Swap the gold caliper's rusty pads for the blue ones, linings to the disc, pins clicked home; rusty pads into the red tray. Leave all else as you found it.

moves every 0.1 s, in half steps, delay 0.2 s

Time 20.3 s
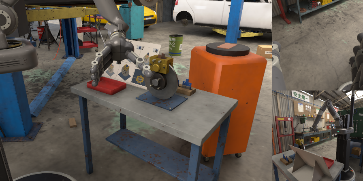C522 R491561433513542410401500486152t500408676i530590678m500590678r470590678e431448505

hold
Ri500503499r500503499
Ri500513494r500513494
Ri500520490r500520490
Ri500527483r500527483
Ri500521485r500521485
Ri500514489r500514489
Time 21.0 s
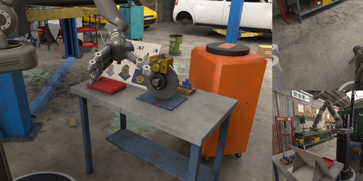C522 R491561433513542410401500486152t500408676i530606671m500590678r470606671e431448505

Ri500507494r500507494
hold
Rt500501500m500499500
R500498500t500509500m500491500
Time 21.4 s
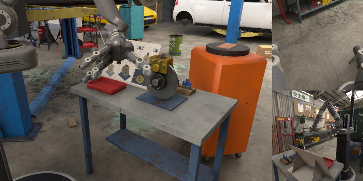C522 R491561433513542410401500486152t500407676i530624658m500590678r470624658e431448505

R500496500t500512500m500488500
Rt500511499m500489499
Rt500509499m500490499
Rt500507500m500489500
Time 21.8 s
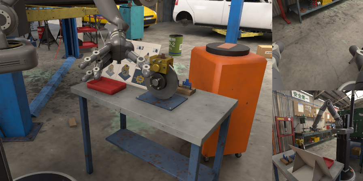C522 R491560433513542410401500486139t500417677i530624657m500579679r470624657e431448505

Rt500507500m500488500
Rt500507500m500488500
Rt500507500m500488500
Rt500508500m500488500
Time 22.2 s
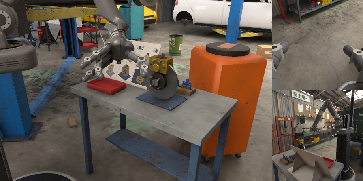C522 R491560433513542410401500486116t500426676i530625657m500566678r470625657e430447505

Rt500508499m500488500
Rt500509500m500488500 E505501
Rt500509500m500488500 E526506
Rt500510500m500488500 E558513
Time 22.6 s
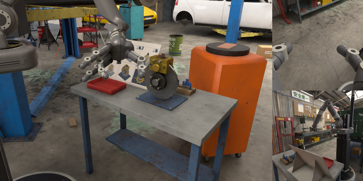C522 R491560433513542410401500486093t500435676i530625657m500551678r470625657e430448505

Rt500510500m500488500 E589520
Rt500510500m500488500 E607523
Rt500510500m500488500 E607523
Rt500511500m500488500 E588519
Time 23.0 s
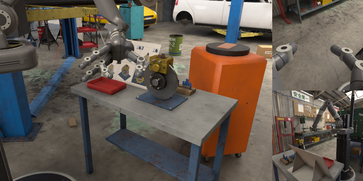C522 R491560433513542410401500486068t500445676i530625657m500537678r470625657e430448505

Rt500512500m500489500 E555512
Rt500512500m500495500
Rt500512500m500496500
Rt500513500
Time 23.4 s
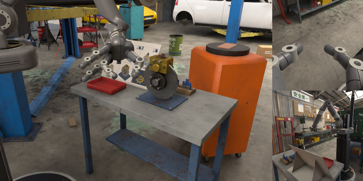C522 R491560433513542410401500486042t500458676i530625657m500523678r470625657e430448505

Rt500513500
Rt500502499m500498499
Rt500502499i500496504m500495499r500496504
Rt500502499i500494505m500493498r500494505
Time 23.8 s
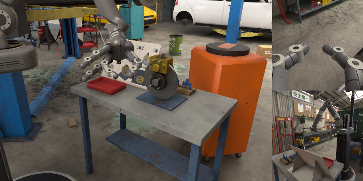C522 R491560433513542410401500486025t500472676i530625657m500520678r470625657e430448505

Rt500509497i500493506m500486495r500493506 B501500494
Rt500504500i500503497m500504501r500503497 B502500483
Rt500503501 B503500471
R501500497 B504500461
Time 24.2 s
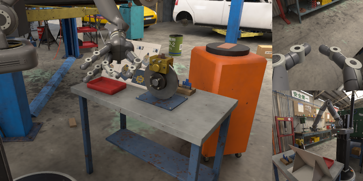C522 R491560432511542410401500487012t500475674i530619662m500510675r470619662e431448504

Rt500501501 B506500451
R499500498 B507500442
B508500435
R499500498 B508499430
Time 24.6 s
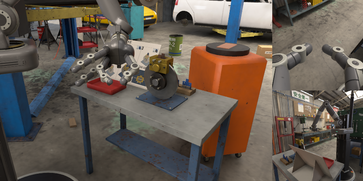C522 R487560416499542409400500501020t500477676i530625657m500520678r470625657e437448497

R499500498 B508499427
B509499425
B509499425
B509499427
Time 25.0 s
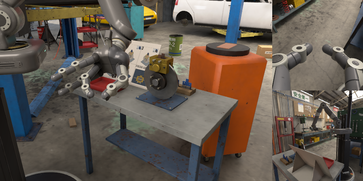C522 R477560391479542412403500523020t500477676i530625657m500520678r470625657e445447482

B508499432
B507499437
B506500443
B506500452
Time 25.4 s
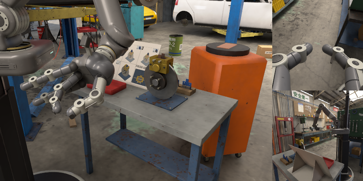C522 R461560369460542419410500544020t500477676i530625657m500520678r470625657e451447464

B505500462
R502500501 B503500472
B502500483
R501498503
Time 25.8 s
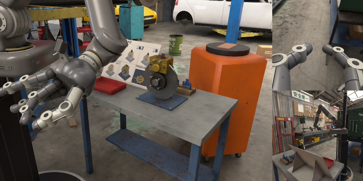C522 R449560357450542425417500556020t500477676i530625657m500520678r470625657e452447452

hold
hold
hold
hold
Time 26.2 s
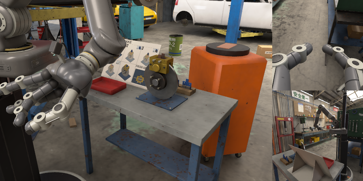C522 R448560356448542426418500557020t500477676i530625657m500520678r470625657e452447450

hold
R504500502
R509504504501500498500
R516506509501500494500
R525508513501498492500
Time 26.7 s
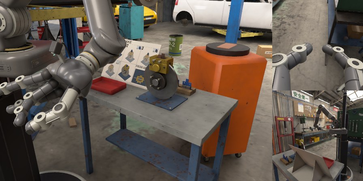C522 R448560356448542426418500557020t500477676i530625657m500520678r470625657e452447450

R534512517501498492500e498500499
R540514523500500489500e500500496
R549516527502498486500e498498499
R555518534503498484500e497498501
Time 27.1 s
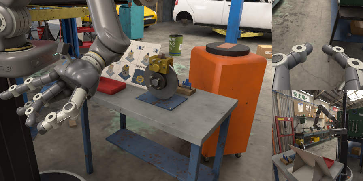C522 R453562359451546426418504557020t500477676i530625657m500520678r470625657e452447450

R561518540504498482500e497498501
R569518546505498478500e497496501
R574518555508500477500e497496501
R579518564508500477500e497498501
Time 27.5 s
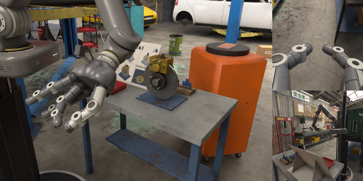C522 R466566367458552426418513556020t500477676i530625657m500520678r470625657e452447450

R584516573509500475500e496498500
R587512581512500473500e496496500
R587508590513502471500e495494502
R589506599515502472500e495496502
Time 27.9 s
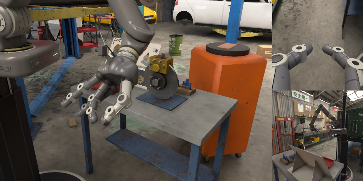C522 R484570381468563429422525557020t500477676i530625657m500520678r470625657e452447451

R591500609518502471500e493496501
R589492619518502469500e493494501
R586486631522504470500e493492501
R580480639526504472500e493494501
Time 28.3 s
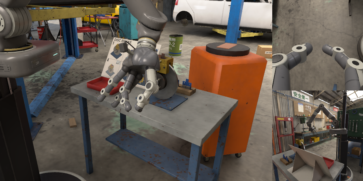C522 R505572403483576437429535562020t500477676i530625657m500520678r470625657e451446452

R575476646527502475500e493494501
R563474649528498477500e494496499
R547478653530496483500e497498497
R532486653531492490500e503504493
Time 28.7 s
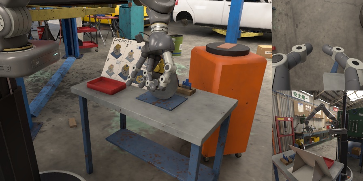C522 R523568435498588452439538570020t500477676i530625657m500520678r470625657e450445452

R518498646531488494500e509510484
R501510634530486501500e515518476
R486518623531484505500e522524470
R477524615532482508500e525530463
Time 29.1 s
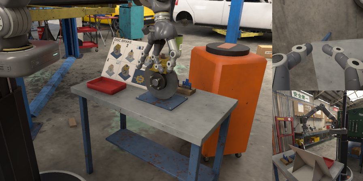C522 R531565469509596472438527574020t500477676i530625657m500520678r470625657e451446451

R472522606532482508500e527536455
R469516598533484510500e527542451
R467506593533486508500e526546448
R470494587532488506500e521546444
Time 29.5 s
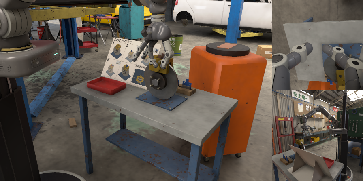C522 R527569496506600495429508570020t500477676i530625657m500520678r470625657e456452444

R473480580532488506500e518548445
R476470573533490504500e515548443
R480462563534492502500e511550441
R486456551531494503500e508550442
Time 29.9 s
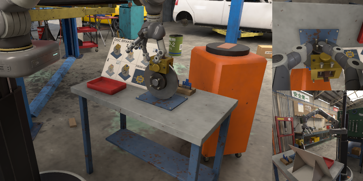C522 R521568516500598519422488562020t500477676i530625657m500520678r470625657e461462434

R492452538530498502500e506552443
R497454525528500502500e501552444
R500458511525504503500e500552447
R503464499521506503500e497550453
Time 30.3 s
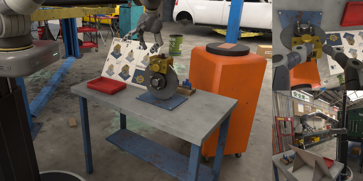C522 R518558529498591541421473555020t500477676i530625657m500520678r470625657e463472422

R506470492518506504500e496546456
R508474488515508505500e496544461
R511476485514508504500e492540464
R510480483512508503500e492540468
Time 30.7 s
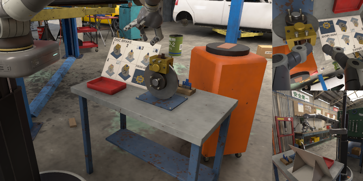C522 R518549529498583555423463553020t500477676i530625657m500520678r470625657e462483412

R508484482510508502500e493534473
R507486484507508503500e493528477
R507488485507506503500e493524481
R508492486505506502500e493524481
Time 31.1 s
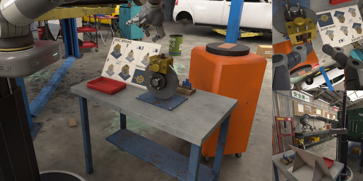C522 R520544526500578563428457554020t500477676i530625657m500520678r470625657e460491404

R506492487504506500500e495518487
R504494491504504502500
R502494495
R502498496
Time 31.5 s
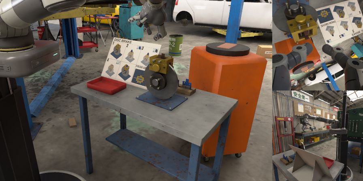C522 R522542523502575566431453555020t500477676i530625657m500520678r470625657e459496401

hold
hold
hold
R499508502
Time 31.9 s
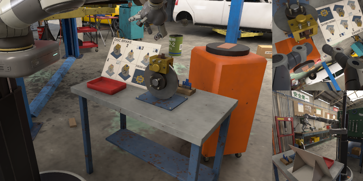C522 R522541522502575567432452555020t500477676i530625657m500520678r470625657e458496400

R499520502
R500540500
R500560500e502536490
R500578500
R500588500
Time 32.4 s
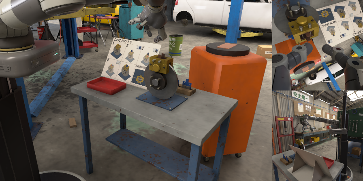C522 R522546522502575566432452555020t500477676i530625657m500520678r470625657e459498400

R500580500501502498500
R500564500
R498544499500500500500e502530496
R498526499e503524499
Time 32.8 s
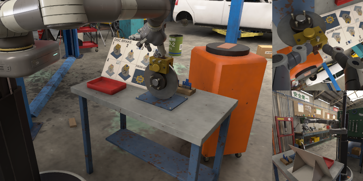C522 R523564522502574567432452555020t500477676i530625657m500520678r470625657e460507398

R500512500e502508501
Re500500500
hold
hold
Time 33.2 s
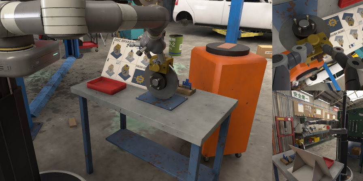C522 R522571522502574567432452555020t500477676i530625657m500520678r470625657e460512398

R503504503
R507512510
R513524519
R520532529
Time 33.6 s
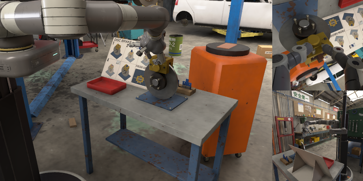C522 R523572523502574567432452555020t500477676i530625657m500520678r470625657e461512398

R527526536
R529516537
R524506530
R517502521
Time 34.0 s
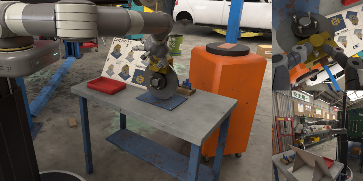C522 R528577530502574567432452555020t500477676i530625657m500520678r470625657e466515404

R513500515
R510500511
R506498507
R501498503
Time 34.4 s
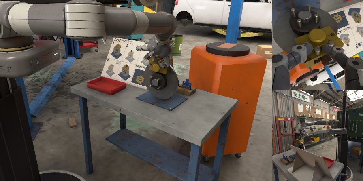C522 R532578534502574567432452555020t500477676i530625657m500520678r470625657e470516410

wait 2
Rt500505500m500495500
hold
Rt500505500m500495500
Rt500506500m500498500
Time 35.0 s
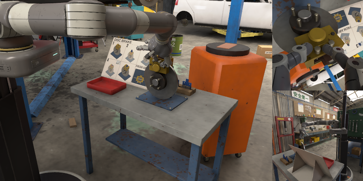C522 R532578534502575567432452556019t500477676i530625657m500519678r470625657e470515411

Rt500506500m500500499
Rt500506500
Rt500507497i500499501m500488496r500499501
Rt500520490i500494505m500467484r500494505
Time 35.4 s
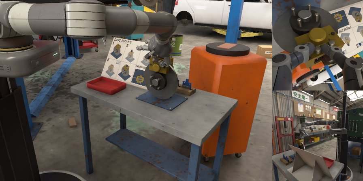C522 R532578534502575567432452556012t500482677i530625657m500517678r470625657e470515411

Rt500532481i500493506m500451469r500493506
Rt500536478i500492506m500449464r500492506
Ri500492506r500492506
Ri500492506r500492506
R498498499i500492505r500492505
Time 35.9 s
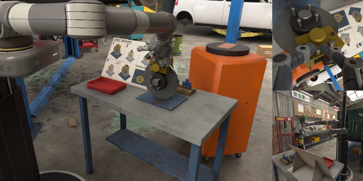C522 R532578534502575566432452556006t500485675i530618662m500514677r470618662e471515411

R494498495i500492505r500492505
R488498488t500532481i500492505m500451467r500492505
R482498481i500492505r500492505
R481496474t500534479i500492504m500449464r500492504
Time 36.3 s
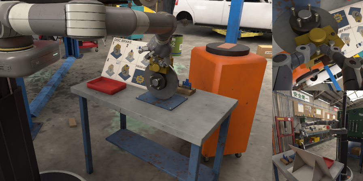C522 R532578534502574567432452556006t500485675i530608669m500514677r470608669e470515410

R481496474i500492504r500492504
R485498480i500494503r500494503
hold
hold
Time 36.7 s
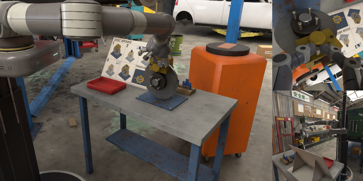C522 R530578532502574567432452555006t500485675i530598674m500514677r470598674e468515407

hold
R497496497
R498496499t500526486m500459476
R500498500t500509496m500485494
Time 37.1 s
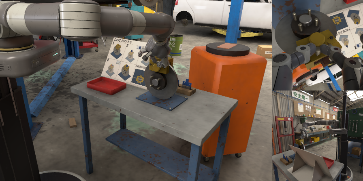C522 R529578531502574567432452555006t500485675i530595676m500514677r470595676e467515406

Rt500499500m500501500
Rt500498500m500502500
R500498500t500498500m500502500
Rt500498500m500501500
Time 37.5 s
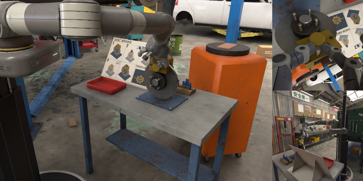C522 R529578531502574567432452555010t500483675i530595676m500516678r470595676e468515407

hold
Rt500499499
hold
R501500503
R503500503
R505500504
R505500504i500506497m500501500r500506497
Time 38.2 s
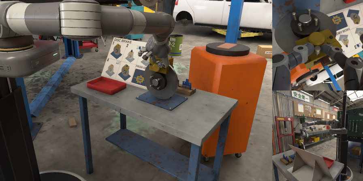C522 R529578531502574567432452555014t500480675i530595676m500518678r470595676e468515407

R501500503t500499501i500517491r500517491
Ri500519489m500501500r500519489
Rt500502501i500523484m500496500r500523484
Rt500504500
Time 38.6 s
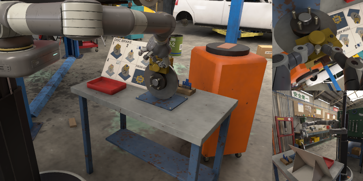C522 R530578532502574567432452555015t500480675i530602673m500518678r470602673e469515408

Rt500504500m500495500
Rt500501500m500499500
Rt500513495i500499501m500479491r500499501
Rt500526487i500495504m500461477r500495504
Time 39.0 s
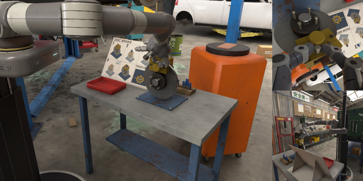C522 R530578532502574567432452555011t500481676i530624658m500516678r470624658e469515408

Rt500535479i500491507m500450463r500491507
Ri500492506m500451464r500492506
Rt500534480i500492506m500450464r500492506
R494498493i500492505r500492505e496508494
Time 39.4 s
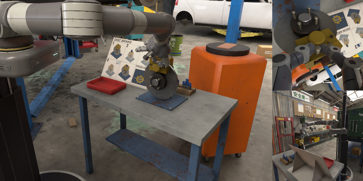C522 R530578532502574567432452555006t500484675i530617663m500513677r470617663e469515408

R489498486i500492505r500492505
R480498476i500492505r500492505
R474496466i500492505r500492505
R467496457i500492505r500492505
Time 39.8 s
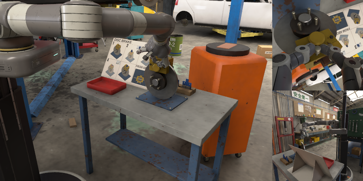C522 R529578532502574567432452555006t500484674i530608669m500513677r470608669e468516407

R463498450i500493504r500493504
R464500453
R467508461498498499500
R476530465493498497500e478500477
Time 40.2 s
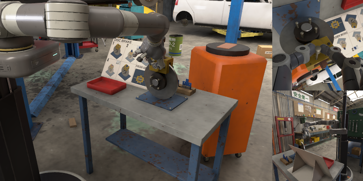C522 R522578522503574567432452556006t500485674i530599675m500513677r470599675e462515399

R484558467487498494500e488500488
R494584475484498493500e503498503
R501598483480498491500e517502516
R503602488478498490500
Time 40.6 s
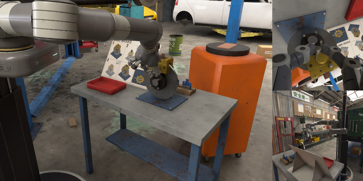C522 R517587514505578562430459558005t500485674i530598675m500513677r470598675e456514394

R502604490477498488500
R502602490475498487500e535492540
R501596492477500488500e537500545
R500580496481500489500e529504537
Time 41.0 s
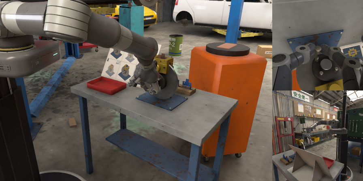C522 R518611511510587548426474562005t500485674i530598675m500513677r470598675e461514399

R501562498485500493500
R501546498491500496500
R500536500
R498528499
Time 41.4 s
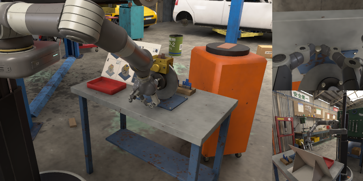C522 R519628510516592537424487564005t500485674i530598675m500513677r470598675e468516407

R500520500t500525487i500499500m500459475r500499500
R500512500t500509497m500485494
Rt500499500i500501500m500500501r500501500
Rt500498500i500501500m500501500r500501500
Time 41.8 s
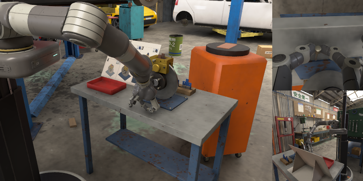C522 R518634510516592536424488564006t500484674i530597676m500514677r470597676e470519410

Rt500497500m500502499
Rt500497500
hold
hold
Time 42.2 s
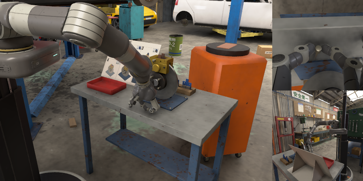C522 R518634510516592536424488564012t500482674i530598676m500517678r470598676e470519410

Rt500498500
Rt500498500
Rt500498500
hold
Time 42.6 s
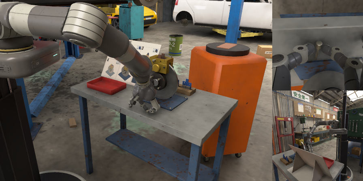C522 R518634510516592536424488564013t500481674i530598676m500517677r470598676e470519410

hold
R500492500
R500480500e496492494
R500460500t500500501i500511494m500502500r500511494e494480493
R498442504t500499501i500519488r500519488e493466492
R499426517t500499501i500519487m500502500r500519487
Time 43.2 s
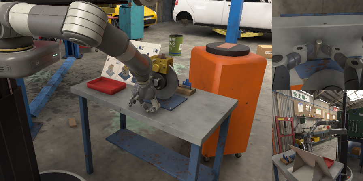C522 R518632510516592536424488564015t500479674i530598676m500517677r470598676e469518409

R499414530t500499501i500515489m500502501r500515489
R498410539t500499501i500510492r500510492e503448517
R496408542i500506495r500506495e503452519
R496408542e502450521
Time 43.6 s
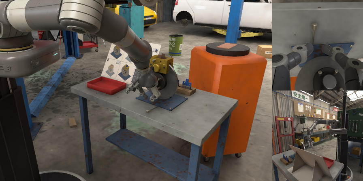C522 R518616514516592536424488564018t500478675i530618663m500520678r470618663e469508409

R498410543501500498500e501450522
R498414543498500490500r500501499e500444529
R498420543495500482500i500501499e498436534
R500430544494498473500e497434540
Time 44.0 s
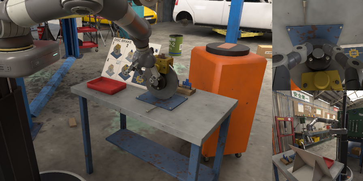C522 R518595523517592536424489564020t500478676i530623658m500521678r470624658e469496414

R505446542492496470500e499440546
R511466538493498473500i500502498e505458548
R518484534495498478500
R520496529
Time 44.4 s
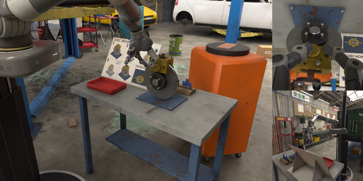C522 R518580533533589532423506563020t500478676i530623659m500521678r470624657e469482423

R518500523500500496500i500503497
R516500518501500498500
R511500514
R506500507
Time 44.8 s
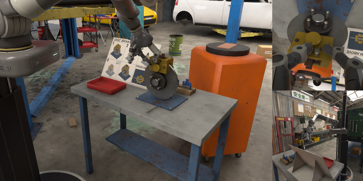C522 R523578539542586530423516562020t500478676i530622659m500521678r470625657e471480431

hold
hold
Rt500504500i500502498m500495500
Rt500505500
Rm500494500
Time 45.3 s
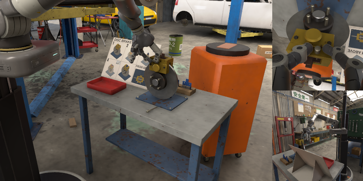C522 R524578541542586530424516562019t500478676i530622659m500521678r470625657e472480432

Rt500505500i500503497m500494500
Rt500505500m500499500
Rt500501500m500497499
Rt500514494i500502498m500477489r500497502
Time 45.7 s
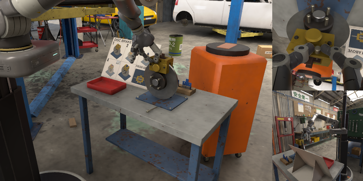C522 R524578541542586530424516563011t500481676i530621660m500516679r470625657e472480432

Rt500527486i500498501m500458475r500494505
Rt500536478i500495504m500448462r500493506
Ri500494505r500492506
R499500502i500495504r500492506
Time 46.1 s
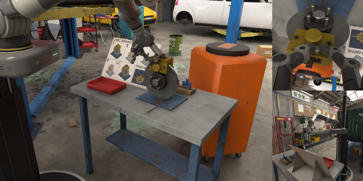C522 R524578541542586530424516563007t500484676i530617664m500513678r470620660e472480432

R495500498t500534480i500496503m500448463r500492506
R491500491r500492505
R486500483t500531483i500497502m500452468r500492505
R479500478t500534480m500448462r500492505
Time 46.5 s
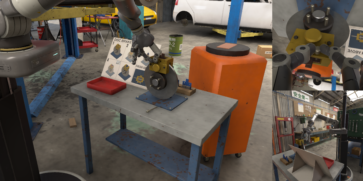C522 R524578541542585530423516562006t500484675i530610669m500514678r470611668e472480432

R478500475r500492505e490498478
R482500477r500493504e491500481
Rr500496502
hold
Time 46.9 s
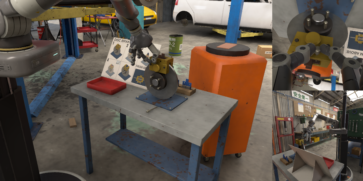C522 R522578538542585531423516562006t500484675i530608671m500514678r470601674e470479429

hold
R497500497r500499500
R498498499t500526486m500458474
R500498500t500509496m500484493
Rt500499500m500501500r500501500
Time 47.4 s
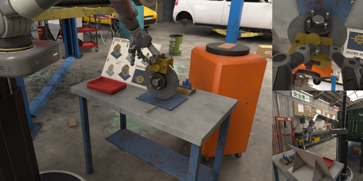C522 R521578538542585530423516562006t500484675i530608671m500514678r470598675e470479428

Rt500498500m500502500
Rt500497500m500502500
Rm500502500
Rt500498500
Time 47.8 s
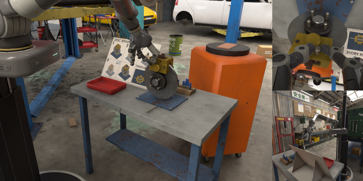C522 R521578538542585530423516562011t500482675i530608671m500516678r470598675e470479429

Rt500499500
Ri500508494m500502500r500513492
R501500503t500499500i500509494r500519488
R503500503i500509493r500519487
R505500504i500508493r500513490
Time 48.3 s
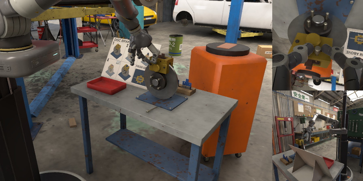C522 R521578538542586530423516562015t500480675i530609669m500518678r470601674e470479429

R502500505i500505496r500509493
R501500503t500499501i500506495
Rr500503497
Rt500503501i500507494m500495500r500501499
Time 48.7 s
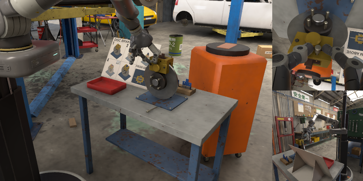C522 R522578539542586530423516562017t500479675i530616664m500520678r470621660e471479430

Rt500505500m500494500r500501499
Rt500506500m500494500
Rt500506500i500502498m500497500
Rt500507497m500488495r500499501
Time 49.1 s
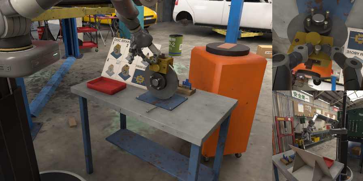C522 R522578539542586530423516562012t500481676i530623659m500516679r470624657e471479430

Rt500520490i500496503m500467482r500494505
Rt500532481i500493506m500451466r500493506
Rt500535479i500492506m500448462r500492506
Ri500492506r500492506
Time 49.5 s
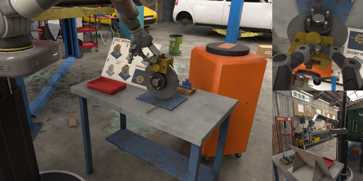C522 R522578539542586530423516562007t500484676i530622659m500514678r470621660e471480430

Ri500492506r500492506
Ri500492505r500492505
R494498495i500492505r500492505
R486498487i500492505r500492505
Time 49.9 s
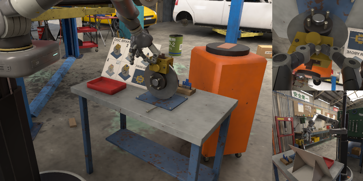C522 R522578539542586530423516562006t500485675i530612667m500514678r470612667e471480430

R478498477i500492505r500492505
R470498465i500492505r500492505
R464498458i500493503r500494503e478492462
R460498453e473492457
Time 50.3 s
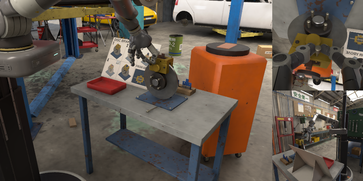C522 R520578536542585531423516562006t500485675i530602673m500514678r470602673e469479428

R465500456501500503500e472490459
R471502463501500507500i500498501r500498501e475494463
R476508470501502518500e485506469
R482516477502502529500
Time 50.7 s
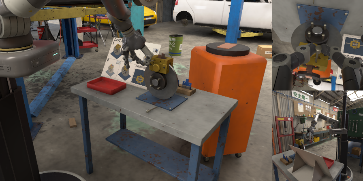C522 R512578527541586531423514562005t500485675i530596675m500514678r470597676e464477419

R486530483504502535500
R486546487504502535500
R484572493504502526500e522560490
R483594499502502514500e527564499
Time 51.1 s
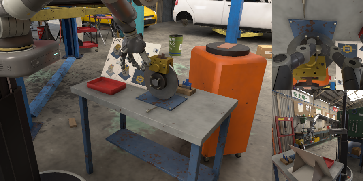C522 R508583522522592532423496564005t500485675i530595676m500514678r470596676e462481413

R485606504e530560511
R488606508e530560516
R488604508e529562519
R490598508e525564518
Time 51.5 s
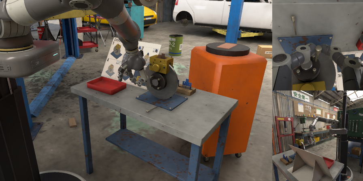C522 R504605522513593533424488564005t500485675i530595676m500514678r470595676e468494414

R493582506e518556513
R495566502e512546508
R497550501
R500538500
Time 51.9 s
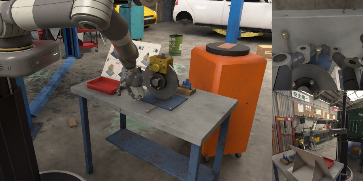C522 R502625524513593533424488564005t500485675i530595676m500514678r470595676e474508417

R500528500
R500520500t500525487m500457474
R498512499t500509496m500484493
Rt500499500m500501500
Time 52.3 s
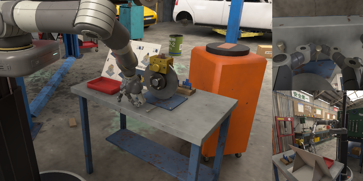C522 R502633524514593533424488564005t500485675i530595676m500514678r470595676e475515419

Rt500498500m500501500
Rt500496500m500501499
Rt500495500m500502499
hold
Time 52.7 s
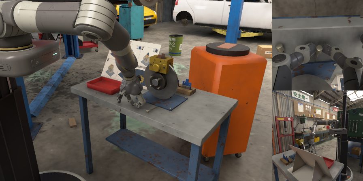C522 R502634524514593533424488564010t500484674i530595676m500518679r470595676e476516419

Rt500495501
hold
Rt500496501
Rt500496501
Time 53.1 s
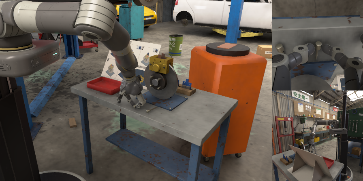C522 R502634524514593533424488564015t500481674i530595676m500520678r470595676e475516419

hold
hold
R502492501
R502480501t500492502i500508496m500505500r500508496
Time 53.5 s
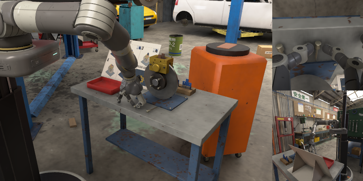C522 R502634524514593533424488564016t500480674i530595676m500520678r470595676e475516419

R499458502t500494501i500518490r500517490e493474490
R494440504501500498500t500497501i500520488r500521487
R485422513502498495500t500499500i500518488r500518487
R478414525503498493500i500513490r500513490e490446498
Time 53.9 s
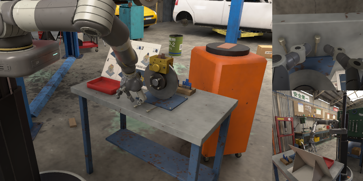C522 R502627524514593534424488564026t500474676i530607670m500524678r470607670e475513418

R467414535501500492500i500509493e494450508
R461416542501500492500r500505496e497454516
R460416546503500493500i500502498
R461416544503500493500
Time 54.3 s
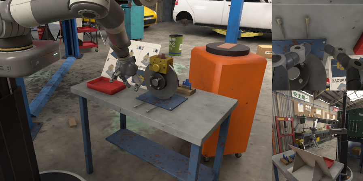C522 R496608530520592535423492564028t500474676i530624658m500525678r470623659e473501418

R460416541502500495500i500501499
R461414542502498495500i500503497e493454521
R461414542503498493500i500505496e492456523
R461416542503500493500e490450526
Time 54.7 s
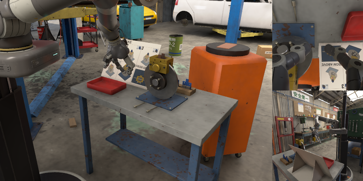C522 R487589540524590537423495564028t500474676i530622660m500525678r470625657e472489423

R463416543503500493500i500502498e490454533
R461420542503498493500e490456528
R469430534502498495500e489462526
R475444526502500496500e491470520
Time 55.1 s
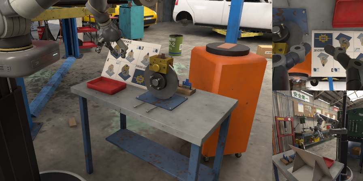C522 R478570549530587539422498563028t500474676i530625657m500525678r470625657e469478429

R483462519e493482515
R491478511501500498500e497490507
R498490505
hold
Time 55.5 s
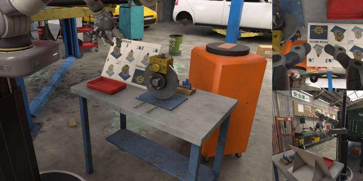C522 R473559555532586540422500563028t500474676i530624657m500525678r470625657e467471433

R500500500
hold
hold
B507500500
B519500500
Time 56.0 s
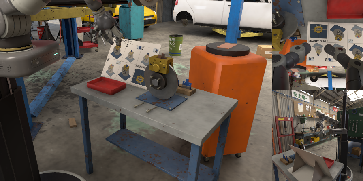C522 R473558555532586540422500563028t500474676i530624657m500525678r470625657e467470434

B533500499
B544500499
B552500499
B558500499
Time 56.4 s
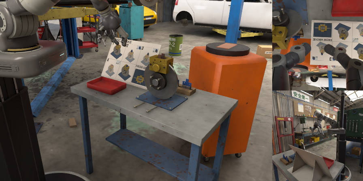C522 R483558553533586540422500563028t500474676i530624657m500525678r470625657e475470433

B560500500
B559500500
B555500500
B549500500
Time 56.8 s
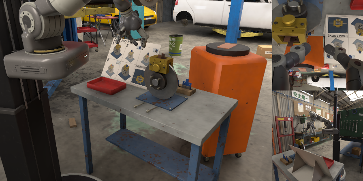C522 R509558548532586540422500563028t500474676i530624657m500525678r470625657e500470428

B540500500
B528500500
B515500500
hold
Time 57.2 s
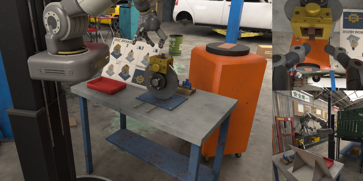C522 R529558544532586540422499563028t500474676i530624657m500525678r470625657e521471424

hold
hold
hold
hold
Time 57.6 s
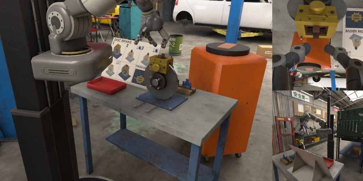C522 R531558544532586540422500563028t500474676i530624657m500525678r470625657e525471423

hold
R503508499
R504520500
R504534500
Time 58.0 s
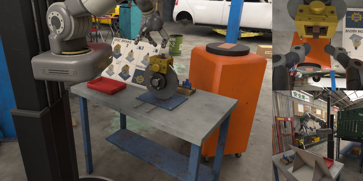C522 R531558544532586540422500563028t500474676i530624657m500525678r470625657e525471423

R503542499
R501540498
R501534498
R500526500e512516508
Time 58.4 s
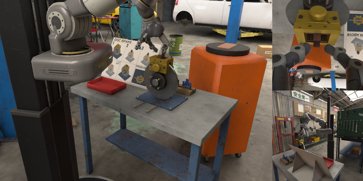C522 R532566544532586540422500563028t500474676i530624657m500525678r470625657e527473425

R498518499e509514504
R498510499e504506502
Re500502500
R500500500
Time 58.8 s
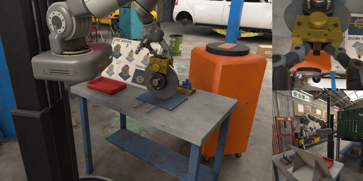C522 R532571544532586540422500563028t500474676i530624657m500525678r470625657e529476426

hold
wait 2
Rt500504500m500495500
hold
Rt500504500m500495500
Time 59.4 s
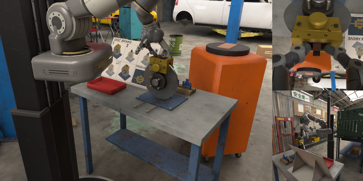C522 R532571544532586540422500563028t500474676i530624657m500525678r470625657e529476426

Rt500504500m500495500
Rt500504500m500495500
Rt500504500m500495500
R500500500500498500500t500501500m500499500
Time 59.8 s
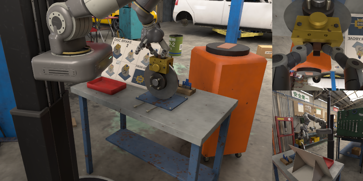C522 R532571544532586540422500563018t500478676i530624657m500519678r470625657e529476426

Rt500513494i500497503m500479490r500497502
Rt500526487i500493506m500460476r500494505
Rt500531484i500493506m500455471r500493506
Rt500525488i500492506m500462478r500492506
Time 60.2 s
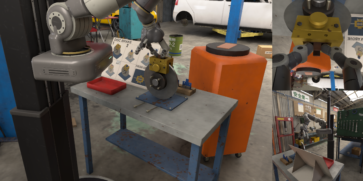C522 R532571544532586540422500562013t500479676i530624657m500516678r470624658e529476426

Rt500519492i500492506m500470485r500492506
R500494500t500515494i500492506m500476489r500492506
R500486500i500492505r500492505
R498474499t500515494i500492505r500492505
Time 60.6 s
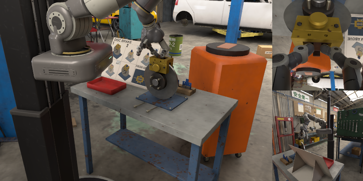C522 R532571544532586540422500562011t500481675i530615665m500515677r470614665e529476426

R498464499i500493504r500492505
R500450500t500519492i500493504m500470485r500492505
R500434500t500522490i500494503m500465481r500493504e481476485
R488432508501500498500t500526488i500495502m500461477r500496502e483476494
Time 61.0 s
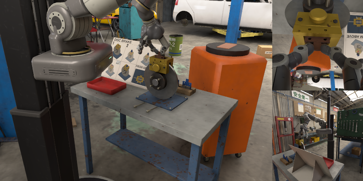C522 R532566544532586540422500562012t500480675i530605672m500515677r470605671e527474425

R469442525503498497500t500529485i500496502m500456472e488474517
R447460544503498497500t500532483i500496502m500452468r500499500e498476543
R431482557503498497500t500533481m500451465r500498500e506478570
R423498564503498497500r500498501e507478591
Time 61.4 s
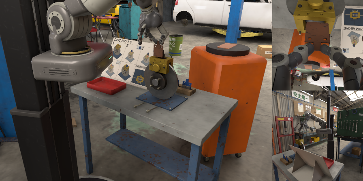C522 R529553546533585542421500562011t500481675i530598675m500515677r470598675e524468424

R420508565503498497500t500533482i500498500r500497501e505482601
R421518563e503490605
R420526561503498499500e500496607
R424536558503498497500e497502610
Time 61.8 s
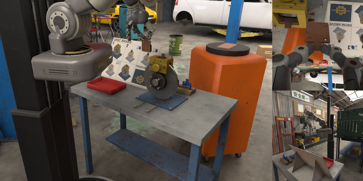C522 R512551560534583544421500561010t500481674i530595676m500515677r470596676e525463443

R428548553
R432556548503498499500
R436564546504498500500e493532604
R437570542505496498500e491542603
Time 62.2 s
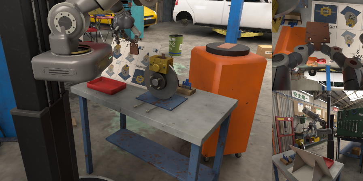C522 R495560574535582545421501561010t500482674i530594676m500515677r470594676e524463469

R440572541e483546602
R442570542503498499500e475548599
R439570543503498499500e470552596
R439570543503498497500e464554594
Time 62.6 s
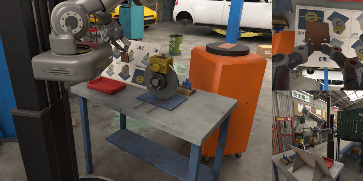C522 R482575584536580548420500560010t500482674i530594676m500515677r470594676e521471493

R436568544503498497500e458556589
R436566544504498500500
R439564543504498500500
R445560539503496497500e445544565
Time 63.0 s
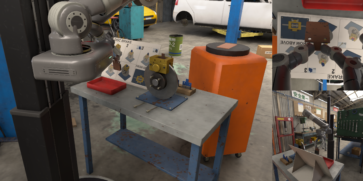C522 R468591594537578550419501559010t500482674i530594676m500515677r470594676e512483515

R452552533e440526554
R465538524e458516536
R479522513502500501500e478516521
R491512505
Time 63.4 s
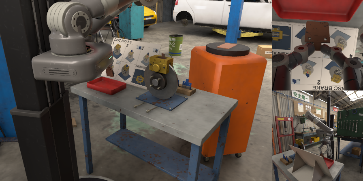C522 R455605604537577552418501558010t500482674i530594676m500515677r470594676e499493530

R497504501
hold
hold
R500498500
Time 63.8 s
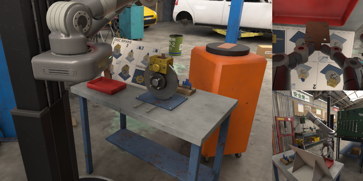C522 R452608606537577552418500558010t500482674i530594676m500515677r470594676e496495533

R500504500
R500514500e491500505
R500528500e482502512
R499540502e480514515
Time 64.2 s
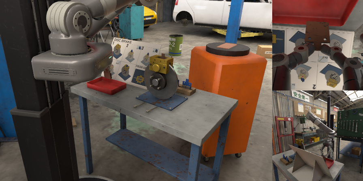C522 R452609606537577553418500558010t500482674i530594676m500515677r470594676e496496533

R497540497
R490526482499498502500
R485512474499498508500
R483504470497500512500
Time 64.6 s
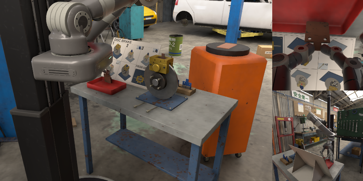C522 R452617606537577553418500558010t500482674i530594676m500515677r470594676e493499536

R481506469496500514500
R478510466494500517500
R479516464493498521500
R480522467494498524500
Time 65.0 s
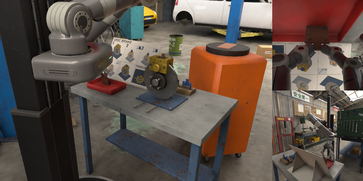C522 R448619600531580551418495557010t500482674i530594676m500515677r470594676e496500534

R483528470493498525500
R485530476493496525500
R487530479495496522500
R492522488495496515500
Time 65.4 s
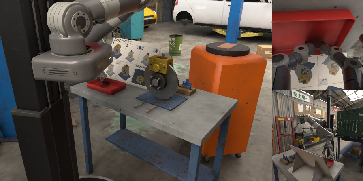C522 R443623592517586548419484557010t500482674i530594676m500515677r470594676e505504529

R496512494498498510500t500517493m500471486
Rt500501500m500499500
R501502498499500502500t500499500m500501500
R500500500t500497500m500502500
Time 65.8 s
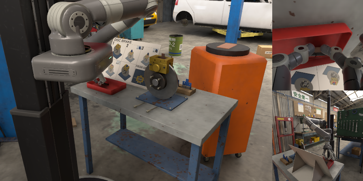C522 R441628589505589545420477556011t500482674i530594676m500516677r470594676e512510525

Rt500496500m500501499
Rt500495500i500509496m500505499r500509496
Rt500496501i500516491m500506500r500517491
Rt500497501i500517491r500517490
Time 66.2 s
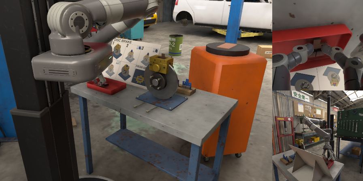C522 R441629589505589545420476556016t500479674i530594676m500518678r470594676e512511525

Rt500497501i500516490r500516489
Ri500512491r500514490
Ri500511491r500510492
Ri500508494r500507495
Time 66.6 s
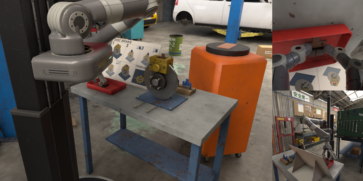C522 R441629589505589545420476556025t500475675i530613666m500524678r470613666e512511525

hold
Ri500502499
hold
R500494500e503502497
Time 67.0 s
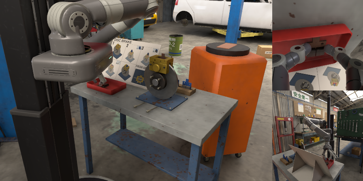C522 R441629589505589545420476556027t500474675i530625657m500524678r470624658e512511525

R500486500i500501499
R501468498
R503446497i500502498
R517432492
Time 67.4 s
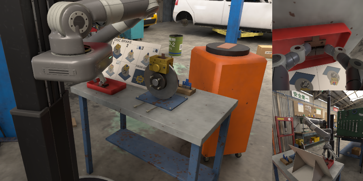C522 R441627589505589545420476556027t500474675i530623658m500524678r470624657e512510524

R538424484
R560426474e542438431
R574434467e548442417
R578440463e545442409
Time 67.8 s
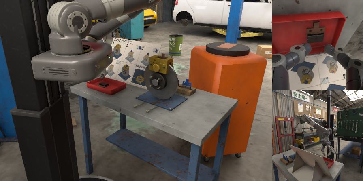C522 R445613587505589545420476556027t500474675i530623659m500524678r470624657e516498518

R579442461e539444403
R578444458
R575444455
R573442454
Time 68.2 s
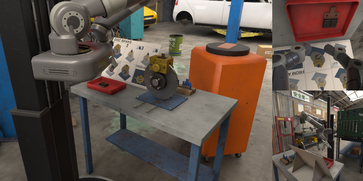C522 R462599579504589545420476556027t500474675i530623659m500524678r470624657e526485497

R571440453
R571440453e500452384
R573440454e493460385
R578442458e486466390
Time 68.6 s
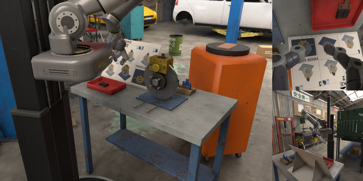C522 R479585569504589545420476555027t500474675i530623659m500524678r470624657e529472473

R582446464e484476399
R588452469e486488408
R593458474e489500418
R596462477e494512430
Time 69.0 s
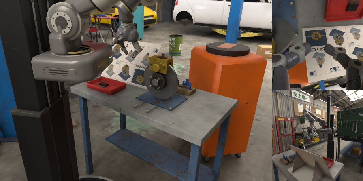C522 R496572559505589545420476555027t500474675i530623659m500524678r470624657e526465447

R599466481e498518442
R596474482500502496500e497512457
R592482485500504491500
R577492489499506482500
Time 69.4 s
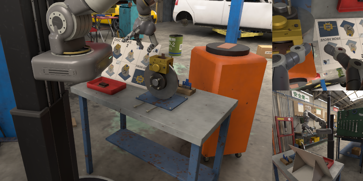C522 R517564554504589545420476556027t500474675i530623659m500524678r470624657e525467431

R553502493500508471500
R530512496500510467500
R514522498500510467500
R507528499500506476500
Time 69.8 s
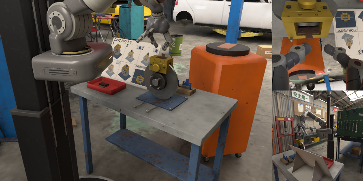C522 R535562551518588544420486559027t500474675i530623659m500524678r470624657e522463429

R502532501500502489500
R500532500
R497526501
R497516501
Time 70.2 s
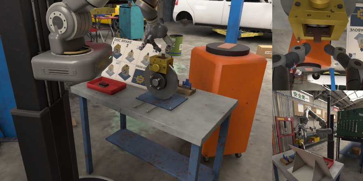C522 R538568550534584543422500563027t500474675i530623659m500524678r470624657e519457437

hold
hold
Rt500503500i500502498m500496500
Rt500504500
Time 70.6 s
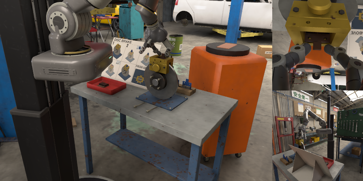C522 R537571550534584543422500563027t500474675i530623659m500524678r470624657e521459439

R498500499m500495500
Rt500504500m500496500
Rt500504500m500496500
R500500500t500499500m500495500
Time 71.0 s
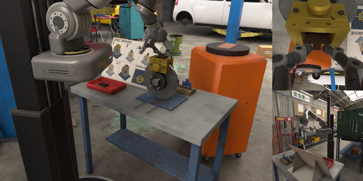C522 R537571550534584543422500563019t500477675i530622660m500520678r470624657e521459439

Rm500495500
Rt500507498i500502498m500490496r500499501
Rt500522491i500499501m500471485r500496504
Rt500534482i500496504m500456470r500493506
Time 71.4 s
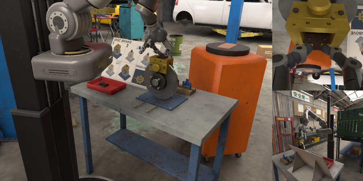C522 R537571550534584543422500563016t500477676i530622660m500516678r470624657e521459439

Rt500536480i500493506m500452466r500491507
Ri500492506m500451466r500491507
Ri500492506r500494504
R500490500i500493505r500497502e498500495
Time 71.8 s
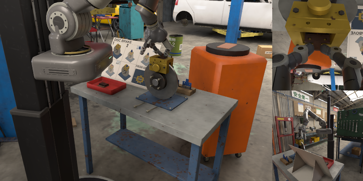C522 R537572550534584543422500563010t500481674i530616664m500515677r470613666e521459439

R500480500i500494504
R498468499
R498456499
R501440498i500498501r500502498
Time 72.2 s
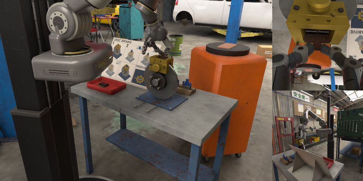C522 R537569551534584543422500563010t500481674i530608670m500515677r470606672e521459438

R497432501501500498500
R479434513503498497500i500497501e473476488
R460444526506496496500i500497502
R438468540507496494500i500496502
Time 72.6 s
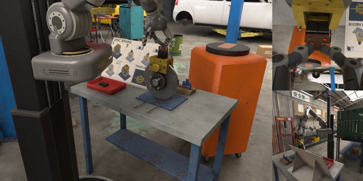C522 R536556551535583544422500562010t500481674i530605672m500515677r470603674e513452434

R421490550505496494500
R413512553504496495500e501490571
R417526553i500498501e512502580
R424544547503498499500
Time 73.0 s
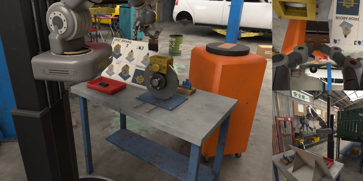C522 R521550561537580548420501560010t500481674i530600674m500515677r470602674e510447440

R428556542
R433566538
R439572534e523544600
R441576533
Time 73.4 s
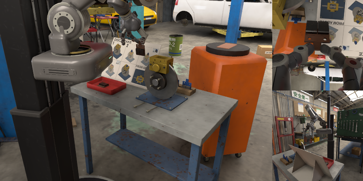C522 R505561571537579550419500559010t500481674i530599675m500515677r470602674e513449461

R443576534
R441574535502498501500
R438572536
R440570537501498498500e488564600
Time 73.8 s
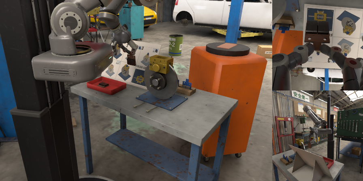C522 R492578579537579550419500559010t500481674i530599675m500515677r470602674e516460484

R437568538501498498500e479566596
R434566539503498499500e471566590
R437564538503498499500
R447556531503498499500
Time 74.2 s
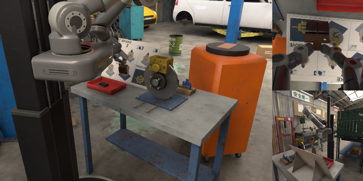C522 R478595588537578551419500558010t500481674i530599675m500515677r470602674e513474507

R458544525
R471528516
R483516508
R492506503
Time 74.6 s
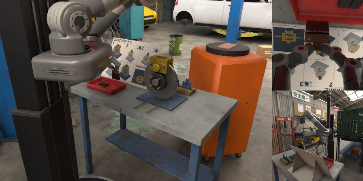C522 R467606595537577552418500558010t500481674i530599675m500515677r470602674e506486522

hold
hold
hold
hold
hold
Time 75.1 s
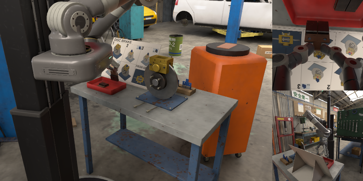C522 R465608596537577552418500558010t500481674i530599675m500515677r470602674e504489525

hold
R500496500
hold
R501498498
hold
R500504500
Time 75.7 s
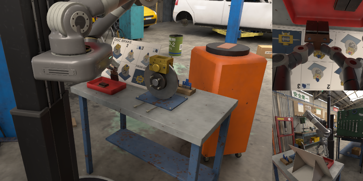C522 R465608596537577552418500558010t500481674i530599675m500515677r470602674e504488525

R501514503
R503528508
R506540511501498498500
R501540503502498501500
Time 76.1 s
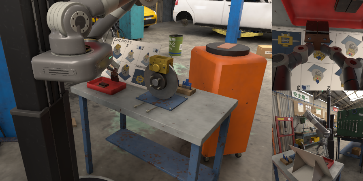C522 R466610596537577552418500558010t500481674i530599675m500515677r470602674e504490525

R492528488501500503500e506528505
R486514476498500505500
R482506472498500510500
R482506472496500514500
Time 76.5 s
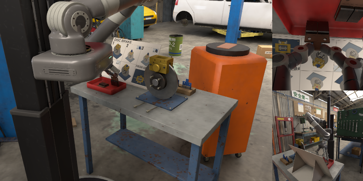C522 R465618596536577553418499557010t500481674i530599675m500515677r470602674e504496528

R479510469494498517500
R480514467493498521500
R479520464493498525500
R482522468493498525500
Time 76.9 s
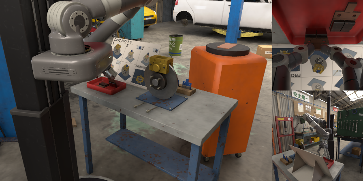C522 R460620589527582550418492557010t500481674i530599675m500515677r470602674e509498524

R484524471493496525500t500533483i500499500m500450465
R488524477495496522500
R491518485495498515500i500498500
R494510493498500510500t500518493i500499500m500471486r500503498
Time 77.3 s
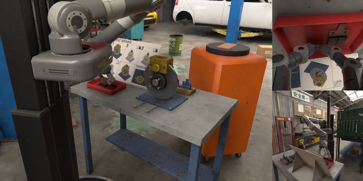C522 R456625582510588546419480556010t500481674i530598675m500515677r470602674e519503516

Rt500501500i500501500m500499500r500501500
R500500500499498502500t500499500m500501500
Rt500498499m500502499
Rt500496500m500502499
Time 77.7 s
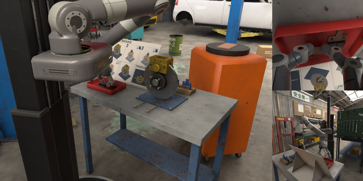C522 R455627581505589545420476556013t500480675i530598675m500517678r470601675e522507513

Rt500494500i500507496m500506499r500507496
Rt500495501i500516490m500506500r500513491
Rt500497501i500516490r500511492
Ri500516489m500502501r500510492
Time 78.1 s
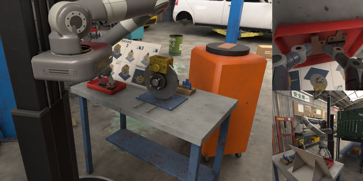C522 R455627581504589545420476555022t500476674i530602673m500521677r470605672e522507513

Rt500499501i500512491r500511491
Ri500508493r500510492
Ri500504496
Ri500503498r500503497
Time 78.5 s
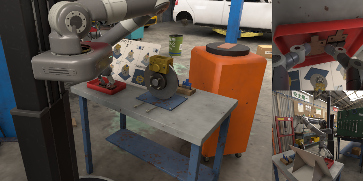C522 R455627581504589545420476555028t500474675i530621660m500525678r470620661e522507513

hold
Rr500501499
R501502498
hold
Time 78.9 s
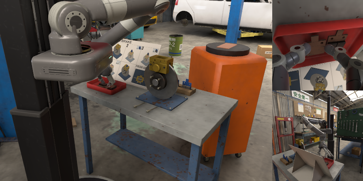C522 R455627581504589545420476555028t500473676i530625657m500525678r470624657e522507513

Ri500501499
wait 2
R500490500i500502498
R500476500500502500500
R501458498500506500500
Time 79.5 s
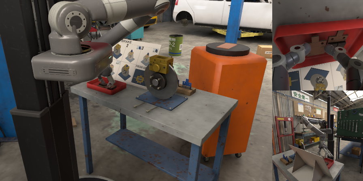C522 R455627581504589545420476555028t500473676i530623658m500525678r470625657e523507513

R503448497497510501500
R506456496496522500500
R511470496496532500500e494486504
R514476493495534502500
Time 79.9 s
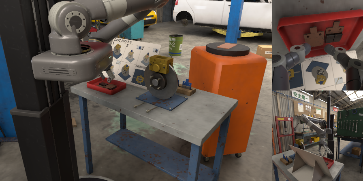C522 R456617580507590544424476561028t500473676i530623659m500525678r470625657e522500511

R522476490495536502500
R525476487496536500500
R529478489496536500500
R534478487495536502500
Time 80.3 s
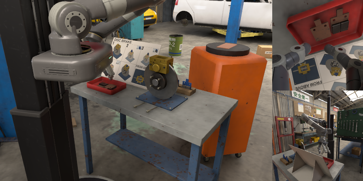C522 R460612578517591537444478580028t500473676i530623659m500525678r470625657e521497511

R539478487495534502500
R541478486495534502500e514494478
R544478485496536505500
R547480484496536505500
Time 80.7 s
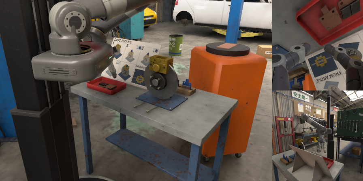C522 R468607575524593528468481593028t500473676i530623659m500525678r470625657e522494509

R548478486497534503500
R549480489497534503500
R550480492497536503500
R550480492497536503500
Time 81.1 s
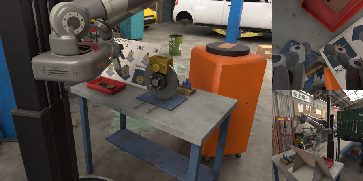C522 R479602572527594518495482598028t500473676i530623659m500525678r470625657e526492502

R549480493498536504500e517500472
R547480497498534505500
R548480502498534505500
R544480504498536504500
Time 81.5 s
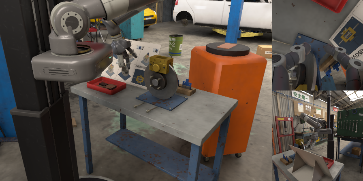C522 R490598570528596509523485596028t500473676i530623659m500525678r470625657e529491496

R542480508500536504500
R542480510500534504500e507506490
R541482512500534504500e505508494
R539484515500536504500e503508499
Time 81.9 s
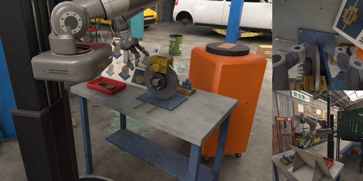C522 R500593571525597501549487586028t500473676i530623659m500525678r470625657e531491492

R540484518500536504500
R539484520500534504500
R539486520503534503500
R540486522503534503500
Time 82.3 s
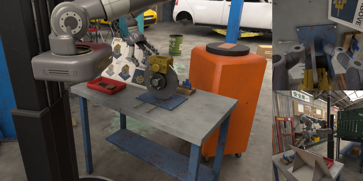C522 R509590574520598494572489569028t500473676i530623659m500525678r470625657e532492491

R540488522502536505500e501514507
R543490521503536503500e504520506
R546492520503534503500e502516505
R550494520503534503500
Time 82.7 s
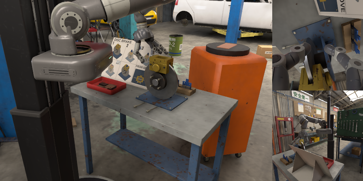C522 R518587579514599491588492546028t500473676i530623659m500525678r470625657e532494493

R554496517504536502500
R558500513504534502500
R564504509505534502500
R570508505505536502500e509524495
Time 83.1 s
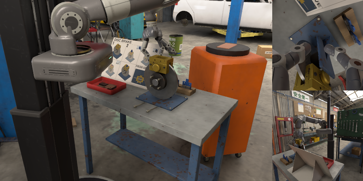C522 R530586584509599490598493520028t500473676i530623659m500525678r470625657e532497494

R576510501505534502500e510528492
R582514497505534502500e510528493
R587518491504536500500e508526493
R587522487504536500500e508528488
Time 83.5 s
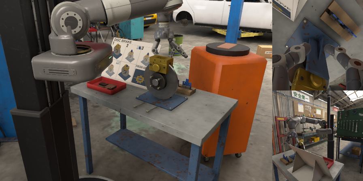C522 R546588585503600492600496493028t500473676i530623659m500525678r470625657e534502493

R586524484506534501500e509530491
R583528482506534501500e507528494
R576528482505536498500e506530496
R564530485505534498500e505532494
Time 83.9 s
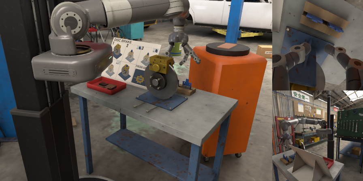C522 R565593581500600495594498465028t500473676i530623659m500525678r470625657e535509492

R552530486505534498500
R535534490505530498500
R519538493503522499500
R508532497503512499500
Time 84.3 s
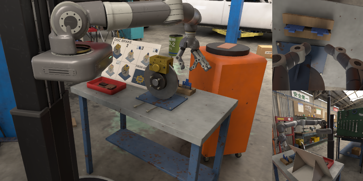C522 R579600578499600498581500441028t500473676i530623659m500525678r470625657e536516492

R500524500
R500510500
hold
hold
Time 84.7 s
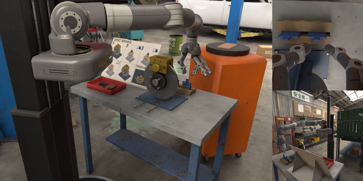C522 R581606578499600500576500435028t500473676i530623659m500525678r470625657e536520491

R500508500500498500500
R500516500
R497526501500496500500
R499532502
R500532500501498498500
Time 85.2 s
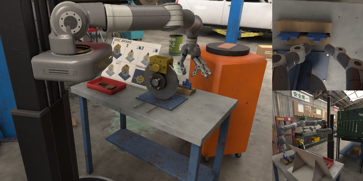C522 R581608578499600500577500436028t500473676i530623659m500525678r470625657e536521491

R500526500e501520503
R499520497e502520501
R498516499500500500500
R500508500
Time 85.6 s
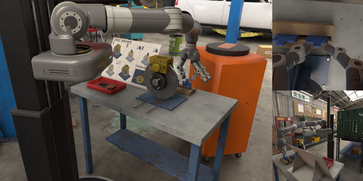C522 R581615578500600500578500437028t500473676i530623659m500525678r470625657e536525492

hold
hold
Rt500505500i500502498m500495500
hold
Rt500505500m500494500
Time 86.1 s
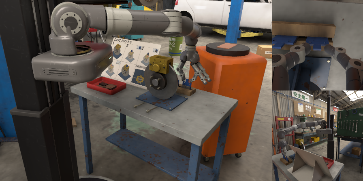C522 R580617578500600500578500437028t500473676i530623659m500525678r470625657e536527492

Rt500505500m500494500
Rt500505500m500494500
Rt500499500m500494500
Rt500513495i500501499m500480491r500497503
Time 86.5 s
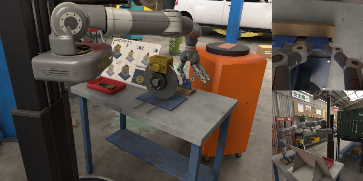C522 R580617578500600500578500437017t500478676i530622659m500518678r470625657e536527492

Rt500526487i500497502m500461477r500493506
R500500500t500537479i500494505m500450463r500493506
Ri500493506m500451465r500492506
Rt500536480i500494504m500450465r500492506
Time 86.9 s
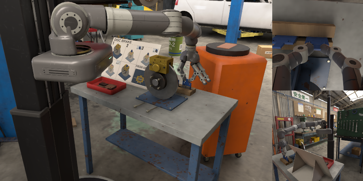C522 R580617578500600500578500437011t500480675i530618663m500515678r470620661e536527492

Ri500495503r500492506
R500494500i500495503m500450464r500492505
R500486500i500493504r500492505
R501470498500498500500i500492504r500492505
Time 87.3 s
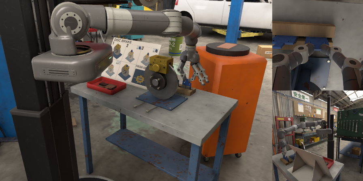C522 R580617578500600500578500437010t500481675i530609669m500515678r470611668e536527492

R501454498500496500500i500493504r500492505
R501454498500488500500i500494503r500493503
R499468497500476500500i500494503r500496502
R498478495499466502500r500497501
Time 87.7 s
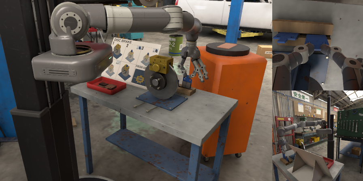C522 R581610578500600500580500440010t500481675i530601673m500515678r470601674e536523491

R500478491499464502500i500496501r500496502
R500476489500464500500e506486487
R499476488500464500500e507490485
R497474488500464500500
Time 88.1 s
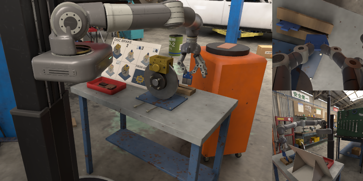C522 R580605576500600500592500462010t500481675i530595676m500515678r470596676e537519490

R498470486500464500500
R498468484499464502500
R497468483499466502500
R498466484500466500500
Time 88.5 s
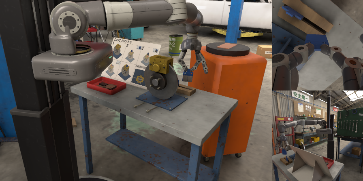C522 R580599573500600500599500490010t500481675i530594676m500515678r470595677e538515486

R497466483500464500500
R496464485499464502500e501478483
R496464485497464501500e500480485
R496462485498464499500
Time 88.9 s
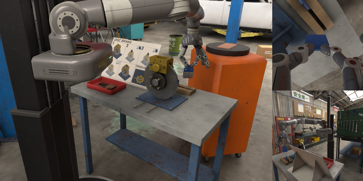C522 R579592570500600500598500518010t500481675i530594676m500515678r470595677e539509482

R492460488500464500500
R492460488500464500500
R492462488499466502500
R492462490499466502500
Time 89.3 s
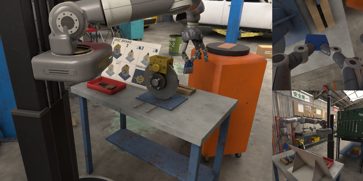C522 R578583567501600499589499545010t500481675i530594676m500515678r470595677e539503478

R491460491500464500500
R487458490500464500500e498476486
R487460490500464500500e498478486
R486462492500464500500e496476485
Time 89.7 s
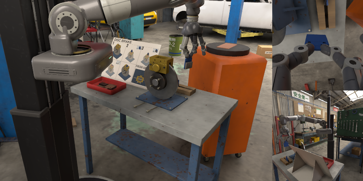C522 R576575565501600499574500568010t500481675i530594676m500515678r470595677e539496475

R484462493499464502500
R483460490497464501500
R481462489498466499500
R477464488500466500500
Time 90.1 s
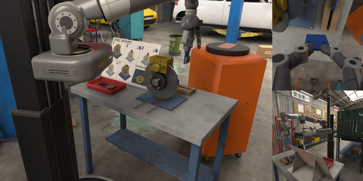C522 R573566563501600499551500586010t500481675i530594676m500515678r470595677e538491471

R475464487500464500500e495478478
R473464486500464500500
R472468485499464502500
R470468484499464502500
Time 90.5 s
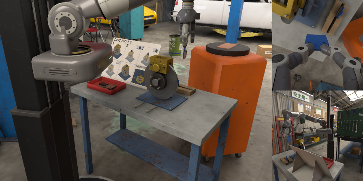C522 R568558560502600500525500597010t500481675i530594676m500515678r470595677e536485467

R466470483500466500500
R465472480500466500500e493480471
R463474479500464500500e495484472
R463478479500464500500
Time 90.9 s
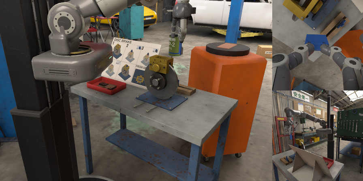C522 R560552557502600500498500600010t500481675i530594676m500515678r470595677e534479462

R460480478499464502500
R459484479499464502500
R459490479500466500500
R458494481500466500500e496494474
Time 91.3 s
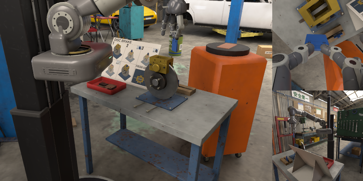C522 R552547552502600501469500595010t500481675i530594676m500515678r470595677e533475455

R458498481500464500500e499498478
R460506482499464502500e498498479
R460510486499464502500e498500484
R464514488500466500500e501504487
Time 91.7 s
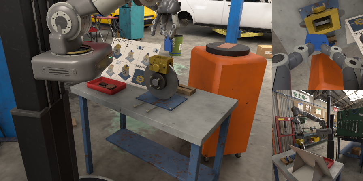C522 R542547548502600502444500583010t500481675i530594676m500515678r470595677e532472449

R467518490500470500500e502506490
R475516493500478500500e502506495
R484508497500486500500
R492502499500492500500
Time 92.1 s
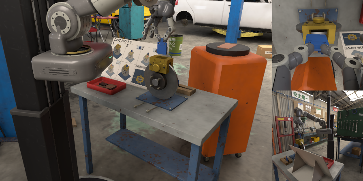C522 R535551545502600502425500567010t500481675i530594676m500515678r470595677e532473446

hold
hold
hold
R501506498504500502500
R501514498507500503500
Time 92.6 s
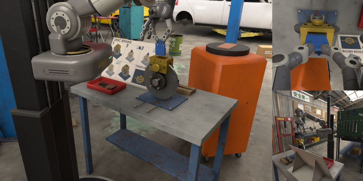C522 R533552545502600502422500563010t500481675i530594676m500515678r470595677e532474445

R502522496
R501526498504498502500
R498528499
R497530497e511522496
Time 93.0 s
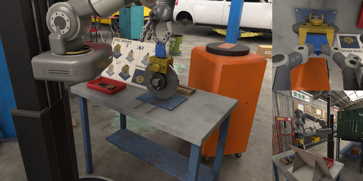C522 R533555545500600505422497563010t500481675i530594676m500515678r470595677e533476443

R497534497
R499536497
R500538500
R500534500
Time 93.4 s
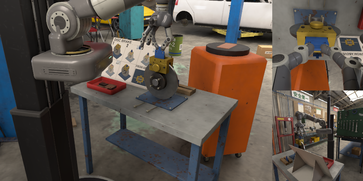C522 R533562544500600506422496562010t500481675i530594676m500515678r470595677e535481442

R500526500
R500518500t500527487m500459475
R500510500t500510497m500484494
Rt500499500m500501500
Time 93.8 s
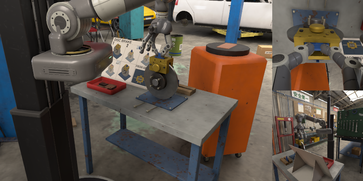C522 R533570544500600506422496562010t500481675i530594676m500515678r470595677e537484443

R500500500t500498500m500501500
Rt500496500m500502499
Rt500495500m500502499
Rt500492500i500513493m500507499r500515492
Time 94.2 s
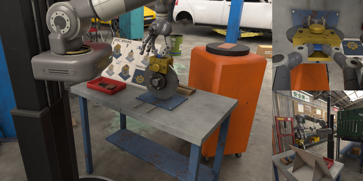C522 R533571545500600506422496562015t500480675i530594676m500518679r470595677e537485443

Rt500491501i500520489r500522487
Rt500491501i500518490m500504500r500522486
Ri500517489r500514490
Rt500494501i500511492r500509492
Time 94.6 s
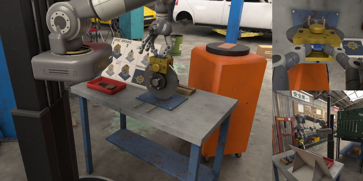C522 R533571545500600506422496562026t500474675i530605670m500523678r470607670e537485443

Ri500508494r500506495
Rt500497502i500503497
Rr500502498
Rt500499502
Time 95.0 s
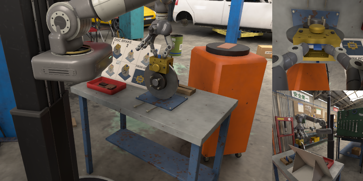C522 R533571545500600506421496562032t500469675i530622659m500525678r470622659e537484443

Rr500501499
R500492500t500499501r500504496e501504498
R500482500500502500500t500499500
R502470501499510502500t500503499
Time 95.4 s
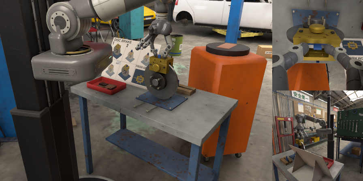C522 R533571544500600506421496562032t500469676i530624657m500525678r470621660e537484443

R501466503499518502500t500505499
R502476505499526502500r500503498
R503486508497532503500e501498513
R506490511497536503500
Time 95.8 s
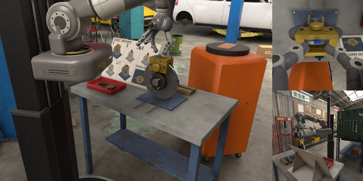C522 R533565545500600506426496568031t500470676i530624657m500525678r470622659e536482443

R509494515497536503500
R508496517497536503500
R508498521498536504500
R512500523498536504500e506512527
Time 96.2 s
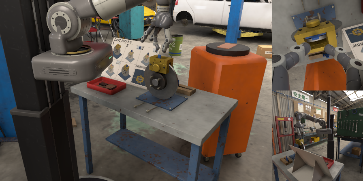C522 R535562547499600504447496585029t500473676i530624657m500525678r470624657e536481447

R511500525498536504500e506514525
R510502526498536504500e504510526
R509504528499536502500e504510526
R511506529499536502500e506516527
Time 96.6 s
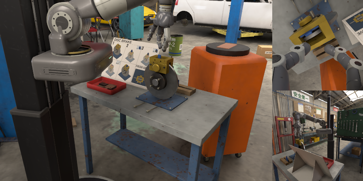C522 R537562552497600503474497596029t500473676i530624657m500525678r470625657e537483452

R511506529500536504500e504514526
R510508531500536504500e504514526
R508508530501536503500e505516524
R508510532501534503500
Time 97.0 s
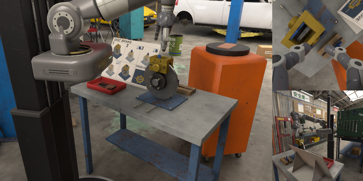C522 R539564559494600503502497600029t500473676i530624657m500525678r470625657e538486459

R508512530501536503500
R506512531503536503500
R506512531503536503500
R507514529503536503500e504524520
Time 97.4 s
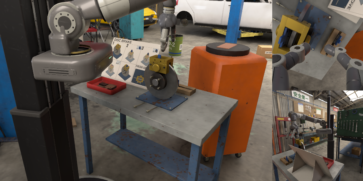C522 R541566566493600505530498595029t500473676i530624657m500525678r470625657e538489465

R505516528503534503500e505526518
R505516528503534503500e504524520
R505516528503536503500e503522517
R508518526503536503500e503522512
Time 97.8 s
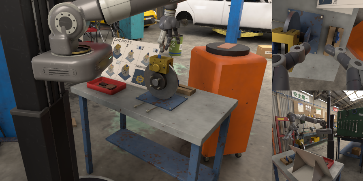C522 R543569573492599508556498583029t500473676i530624657m500525678r470625657e539494469

R509520524504536502500e503522512
R511520525504536502500e503522508
R509520524504536502500e503522508
R513520521504536502500e503522508
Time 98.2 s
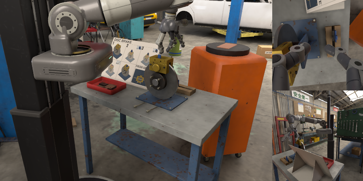C522 R544573579492599512577498564029t500473676i530624657m500525678r470625657e540499473

R516522518504536502500
R517522516504536502500
R517522516504536500500
R518524514504536500500
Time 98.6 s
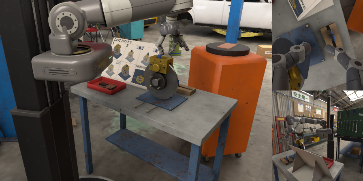C522 R547578584494598516592499539029t500473676i530624657m500525678r470625657e540504475

R521526512504536500500e504526502
R526526510504536500500e503526497
R525526509506536501500e503522497
R523524508504536500500e502520501
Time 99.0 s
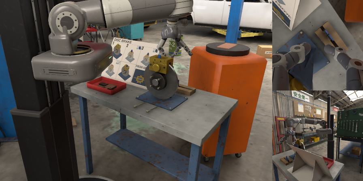C522 R552584588499598520599499512029t500473676i530624657m500525678r470625657e541508476

R522526505504536500500e503524499
R520528505504536500500
R523526504505536498500
R518528504503536497500
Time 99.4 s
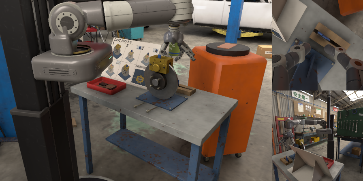C522 R557589590504597523599499484029t500473676i530624657m500525678r470625657e541513476

R514528502503536497500
R513528501505534498500e501520503
R509528500505534498500e501524503
R506532501503530499500e499522506
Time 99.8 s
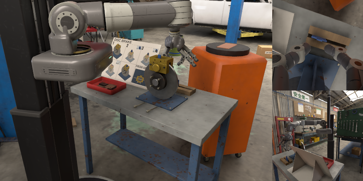C522 R562596590512596524590499456029t500473676i530624657m500525678r470625657e541516477

R504534502501524498500
R500532500501514498500
R498524499
R500514500
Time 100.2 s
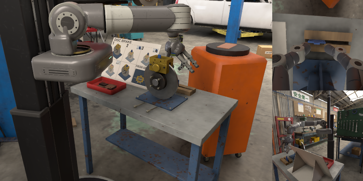C522 R563603591518596522577500437029t500473676i530624657m500525678r470625657e541521478

R500504500
hold
hold
hold
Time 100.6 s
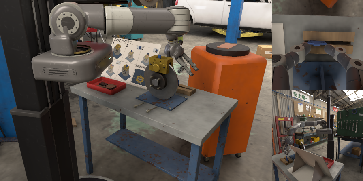C522 R563607591519596522576500435029t500473676i530624657m500525678r470625657e541523478

hold
R500506500
R500516500500498500500
R500526500500496500500
R500532500
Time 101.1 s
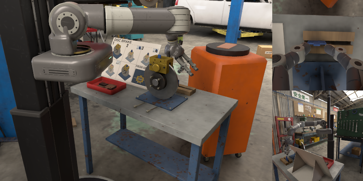C522 R563607591519596522576500435029t500473676i530624657m500525678r470625657e541523478

R501532498500498500500
R501526498e498524499
R500520500e498520499
R500516500
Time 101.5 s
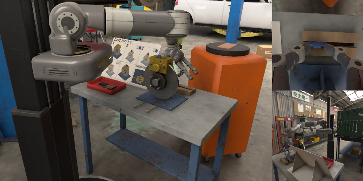C522 R563614591519596523578500437029t500473676i530624657m500525678r470625657e540527479

R500510500
hold
hold
Rt500505500m500496500
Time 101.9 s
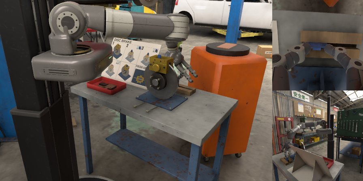C522 R564617591518596523578500437028t500473676i530624657m500525678r470625657e540530479

hold
Rt500505500m500496500
Rt500505500m500496500
Rt500505500m500496500
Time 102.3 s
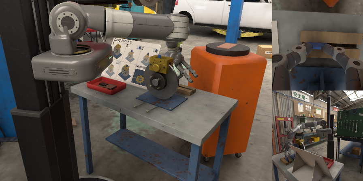C522 R563617591518596523578500437022t500477676i530624657m500522678r470625657e540530479

Rt500501500m500496500
Rt500499499m500496500
R501500498t500506498i500498502m500493498r500498502
Rt500508498i500496503m500492497r500496504
Rt500509498i500494505r500494505
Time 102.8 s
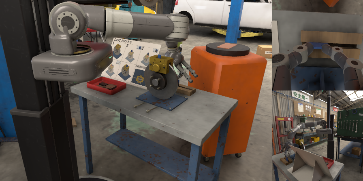C522 R563617591518596523578500437016t500478676i530624657m500518678r470625657e540530479

R500494500t500509497i500495504m500491496
R500486500t500509497i500496503m500489496
R500468500t500509497i500497503m500487495r500497502
R498450499t500510496i500497502m500485494r500497503
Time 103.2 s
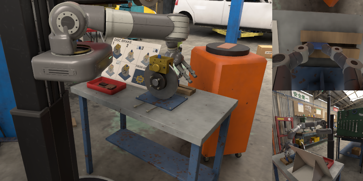C522 R563617591519596523578500437013t500481676i530619662m500518678r470619662e540529479

R495430491
R491414481t500511496m500483493r500497502e508456473
R484404471t500512496i500498501m500482493r500501499
R480402462499500502500t500512495m500481492r500502498
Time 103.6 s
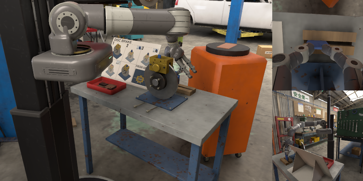C522 R563607590519596523578500437013t500481676i530615665m500517678r470617664e541523477

R476400461t500513495i500498502m500479491r500499501
R474398464497500503500e499440469
R473398468t500514494i500498502m500477490r500497502
R470402469t500515494m500476489r500499500
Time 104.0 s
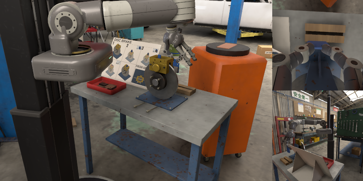C522 R559585582519596523578500437012t500482676i530613666m500517678r470616664e542510468

R464404462
R459412451t500516493m500474488r500497502e490448454
R455426438e490460443
R452444426t500518493i500499500m500472487r500496503e490466434
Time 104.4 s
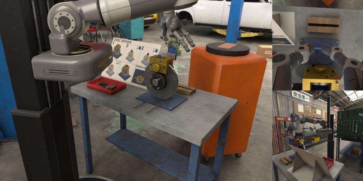C522 R552563575518596522578500437012t500482676i530611668m500517678r470613666e541496461

R456464423497500503500t500518492m500471486r500497502e491476432
R462486428t500519492i500498501m500470485
R474502445t500520491i500497502m500469484r500498501
R483506464
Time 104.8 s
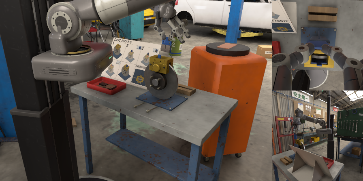C522 R542551559518596521578500437012t500482676i530610668m500517678r470610669e539489446

R491504481t500521491m500467483r500498501
R497502492
R501500498499500502500t500522490i500498501m500465482r500498501
Rt500523489m500464480
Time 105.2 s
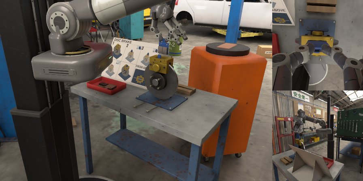C522 R538552550517596521578500437011t500482676i530607670m500517678r470607670e537488438

hold
R500500500497500501500t500524488i500498501m500462479r500498501
R502504501497500503500
R501512503495500506500t500525487i500498501m500461477r500498501
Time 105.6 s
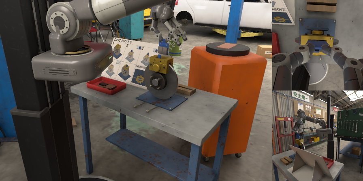C522 R538552550517596521578500437011t500482675i530606671m500517678r470606671e537488438

R502518501494500508500t500526487i500498501m500460476r500498501
R504522502496500505500i500498501m500459476
R503524503t500527487i500498501m500458475r500498501
R503524503t500527486i500498501m500457474r500498501e506518505
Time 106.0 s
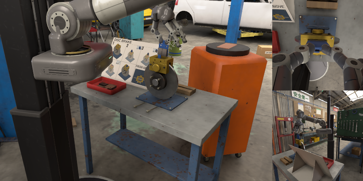C522 R538554551512598517578501437011t500483675i530604672m500517678r470604672e538489440

R502526501t500528486i500498501m500456473r500498502
R500530500
R500532500t500529485i500498501m500454471r500498501
R500534500
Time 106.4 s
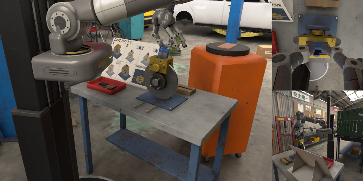C522 R539561551512598516578501437011t500483675i530602673m500517678r470602673e539492442

R502540501t500531484i500498501m500453470r500498501
R502534501
R502524501t500532483i500498501m500452468r500498501e504518500
R502514501t500517493i500499501m500473487r500499500e504514502
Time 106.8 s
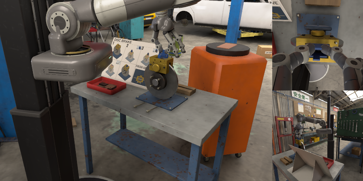C522 R538568551512598516578501437011t500483675i530600673m500517677r470600674e540495442

R504508502t500500499i500501500m500499500r500501499
Rt500499500m500501500
Rt500498500m500502500
Rt500497500m500503500
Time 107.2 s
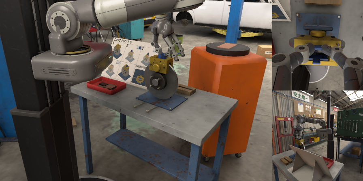C522 R538571551512598516578501437012t500482675i530599674m500517678r470598674e541498442

Rt500494500i500507496m500505500r500507496
R500500500t500493500i500515490m500505500r500516491
Rt500493500i500516490m500504500r500519488
Rt500494500i500514490m500503500r500514490
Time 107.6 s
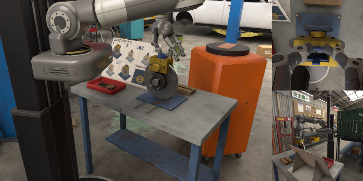C522 R539571551512598516578501437020t500478675i530601673m500521678r470601673e541498442

Rt500499500i500510492r500509492
Rt500499500i500508493r500507494
Rt500504499i500503497m500494499r500503498
Rt500510498i500496503m500485496r500495504
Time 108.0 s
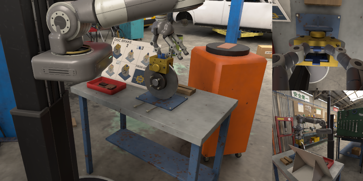C522 R539571551512598516578501437030t500471676i530619661m500525678r470620661e541498442

Rt500515495i500494505m500478492r500493506
Rt500499501i500502499m500505502r500502498
R500496500t500495502m500511503
R500488500t500494502i500505496m500512503
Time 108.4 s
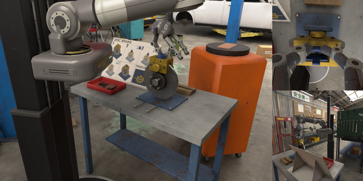C522 R539571551512598516578501437014t500478674i530619661m500515675r470619662e541498442

R500478500m500506501
R498464499t500499500m500501500
R498456499m500498500
R500454500e493478501
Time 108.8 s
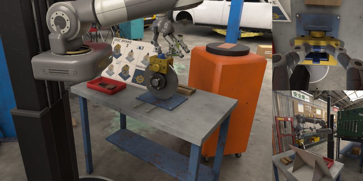C522 R539569551512598516578501437030t500473676i530624657m500526678r470624657e541496442

R500462500e495484502
R500474500e496488500
R500486500e497492501
Re499498502
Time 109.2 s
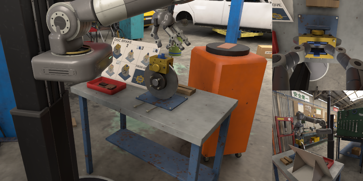C522 R539559551512598516578501437028t500473676i530625657m500525678r470624657e539491441

hold
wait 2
Rt500497502m500503501
Rt500481506m500519505
Rt500457506m500543505
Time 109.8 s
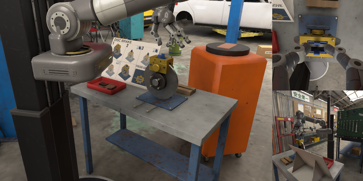C522 R539557551512598516578501437028t500473676i530625657m500524678r470624657e539491442

Rt500443500m500555500
Rt500455496m500546495
hold
Rt500485495m500511496
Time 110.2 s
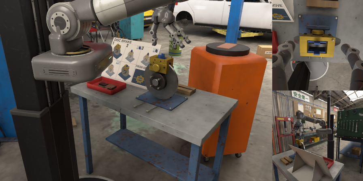C522 R539558551512598516578501437121t500428682i530625657m500573683r470624657e539491442

hold
Rt500495498
B497500500
B488500500
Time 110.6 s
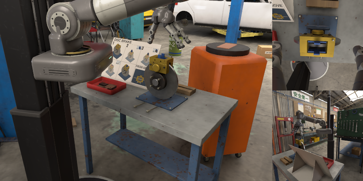C522 R539558551512598516578501437152t500409677i530625657m500590678r470624657e539491442

R498498499 B475500500
B462500500
B451500501
B445500501
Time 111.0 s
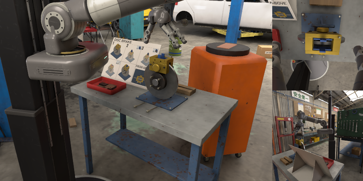C522 R532558552512598516578501437152t500408676i530625657m500591678r470624657e533491442

B441500501
B440500501
B442500501
B447500501
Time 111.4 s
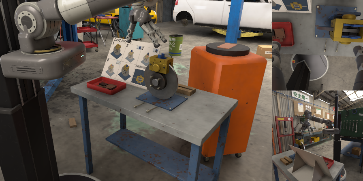C522 R506557557512598516578501437152t500408676i530625657m500591678r470624657e510491447

B455500501
B465500501
B477500500
hold
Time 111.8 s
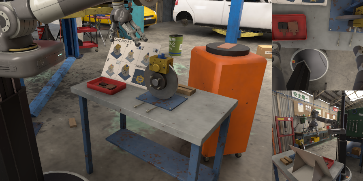C522 R484557562512598516578501437152t500408676i530625657m500591678r470624657e487490452

hold
hold
hold
hold
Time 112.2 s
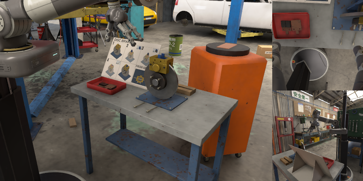C522 R481558562512598516578501437152t500408676i530625657m500591678r470624657e481490453

hold
hold
R500502500500496500500t500507500m500492500
R497504501497492501500t500512500m500488500
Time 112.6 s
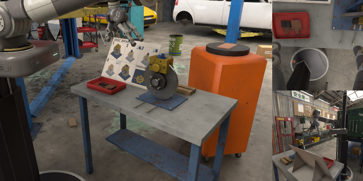C522 R480557562512598516578501437152t500408676i530625657m500591678r470624657e481491453

R497508501497484501500m500489500
R498512504497476501500t500509499m500489500
R499516502495470502500t500507499m500489500
R500520500494466504500t500507499m500489499
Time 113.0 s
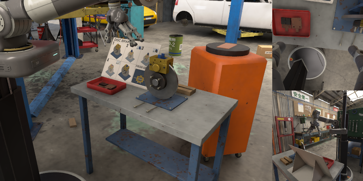C522 R480559563510598516584500445135t500419677i530625657m500578678r470624657e481491453

R501522498495464502500t500507500m500489500e503510508
R502524495493466501500t500507500m500488500e504510506
R503526493493466501500t500508500m500487500e503506508
R505528494494466499500t500508500m500488500e502504505
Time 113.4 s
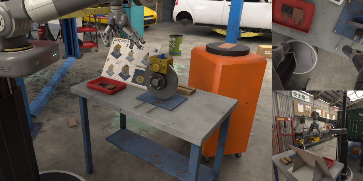C522 R480564563504599513595500469113t500427676i530625657m500564678r470624657e481492455

R509528491494466499500t500509500m500488499e502504505
R509526489494466499500t500509500m500488493e501502503
R510528487494466499500t500509500m500488488e500502504
R511528485494464499500t500510499m500487484e500500504
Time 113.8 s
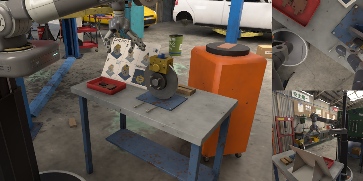C522 R482570561501600508600499496089t500436676i530625657m500548677r470624657e482493456

R514526484493464497500t500510500m500489489e500498500
R515524482493466497500t500510498m500490494
R515524482495466498500t500512491m500491498
R516524483495466498500t500512487m500494500
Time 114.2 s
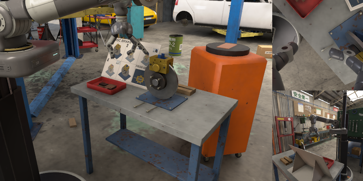C522 R484576557501600503597498524062t500447676i530625657m500532661r470624657e482493457

R516522479494466495500t500512484m500495500
R516520479494466495500t500511489e500500496
R518516480495466496500t500508494e499500493
R518516480495466496500t500506499e497494492
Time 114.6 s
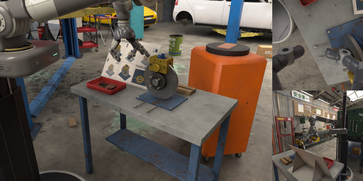C522 R488581553503600499587497549037t500463661i530625657m500524660r470624657e482492457

R518516480496466494500t500505501
R518516480496466494500t500506501
R517516477496466494500t500504500i500499501m500497499
R517516477496464494500t500505498i500495504m500492497r500495504
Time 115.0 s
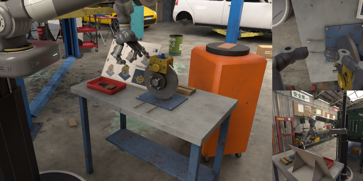C522 R492585548508600497570496571029t500471658i530625657m500523660r470624657e481491455

R517516477496464494500t500501499i500499500m500498499r500501500e498498481
R517516477498466495500t500501500i500502499m500503501
R515518476499466493500
R513518477499466493500m500503501
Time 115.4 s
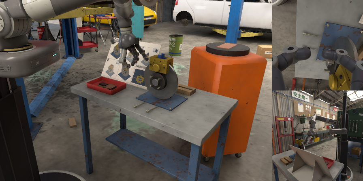C522 R496589543513599497548496588020t500475657i530622659m500519658r470623658e481490452

R511520476499466493500
R511524476499466493500e497506472
R509526476499466493500e498510471
R508528477501466494500
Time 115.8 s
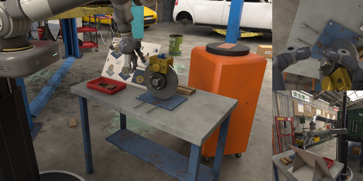C522 R499593538518598501522495597024t500475658i530625657m500522660r470624657e479489447

R507530479501466492500
R506532476501466492500
R504534477502464495500
R503536479502464495500e495520463
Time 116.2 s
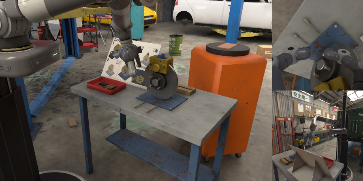C522 R501600533523597506495495600024t500475658i530625657m500522660r470624657e479491440

R502536481503466493500
R500538480503466493500
R499538482504466495500
R501540483504466495500
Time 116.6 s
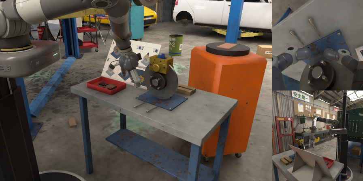C522 R502608529525596515467494594024t500475658i530625657m500522660r470624657e477494433

R500542485504466495500
R499540488505466494500e494532469
R500540491507464494500
R500542491506466496500
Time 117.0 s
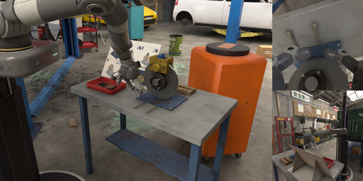C522 R502617526523594524443493582024t500475658i530625657m500522660r470624657e476499427

R501542494503472497500
R502542496503478497500
R501536498503488499500
R501526498
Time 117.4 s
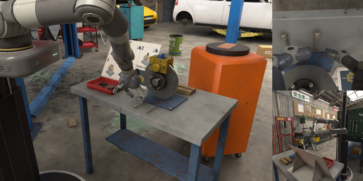C522 R502627524519593533424492565024t500475658i530625657m500522660r470624657e476505422

R498512499
hold
R500500500
hold
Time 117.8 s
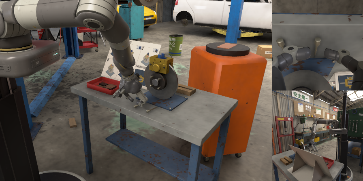C522 R502632524518592534422492562024t500475658i530625657m500522660r470624657e476509422

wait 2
R499504502500502500500
R498510504500506500500
R500516504500510500500
R500520504501510498500
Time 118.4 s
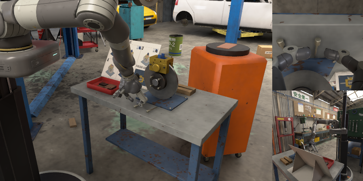C522 R502632524518592534423492563024t500475658i530625657m500522660r470624657e476509422

R498520504501506498500
R499518502500502500500
R501516498
R500514500e500518500
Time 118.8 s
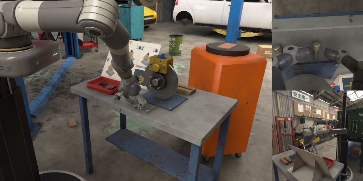C522 R501636525521592533427492568024t500475658i530625657m500522660r470624657e477514423

hold
R498502499t500500501
hold
Rt500505501m500495500
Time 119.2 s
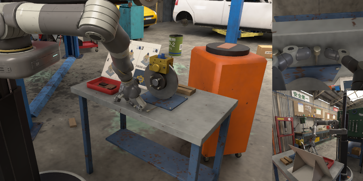C522 R502639525521592533427492568024t500475657i530625657m500522660r470624657e477517423

hold
Rm500495500
Rt500503500m500495500
Rt500503500m500495500
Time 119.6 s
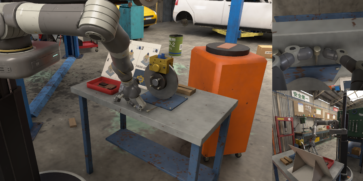C522 R502639525521592533427492568016t500479658i530625657m500519660r470624657e477517423

Rt500503500m500495500
Rt500503500m500495500
Rt500499500m500499499
Rt500501499i500497503m500497498r500498502
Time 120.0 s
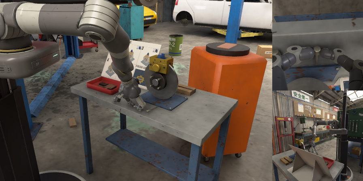C522 R502639525521592533427492568009t500482658i530625657m500514660r470624657e477517423

Ri500493506m500496497r500493506
Rt500503499i500493506m500495498
Ri500494505r500492506
Ri500493505r500492506
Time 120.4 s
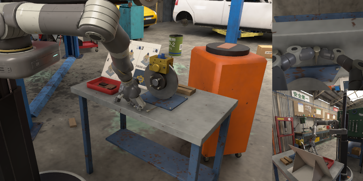C522 R502639525521592533427492568008t500482657i530621661m500513659r470621660e477517423

Rr500492505
Rt500503499r500494504
R503498499i500494504r500499501
R503492499i500497502r500504498
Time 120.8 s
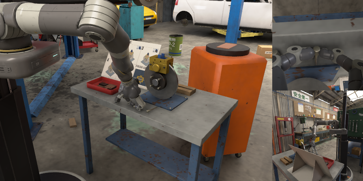C522 R501639525520592533427491568007t500482657i530617663m500512660r470611667e477517423

R501480498i500499501r500505496
R500466500499500497500t500503499i500502499m500495498r500504497
R502448501497498492500i500501499
R502430501492494483500t500504498i500498501m500494497r500500501e497440507
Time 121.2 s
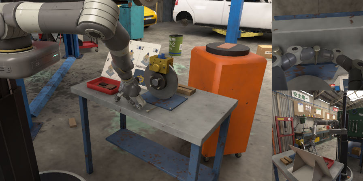C522 R501636525520592533427492568006t500482657i530615665m500512660r470614666e477515423

R504414500489490480500t500505498i500497502m500493497r500497502e492426507
R511404500492490479500i500496503m500492496
R513400500494492484500t500506497m500491495r500499501
R509396504m500490495r500498501e472412505
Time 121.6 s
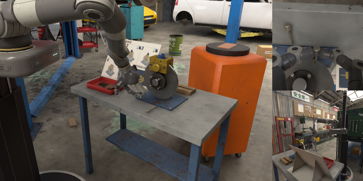C522 R503619525530591530423505564006t500482658i530614665m500512660r470614666e476502423

R510396507t500507496m500489494r500498501e468422499
R513400506r500501499e465428495
R521410507t500508496i500501499m500488493r500501499e469442497
R531430505m500487493e477462498
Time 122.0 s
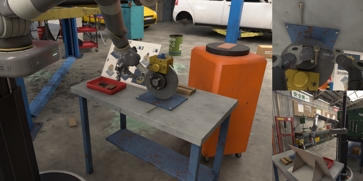C522 R505596526534590529422510562006t500482658i530611667m500512660r470611667e469483424

R531454503t500509495e487480500
R528476502m500486492r500499501
R519488502t500510494i500499501m500485491
hold
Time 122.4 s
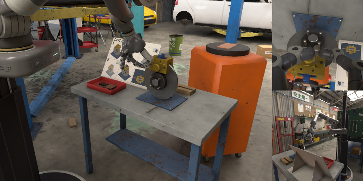C522 R511582527534590529422510562006t500483658i530612667m500512660r470612667e464474423

Rt500511494i500497502m500483490r500497502
Ri500494504r500495503
Rt500512493i500492505m500482489r500493504
R502498501501500498500i500492505r500492505
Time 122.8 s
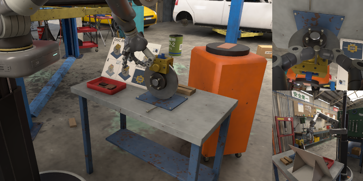C522 R513581527534590529422510562006t500483658i530610668m500512660r470610668e464473423

R502496505503500497500i500493504r500492505
R505494509504500495500i500494503r500493504
R508496510504500495500
R508498510i500496502
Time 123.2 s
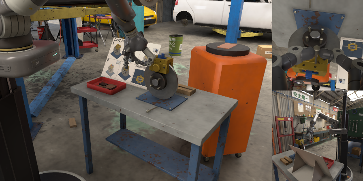C522 R513580528535589530422510562006t500483658i530601674m500512660r470601674e464473423

R510500511
R512500517i500497501r500498500
R515498520
R515498520r500498501
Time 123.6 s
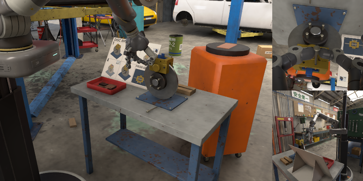C522 R516580530537588531422510562006t500483658i530597676m500512660r470598675e465474424

R515500520
R514500517
R511500514
R509500513t500513493m500480488r500499500
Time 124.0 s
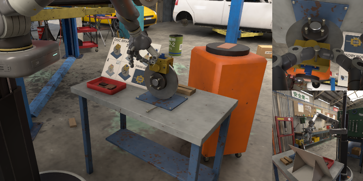C522 R519580535537588531422510562006t500483658i530595676m500512660r470596676e468475428

R511502514t500515491m500477485e510512507
R514500517t500517489m500474482
R513502515t500518488m500472480
R512502517t500519488i500501500m500471480r500501499
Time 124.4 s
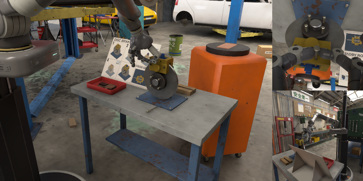C522 R521580537536588531422510562006t500483658i530595676m500512660r470594676e469476430

R515502520t500519487i500502499m500471479r500503499
R519502522t500520487i500503499m500471479
R518502524m500470478r500503499
R512504517m500473481
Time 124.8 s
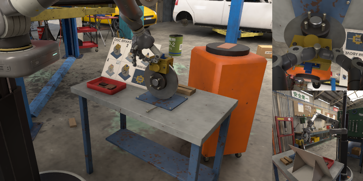C522 R523580539536588531423510562004t500484657i530596676m500511660r470596675e470477432

R508504510
Rt500518489i500499500m500472480
hold
Rt500518488i500499500m500471479r500499500
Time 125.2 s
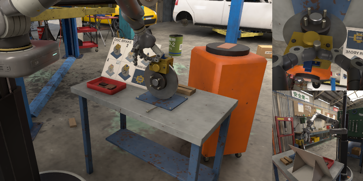C522 R524579541537588531422510562000t500486656i530598675m500509658r470598675e472478435

R506504507
R503502503t500519487i500499501m500470477r500498501
R502502501t500510494m500483490r500500501
Rt500500499i500501500m500499500r500501500
Rt500498500i500500499m500501500
Rt500497500m500503500
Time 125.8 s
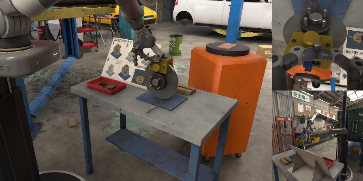C522 R524579541537588531422510562000t500486657i530597676m500508659r470597676e471478434

Rt500496500m500505500
Rt500494500i500509496m500508500r500508496
Rt500495501i500514493m500507501r500516491
Rt500497501i500520488m500505501r500516490
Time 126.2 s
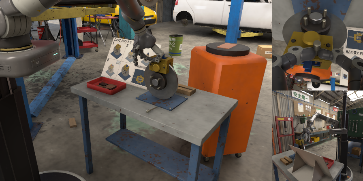C522 R524580541537588531422510562006t500483656i530597675m500512659r470598675e471478434

Rt500499501i500516489r500513491
Rt500500501i500513490r500510492
R497500497i500508494r500509492
R492502490i500505496r500507494
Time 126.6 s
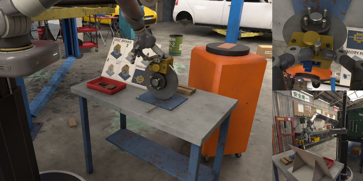C522 R524580541537588531422510562015t500479657i530618663m500518659r470616664e471478434

R483504479499502502500
R477508468m500501501
R477508468497500501500e487498475
R483506475e491500481
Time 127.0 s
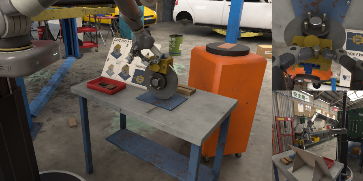C522 R521580538536588531423510563015t500479658i530624657m500518659r470625657e470477432

R489504486
R495502496499500502500
hold
hold
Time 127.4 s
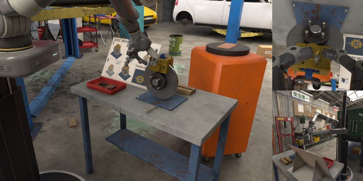C522 R518582533536588530423510563016t500479658i530624657m500518660r470625657e468476428

Rt500505500m500495500
hold
Rt500505500m500495500
Rt500504500m500495500
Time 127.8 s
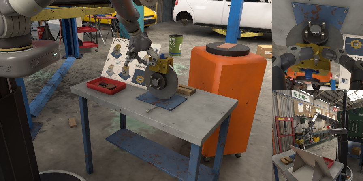C522 R518582533535589530423510563012t500481658i530624657m500516660r470625657e468476428

Rt500503500m500495500
Rt500504500m500495500
Rt500504500m500496500
Rt500504500
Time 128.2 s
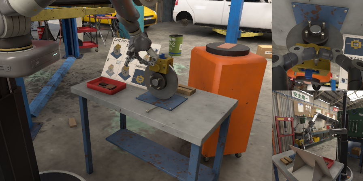C522 R518582533535589530423510563001t500486658i530624657m500510660r470625657e468476428

R502500501t500501499m500496498
R504500506t500504497i500494505m500491495r500493506
R508500510t500501499i500492507m500495498
R511500514i500493506r500493506
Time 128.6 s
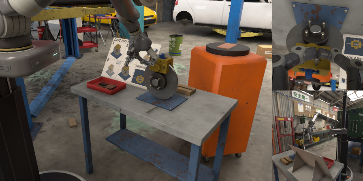C522 R518582534535589530423510563000t500488658i530624657m500508661r470624657e468476428

R514500517i500495504r500494505
R520500524t500508495i500499501m500485490r500496503
R520498524t500516489i500499501m500474479r500498501
R517498521t500520485i500497502m500468472r500497502
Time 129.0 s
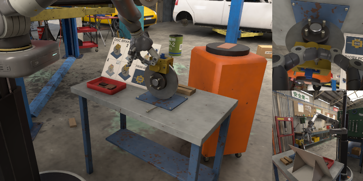C522 R520582536535589529423510563000t500489657i530616665m500507660r470616664e469477430

R510498516t500519487i500494504m500469474r500498501
Rt500519488i500494504m500468475r500499500
Ri500493505
R505498509i500492505r500503498
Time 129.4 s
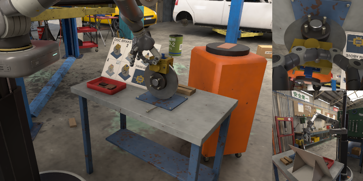C522 R522582538535589529423510563000t500490655i530612668m500506658r470607671e471478433

Ri500495503r500504497
R508498510i500498501r500504497
R512498517i500498501
R515498520i500497501
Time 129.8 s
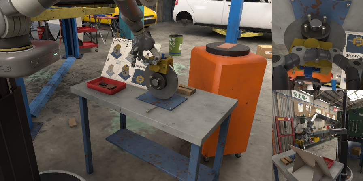C522 R522582538535589530423510563000t500490655i530604672m500506658r470604673e471478433

R515498520
R511498518i500497501
R511498518i500495502
Ri500495502
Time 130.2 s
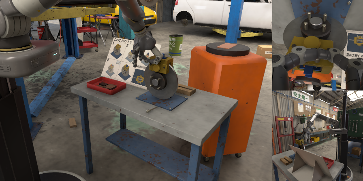C522 R524582540535589529423510563000t500490655i530601674m500506658r470602674e472478435

Ri500495502
hold
R509498513
R502498505
R491500491t500517489i500503499m500472478r500507495e494502484
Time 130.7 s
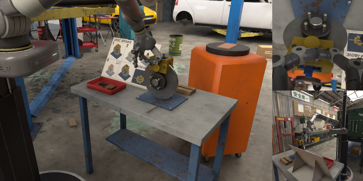C522 R524582540535589529423510563000t500490655i530595676m500506658r470602674e472478435

R478504470501500503500t500505496i500514493m500488490r500508495
R473524448502500510500t500491501i500519489m500509499r500516489
R480550438502500514500t500486502i500521487m500517501r500522483
R491574439504500515500i500518487r500516487e499548449
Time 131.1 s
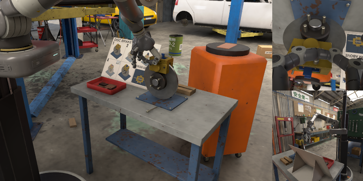C522 R521583537535589530423509563000t500490656i530599674m500506659r470603673e470478431

R495584443505500513500e501556450
R496586446502500510500t500496501e503558460
R497588448500500509500i500502498r500505496e502558466
R500590452501500507500e502556472
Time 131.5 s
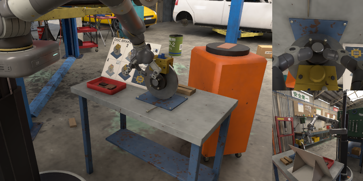C522 R518597524525591533422499563021t500477657i530623659m500521660r470620661e469487420

R502590457502500505500i500502498e504560477
R502584468502500505500i500503497e506556487
R502574481e508550497
R501556494499500502500e508540501
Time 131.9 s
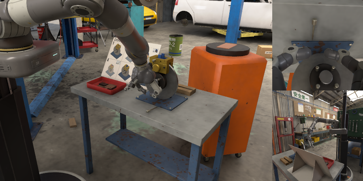C522 R518618513520592534422494563024t500475658i530622659m500523660r470624657e470501414

R498536499
R500518500
R500506500
hold
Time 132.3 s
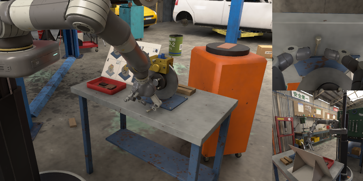C522 R518631511518592534422492562024t500475658i530622659m500523660r470625657e472510414

hold
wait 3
R499498502
hold
hold
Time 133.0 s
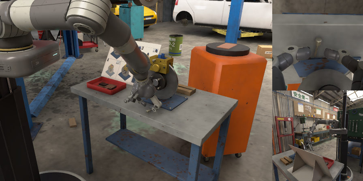C522 R518631511518592534422492563024t500475658i530622659m500523660r470625657e472510414

hold
R499504502500504500500
R500510504500508500500
R499518506500510500500
R499522508500512500500
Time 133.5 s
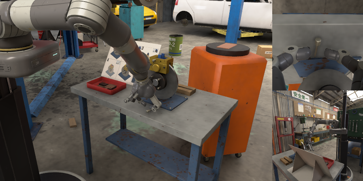C522 R518632511519592534424492564024t500475658i530622659m500523660r470625657e472511414

R498522505
R499520502500504500500
R500516500
R500512500
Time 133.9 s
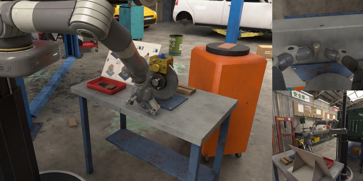C522 R518637512521592532428492569024t500475658i530622659m500523660r470625657e473514416

R500508500
hold
hold
Rt500503501i500502498m500496501
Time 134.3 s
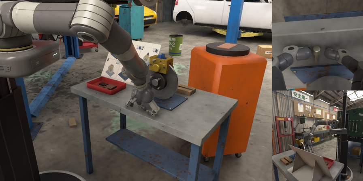C522 R518639512521592532429492570024t500476657i530622659m500523660r470625657e474516416

Rt500504501
Rm500495500
Rt500504500i500503497m500494499
Rm500494499
Rt500503500m500495500
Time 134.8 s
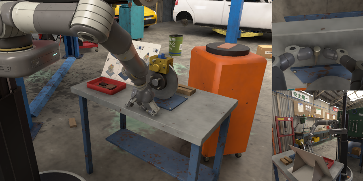C522 R518639512521592532429492570017t500479658i530621660m500519660r470625657e474516416

Rt500503500m500495500
Rt500499500m500500501
Rt500500499i500503497m500498498r500498502
Rt500501499i500500499m500496497r500495504
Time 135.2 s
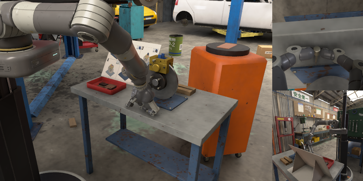C522 R518639512521592532429492570009t500481658i530621660m500513660r470625657e474516416

Ri500498502r500494505
Rt500503500i500497502m500496499r500494505
Ri500497502r500492506
Rt500503499i500497502r500492506
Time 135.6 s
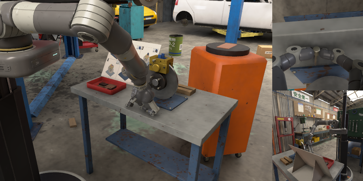C522 R518639513521592532429492569008t500481657i530619662m500512659r470620661e474516416

Rt500503499m500496498
R503502499m500495498r500496502
R503496499i500502499r500501499
R503488499t500503499i500503497r500504497
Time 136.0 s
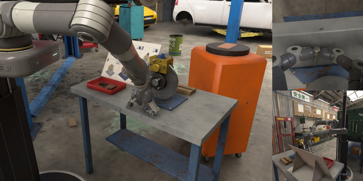C522 R518639513520592533429491569007t500482657i530616664m500512660r470612667e474516416

R503474499i500505496r500505496
R500458500503498499500t500504499m500495498r500504497e492476490
R500438500507496503500t500504498i500504496m500494497r500501499e481468474
R503420499512496508500t500505498i500502499m500493497r500498501e477462470
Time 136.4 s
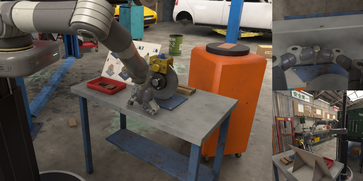C522 R518636513521592532429492570006t500482658i530615665m500512660r470614665e474514416

R506406501512496508500m500492496r500497503e473456468
R505400504508496506500t500506497i500501499m500491495e476458476
R502396505505498504500i500499501m500490495r500498502e477454483
R504394506503498503500t500507496i500497502m500489494e476450485
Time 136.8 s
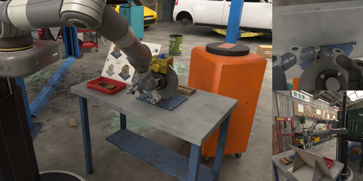C522 R518619513517590539427484567006t500482658i530617664m500512660r470614665e469505410

R505398509506498505500i500498501r500500499e479470484
R505402513511496509500t500508496i500500499m500488493r500500499
R504420520513494510500i500498501m500487493
R505440528513496510500t500509495i500497502m500486492
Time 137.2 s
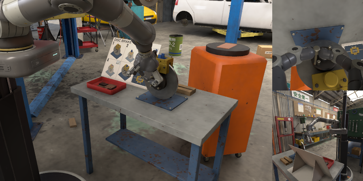C522 R519596514513589543427480565006t500482658i530615665m500512660r470612667e463496406

R502464529509498509500
R499482522506498505500t500510494i500498502m500485491r500499501
R498494510
Rt500511494i500498501m500483490r500498502
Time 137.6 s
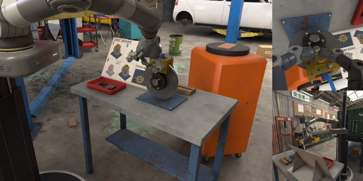C522 R520582520506586551427469561006t500482658i530613666m500512660r470612666e463496405

hold
Rt500512493i500498501m500482489r500498501
R500500500
Ri500498501m500481488r500499501
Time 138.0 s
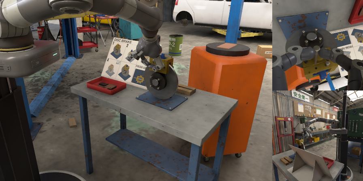C522 R519581521504585552427468560006t500482658i530610668m500512661r470611668e463497405

R503498503
R506494507500498500500t500513492i500498501m500479487r500498501
R507492508
R508494510501498498500t500514491i500499501m500478485r500498501
R509496513t500515491i500498502r500498501
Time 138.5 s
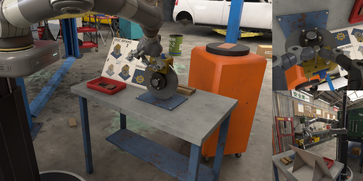C522 R520580522504585552426468559006t500482658i530608669m500511661r470608669e464497406

R511498514t500514492i500494503m500479486r500495503
R513500515t500512493i500492504m500482489r500492504
R514500517i500492504r500492504
R517500521i500494503r500493504
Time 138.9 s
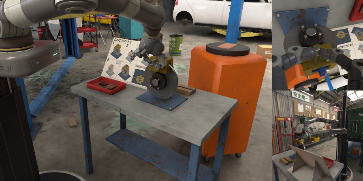C522 R523579525504585552425468558006t500483658i530604672m500512661r470604671e466497409

R519500522i500495503
R515498520
R511498514e510512511
R509498513t500513492m500480487r500498500e507512508
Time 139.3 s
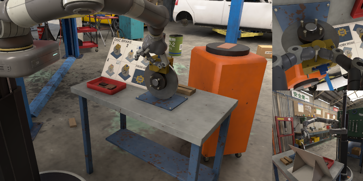C522 R526579529504585552425468558006t500483658i530596675m500512661r470597676e469498413

R511500514t500515490i500499500m500477484r500499500e507504510
R511500514t500517489m500474481e508502512
R509500513t500519487m500471478e508502512
R512502517t500520487i500501500m500470478e508504512
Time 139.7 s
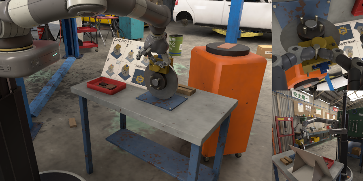C522 R528579531504585552426468559006t500483658i530595676m500512661r470595676e471499415

R516500523i500502499m500470477r500502499e511506518
R521500527i500502499m500469477e514508522
R521504527t500521486i500502499m500469476r500502499e512504521
R514502517t500521485
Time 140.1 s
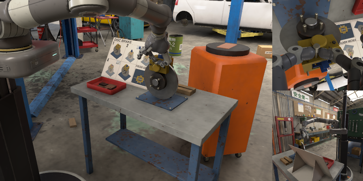C522 R530579533504585552426468559005t500483659i530596676m500511660r470596676e472500417

R510502511
Rt500522485m500468476
hold
Rt500523484i500499501m500467475r500499501
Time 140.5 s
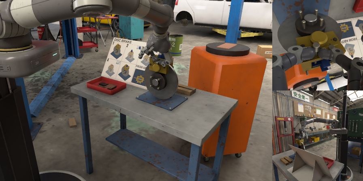C522 R531579536504585552426468558005t500483659i530597675m500511660r470597675e474500420

R504502506t500523483i500498501m500466474
R503500503
R501500503t500513492i500499500m500481488
Rt500500499i500502499m500499500r500501499
Rt500498500i500502499m500501500
Rt500497500m500503500
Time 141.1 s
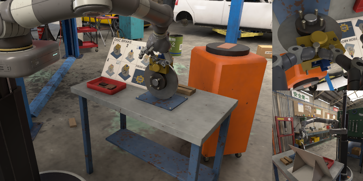C522 R531579536504585552426468558005t500483659i530595676m500511660r470596676e473500420

Rt500496500m500504500
Rt500495500i500508496m500507500r500508496
Ri500516491r500517490
Rt500500499i500516490r500520488
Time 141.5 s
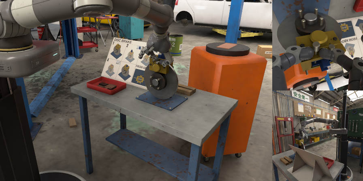C522 R531579536504585552425468558011t500479658i530597675m500514660r470597675e474500420

R501500498i500516489r500517488
Rt500502500i500513490r500511492
R497502497i500509493r500507494
R493504492i500505496
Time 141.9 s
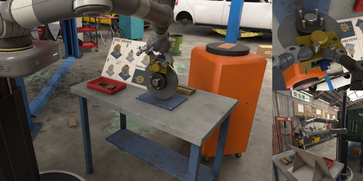C522 R531579536504585552425468558017t500478658i530617663m500518660r470619662e474500420

R485506484502502501500i500503498r500502498
R478508477503502499500
R477508474501502498500
R482506481
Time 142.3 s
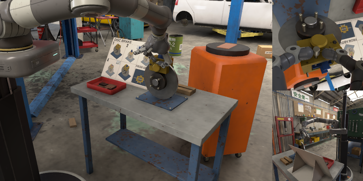C522 R529580533505585553426467559016t500479658i530625657m500519660r470624657e472500418

R492504490i500501499
R497502497502500501500
Ri500502498
hold
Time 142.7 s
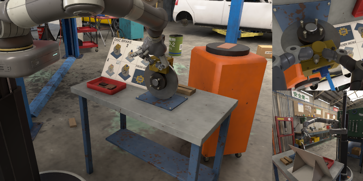C522 R526581530506584553426468559016t500479658i530623658m500519660r470624657e469499413

R500500500t500505500i500502498m500495500
hold
Rt500505500m500495500
Rt500504500m500495500
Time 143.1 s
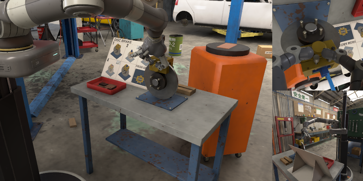C522 R526582530506584554426467559012t500481658i530623659m500516660r470624657e469500412

Rt500504500m500495500
Rt500504500m500495500
Rt500504500m500495500
Rt500505499m500497500
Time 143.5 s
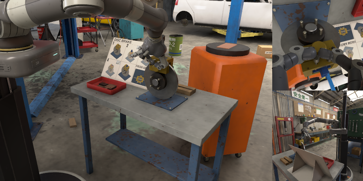C522 R526582530506584554426467559001t500486658i530622659m500510660r470624657e469500413

R501500503t500502498i500502498m500496498
R506500507t500502498i500499501r500496504
R510500511i500497502m500496498r500495505
R510500516i500497503r500493506
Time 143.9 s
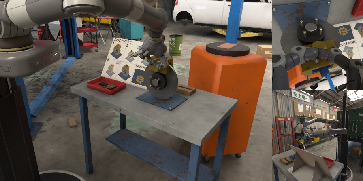C522 R526582530506584554426467559000t500488658i530622660m500508660r470624657e469500413

R513498519t500505498m500491495
R515500520t500513492i500495504m500478485
R514500517t500519486i500494505m500469474r500494504
Ri500492506m500470475r500492506
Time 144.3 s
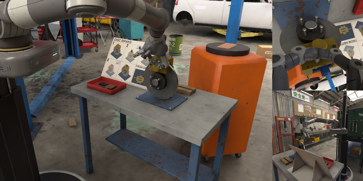C522 R528582532506584554427467559000t500489657i530619662m500507659r470617664e471500415

Rt500519486i500492506m500469474r500492505
Rt500519487r500492505
Rr500492505
R506498511m500468475r500492505
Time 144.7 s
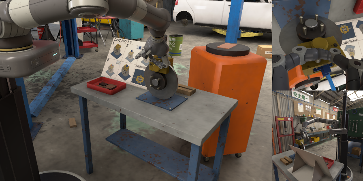C522 R529582533506584554427467559000t500490655i530610669m500506658r470608669e472501416

R510498516r500493504
R513498519r500496502
R514498522
R511498518r500499500
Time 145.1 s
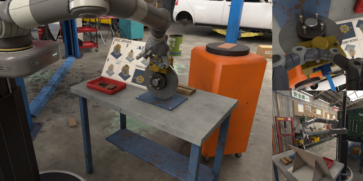C522 R530582534506584554427467559000t500490655i530608671m500506658r470599675e472501417

R512496517r500499500
Rr500498501
Rr500497501
hold
R509496513t500516490i500502499m500473479r500501499
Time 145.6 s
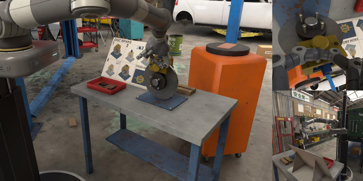C522 R530582535505584554427467560000t500490655i530608671m500506658r470596676e473501418

R503496508t500499499i500506496m500493493r500514492
R491492496499500497500t500479503i500513490m500519502r500523486e492496488
R479486479498500495500t500474504m500529503r500521487
R465468466498502490500t500476504r500514490
R457442469498502481500t500486502r500510492
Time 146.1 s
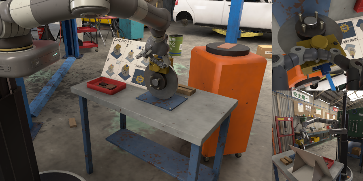C522 R529581535506584554426468559000t500486656i530612667m500508657r470607669e472501417

R458434476497502479500i500505496r500506495
R464444482498502481500i500505496
R475458487498502486500i500505496e464458482
R484474491499500493500i500503497e479478488
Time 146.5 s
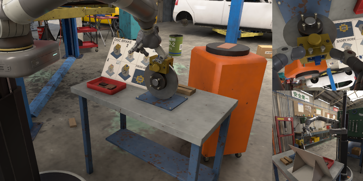C522 R521571528518584552424478561048t500463659i530619662m500534661r470624658e462487409

R491486496499500497500e489488495
hold
hold
hold
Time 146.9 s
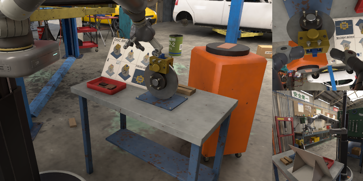C522 R517564526525583551423485562049t500462660i530624658m500535661r470625657e456480406

hold
hold
hold
hold
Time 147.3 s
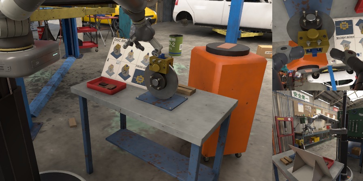C522 R517564526525583550423485562049t500462660i530624657m500535661r470625657e456480406

hold
hold
hold
hold
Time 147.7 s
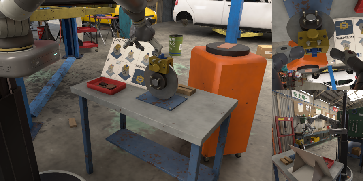C522 R517564526525583550423485562049t500462660i530624657m500535661r470625657e456480406

hold
hold
hold
hold
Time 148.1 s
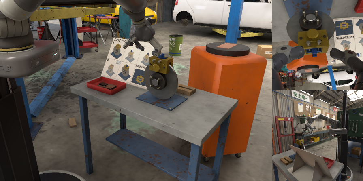C522 R517564526525583550423485562049t500462660i530624657m500535661r470625657e456480406

done
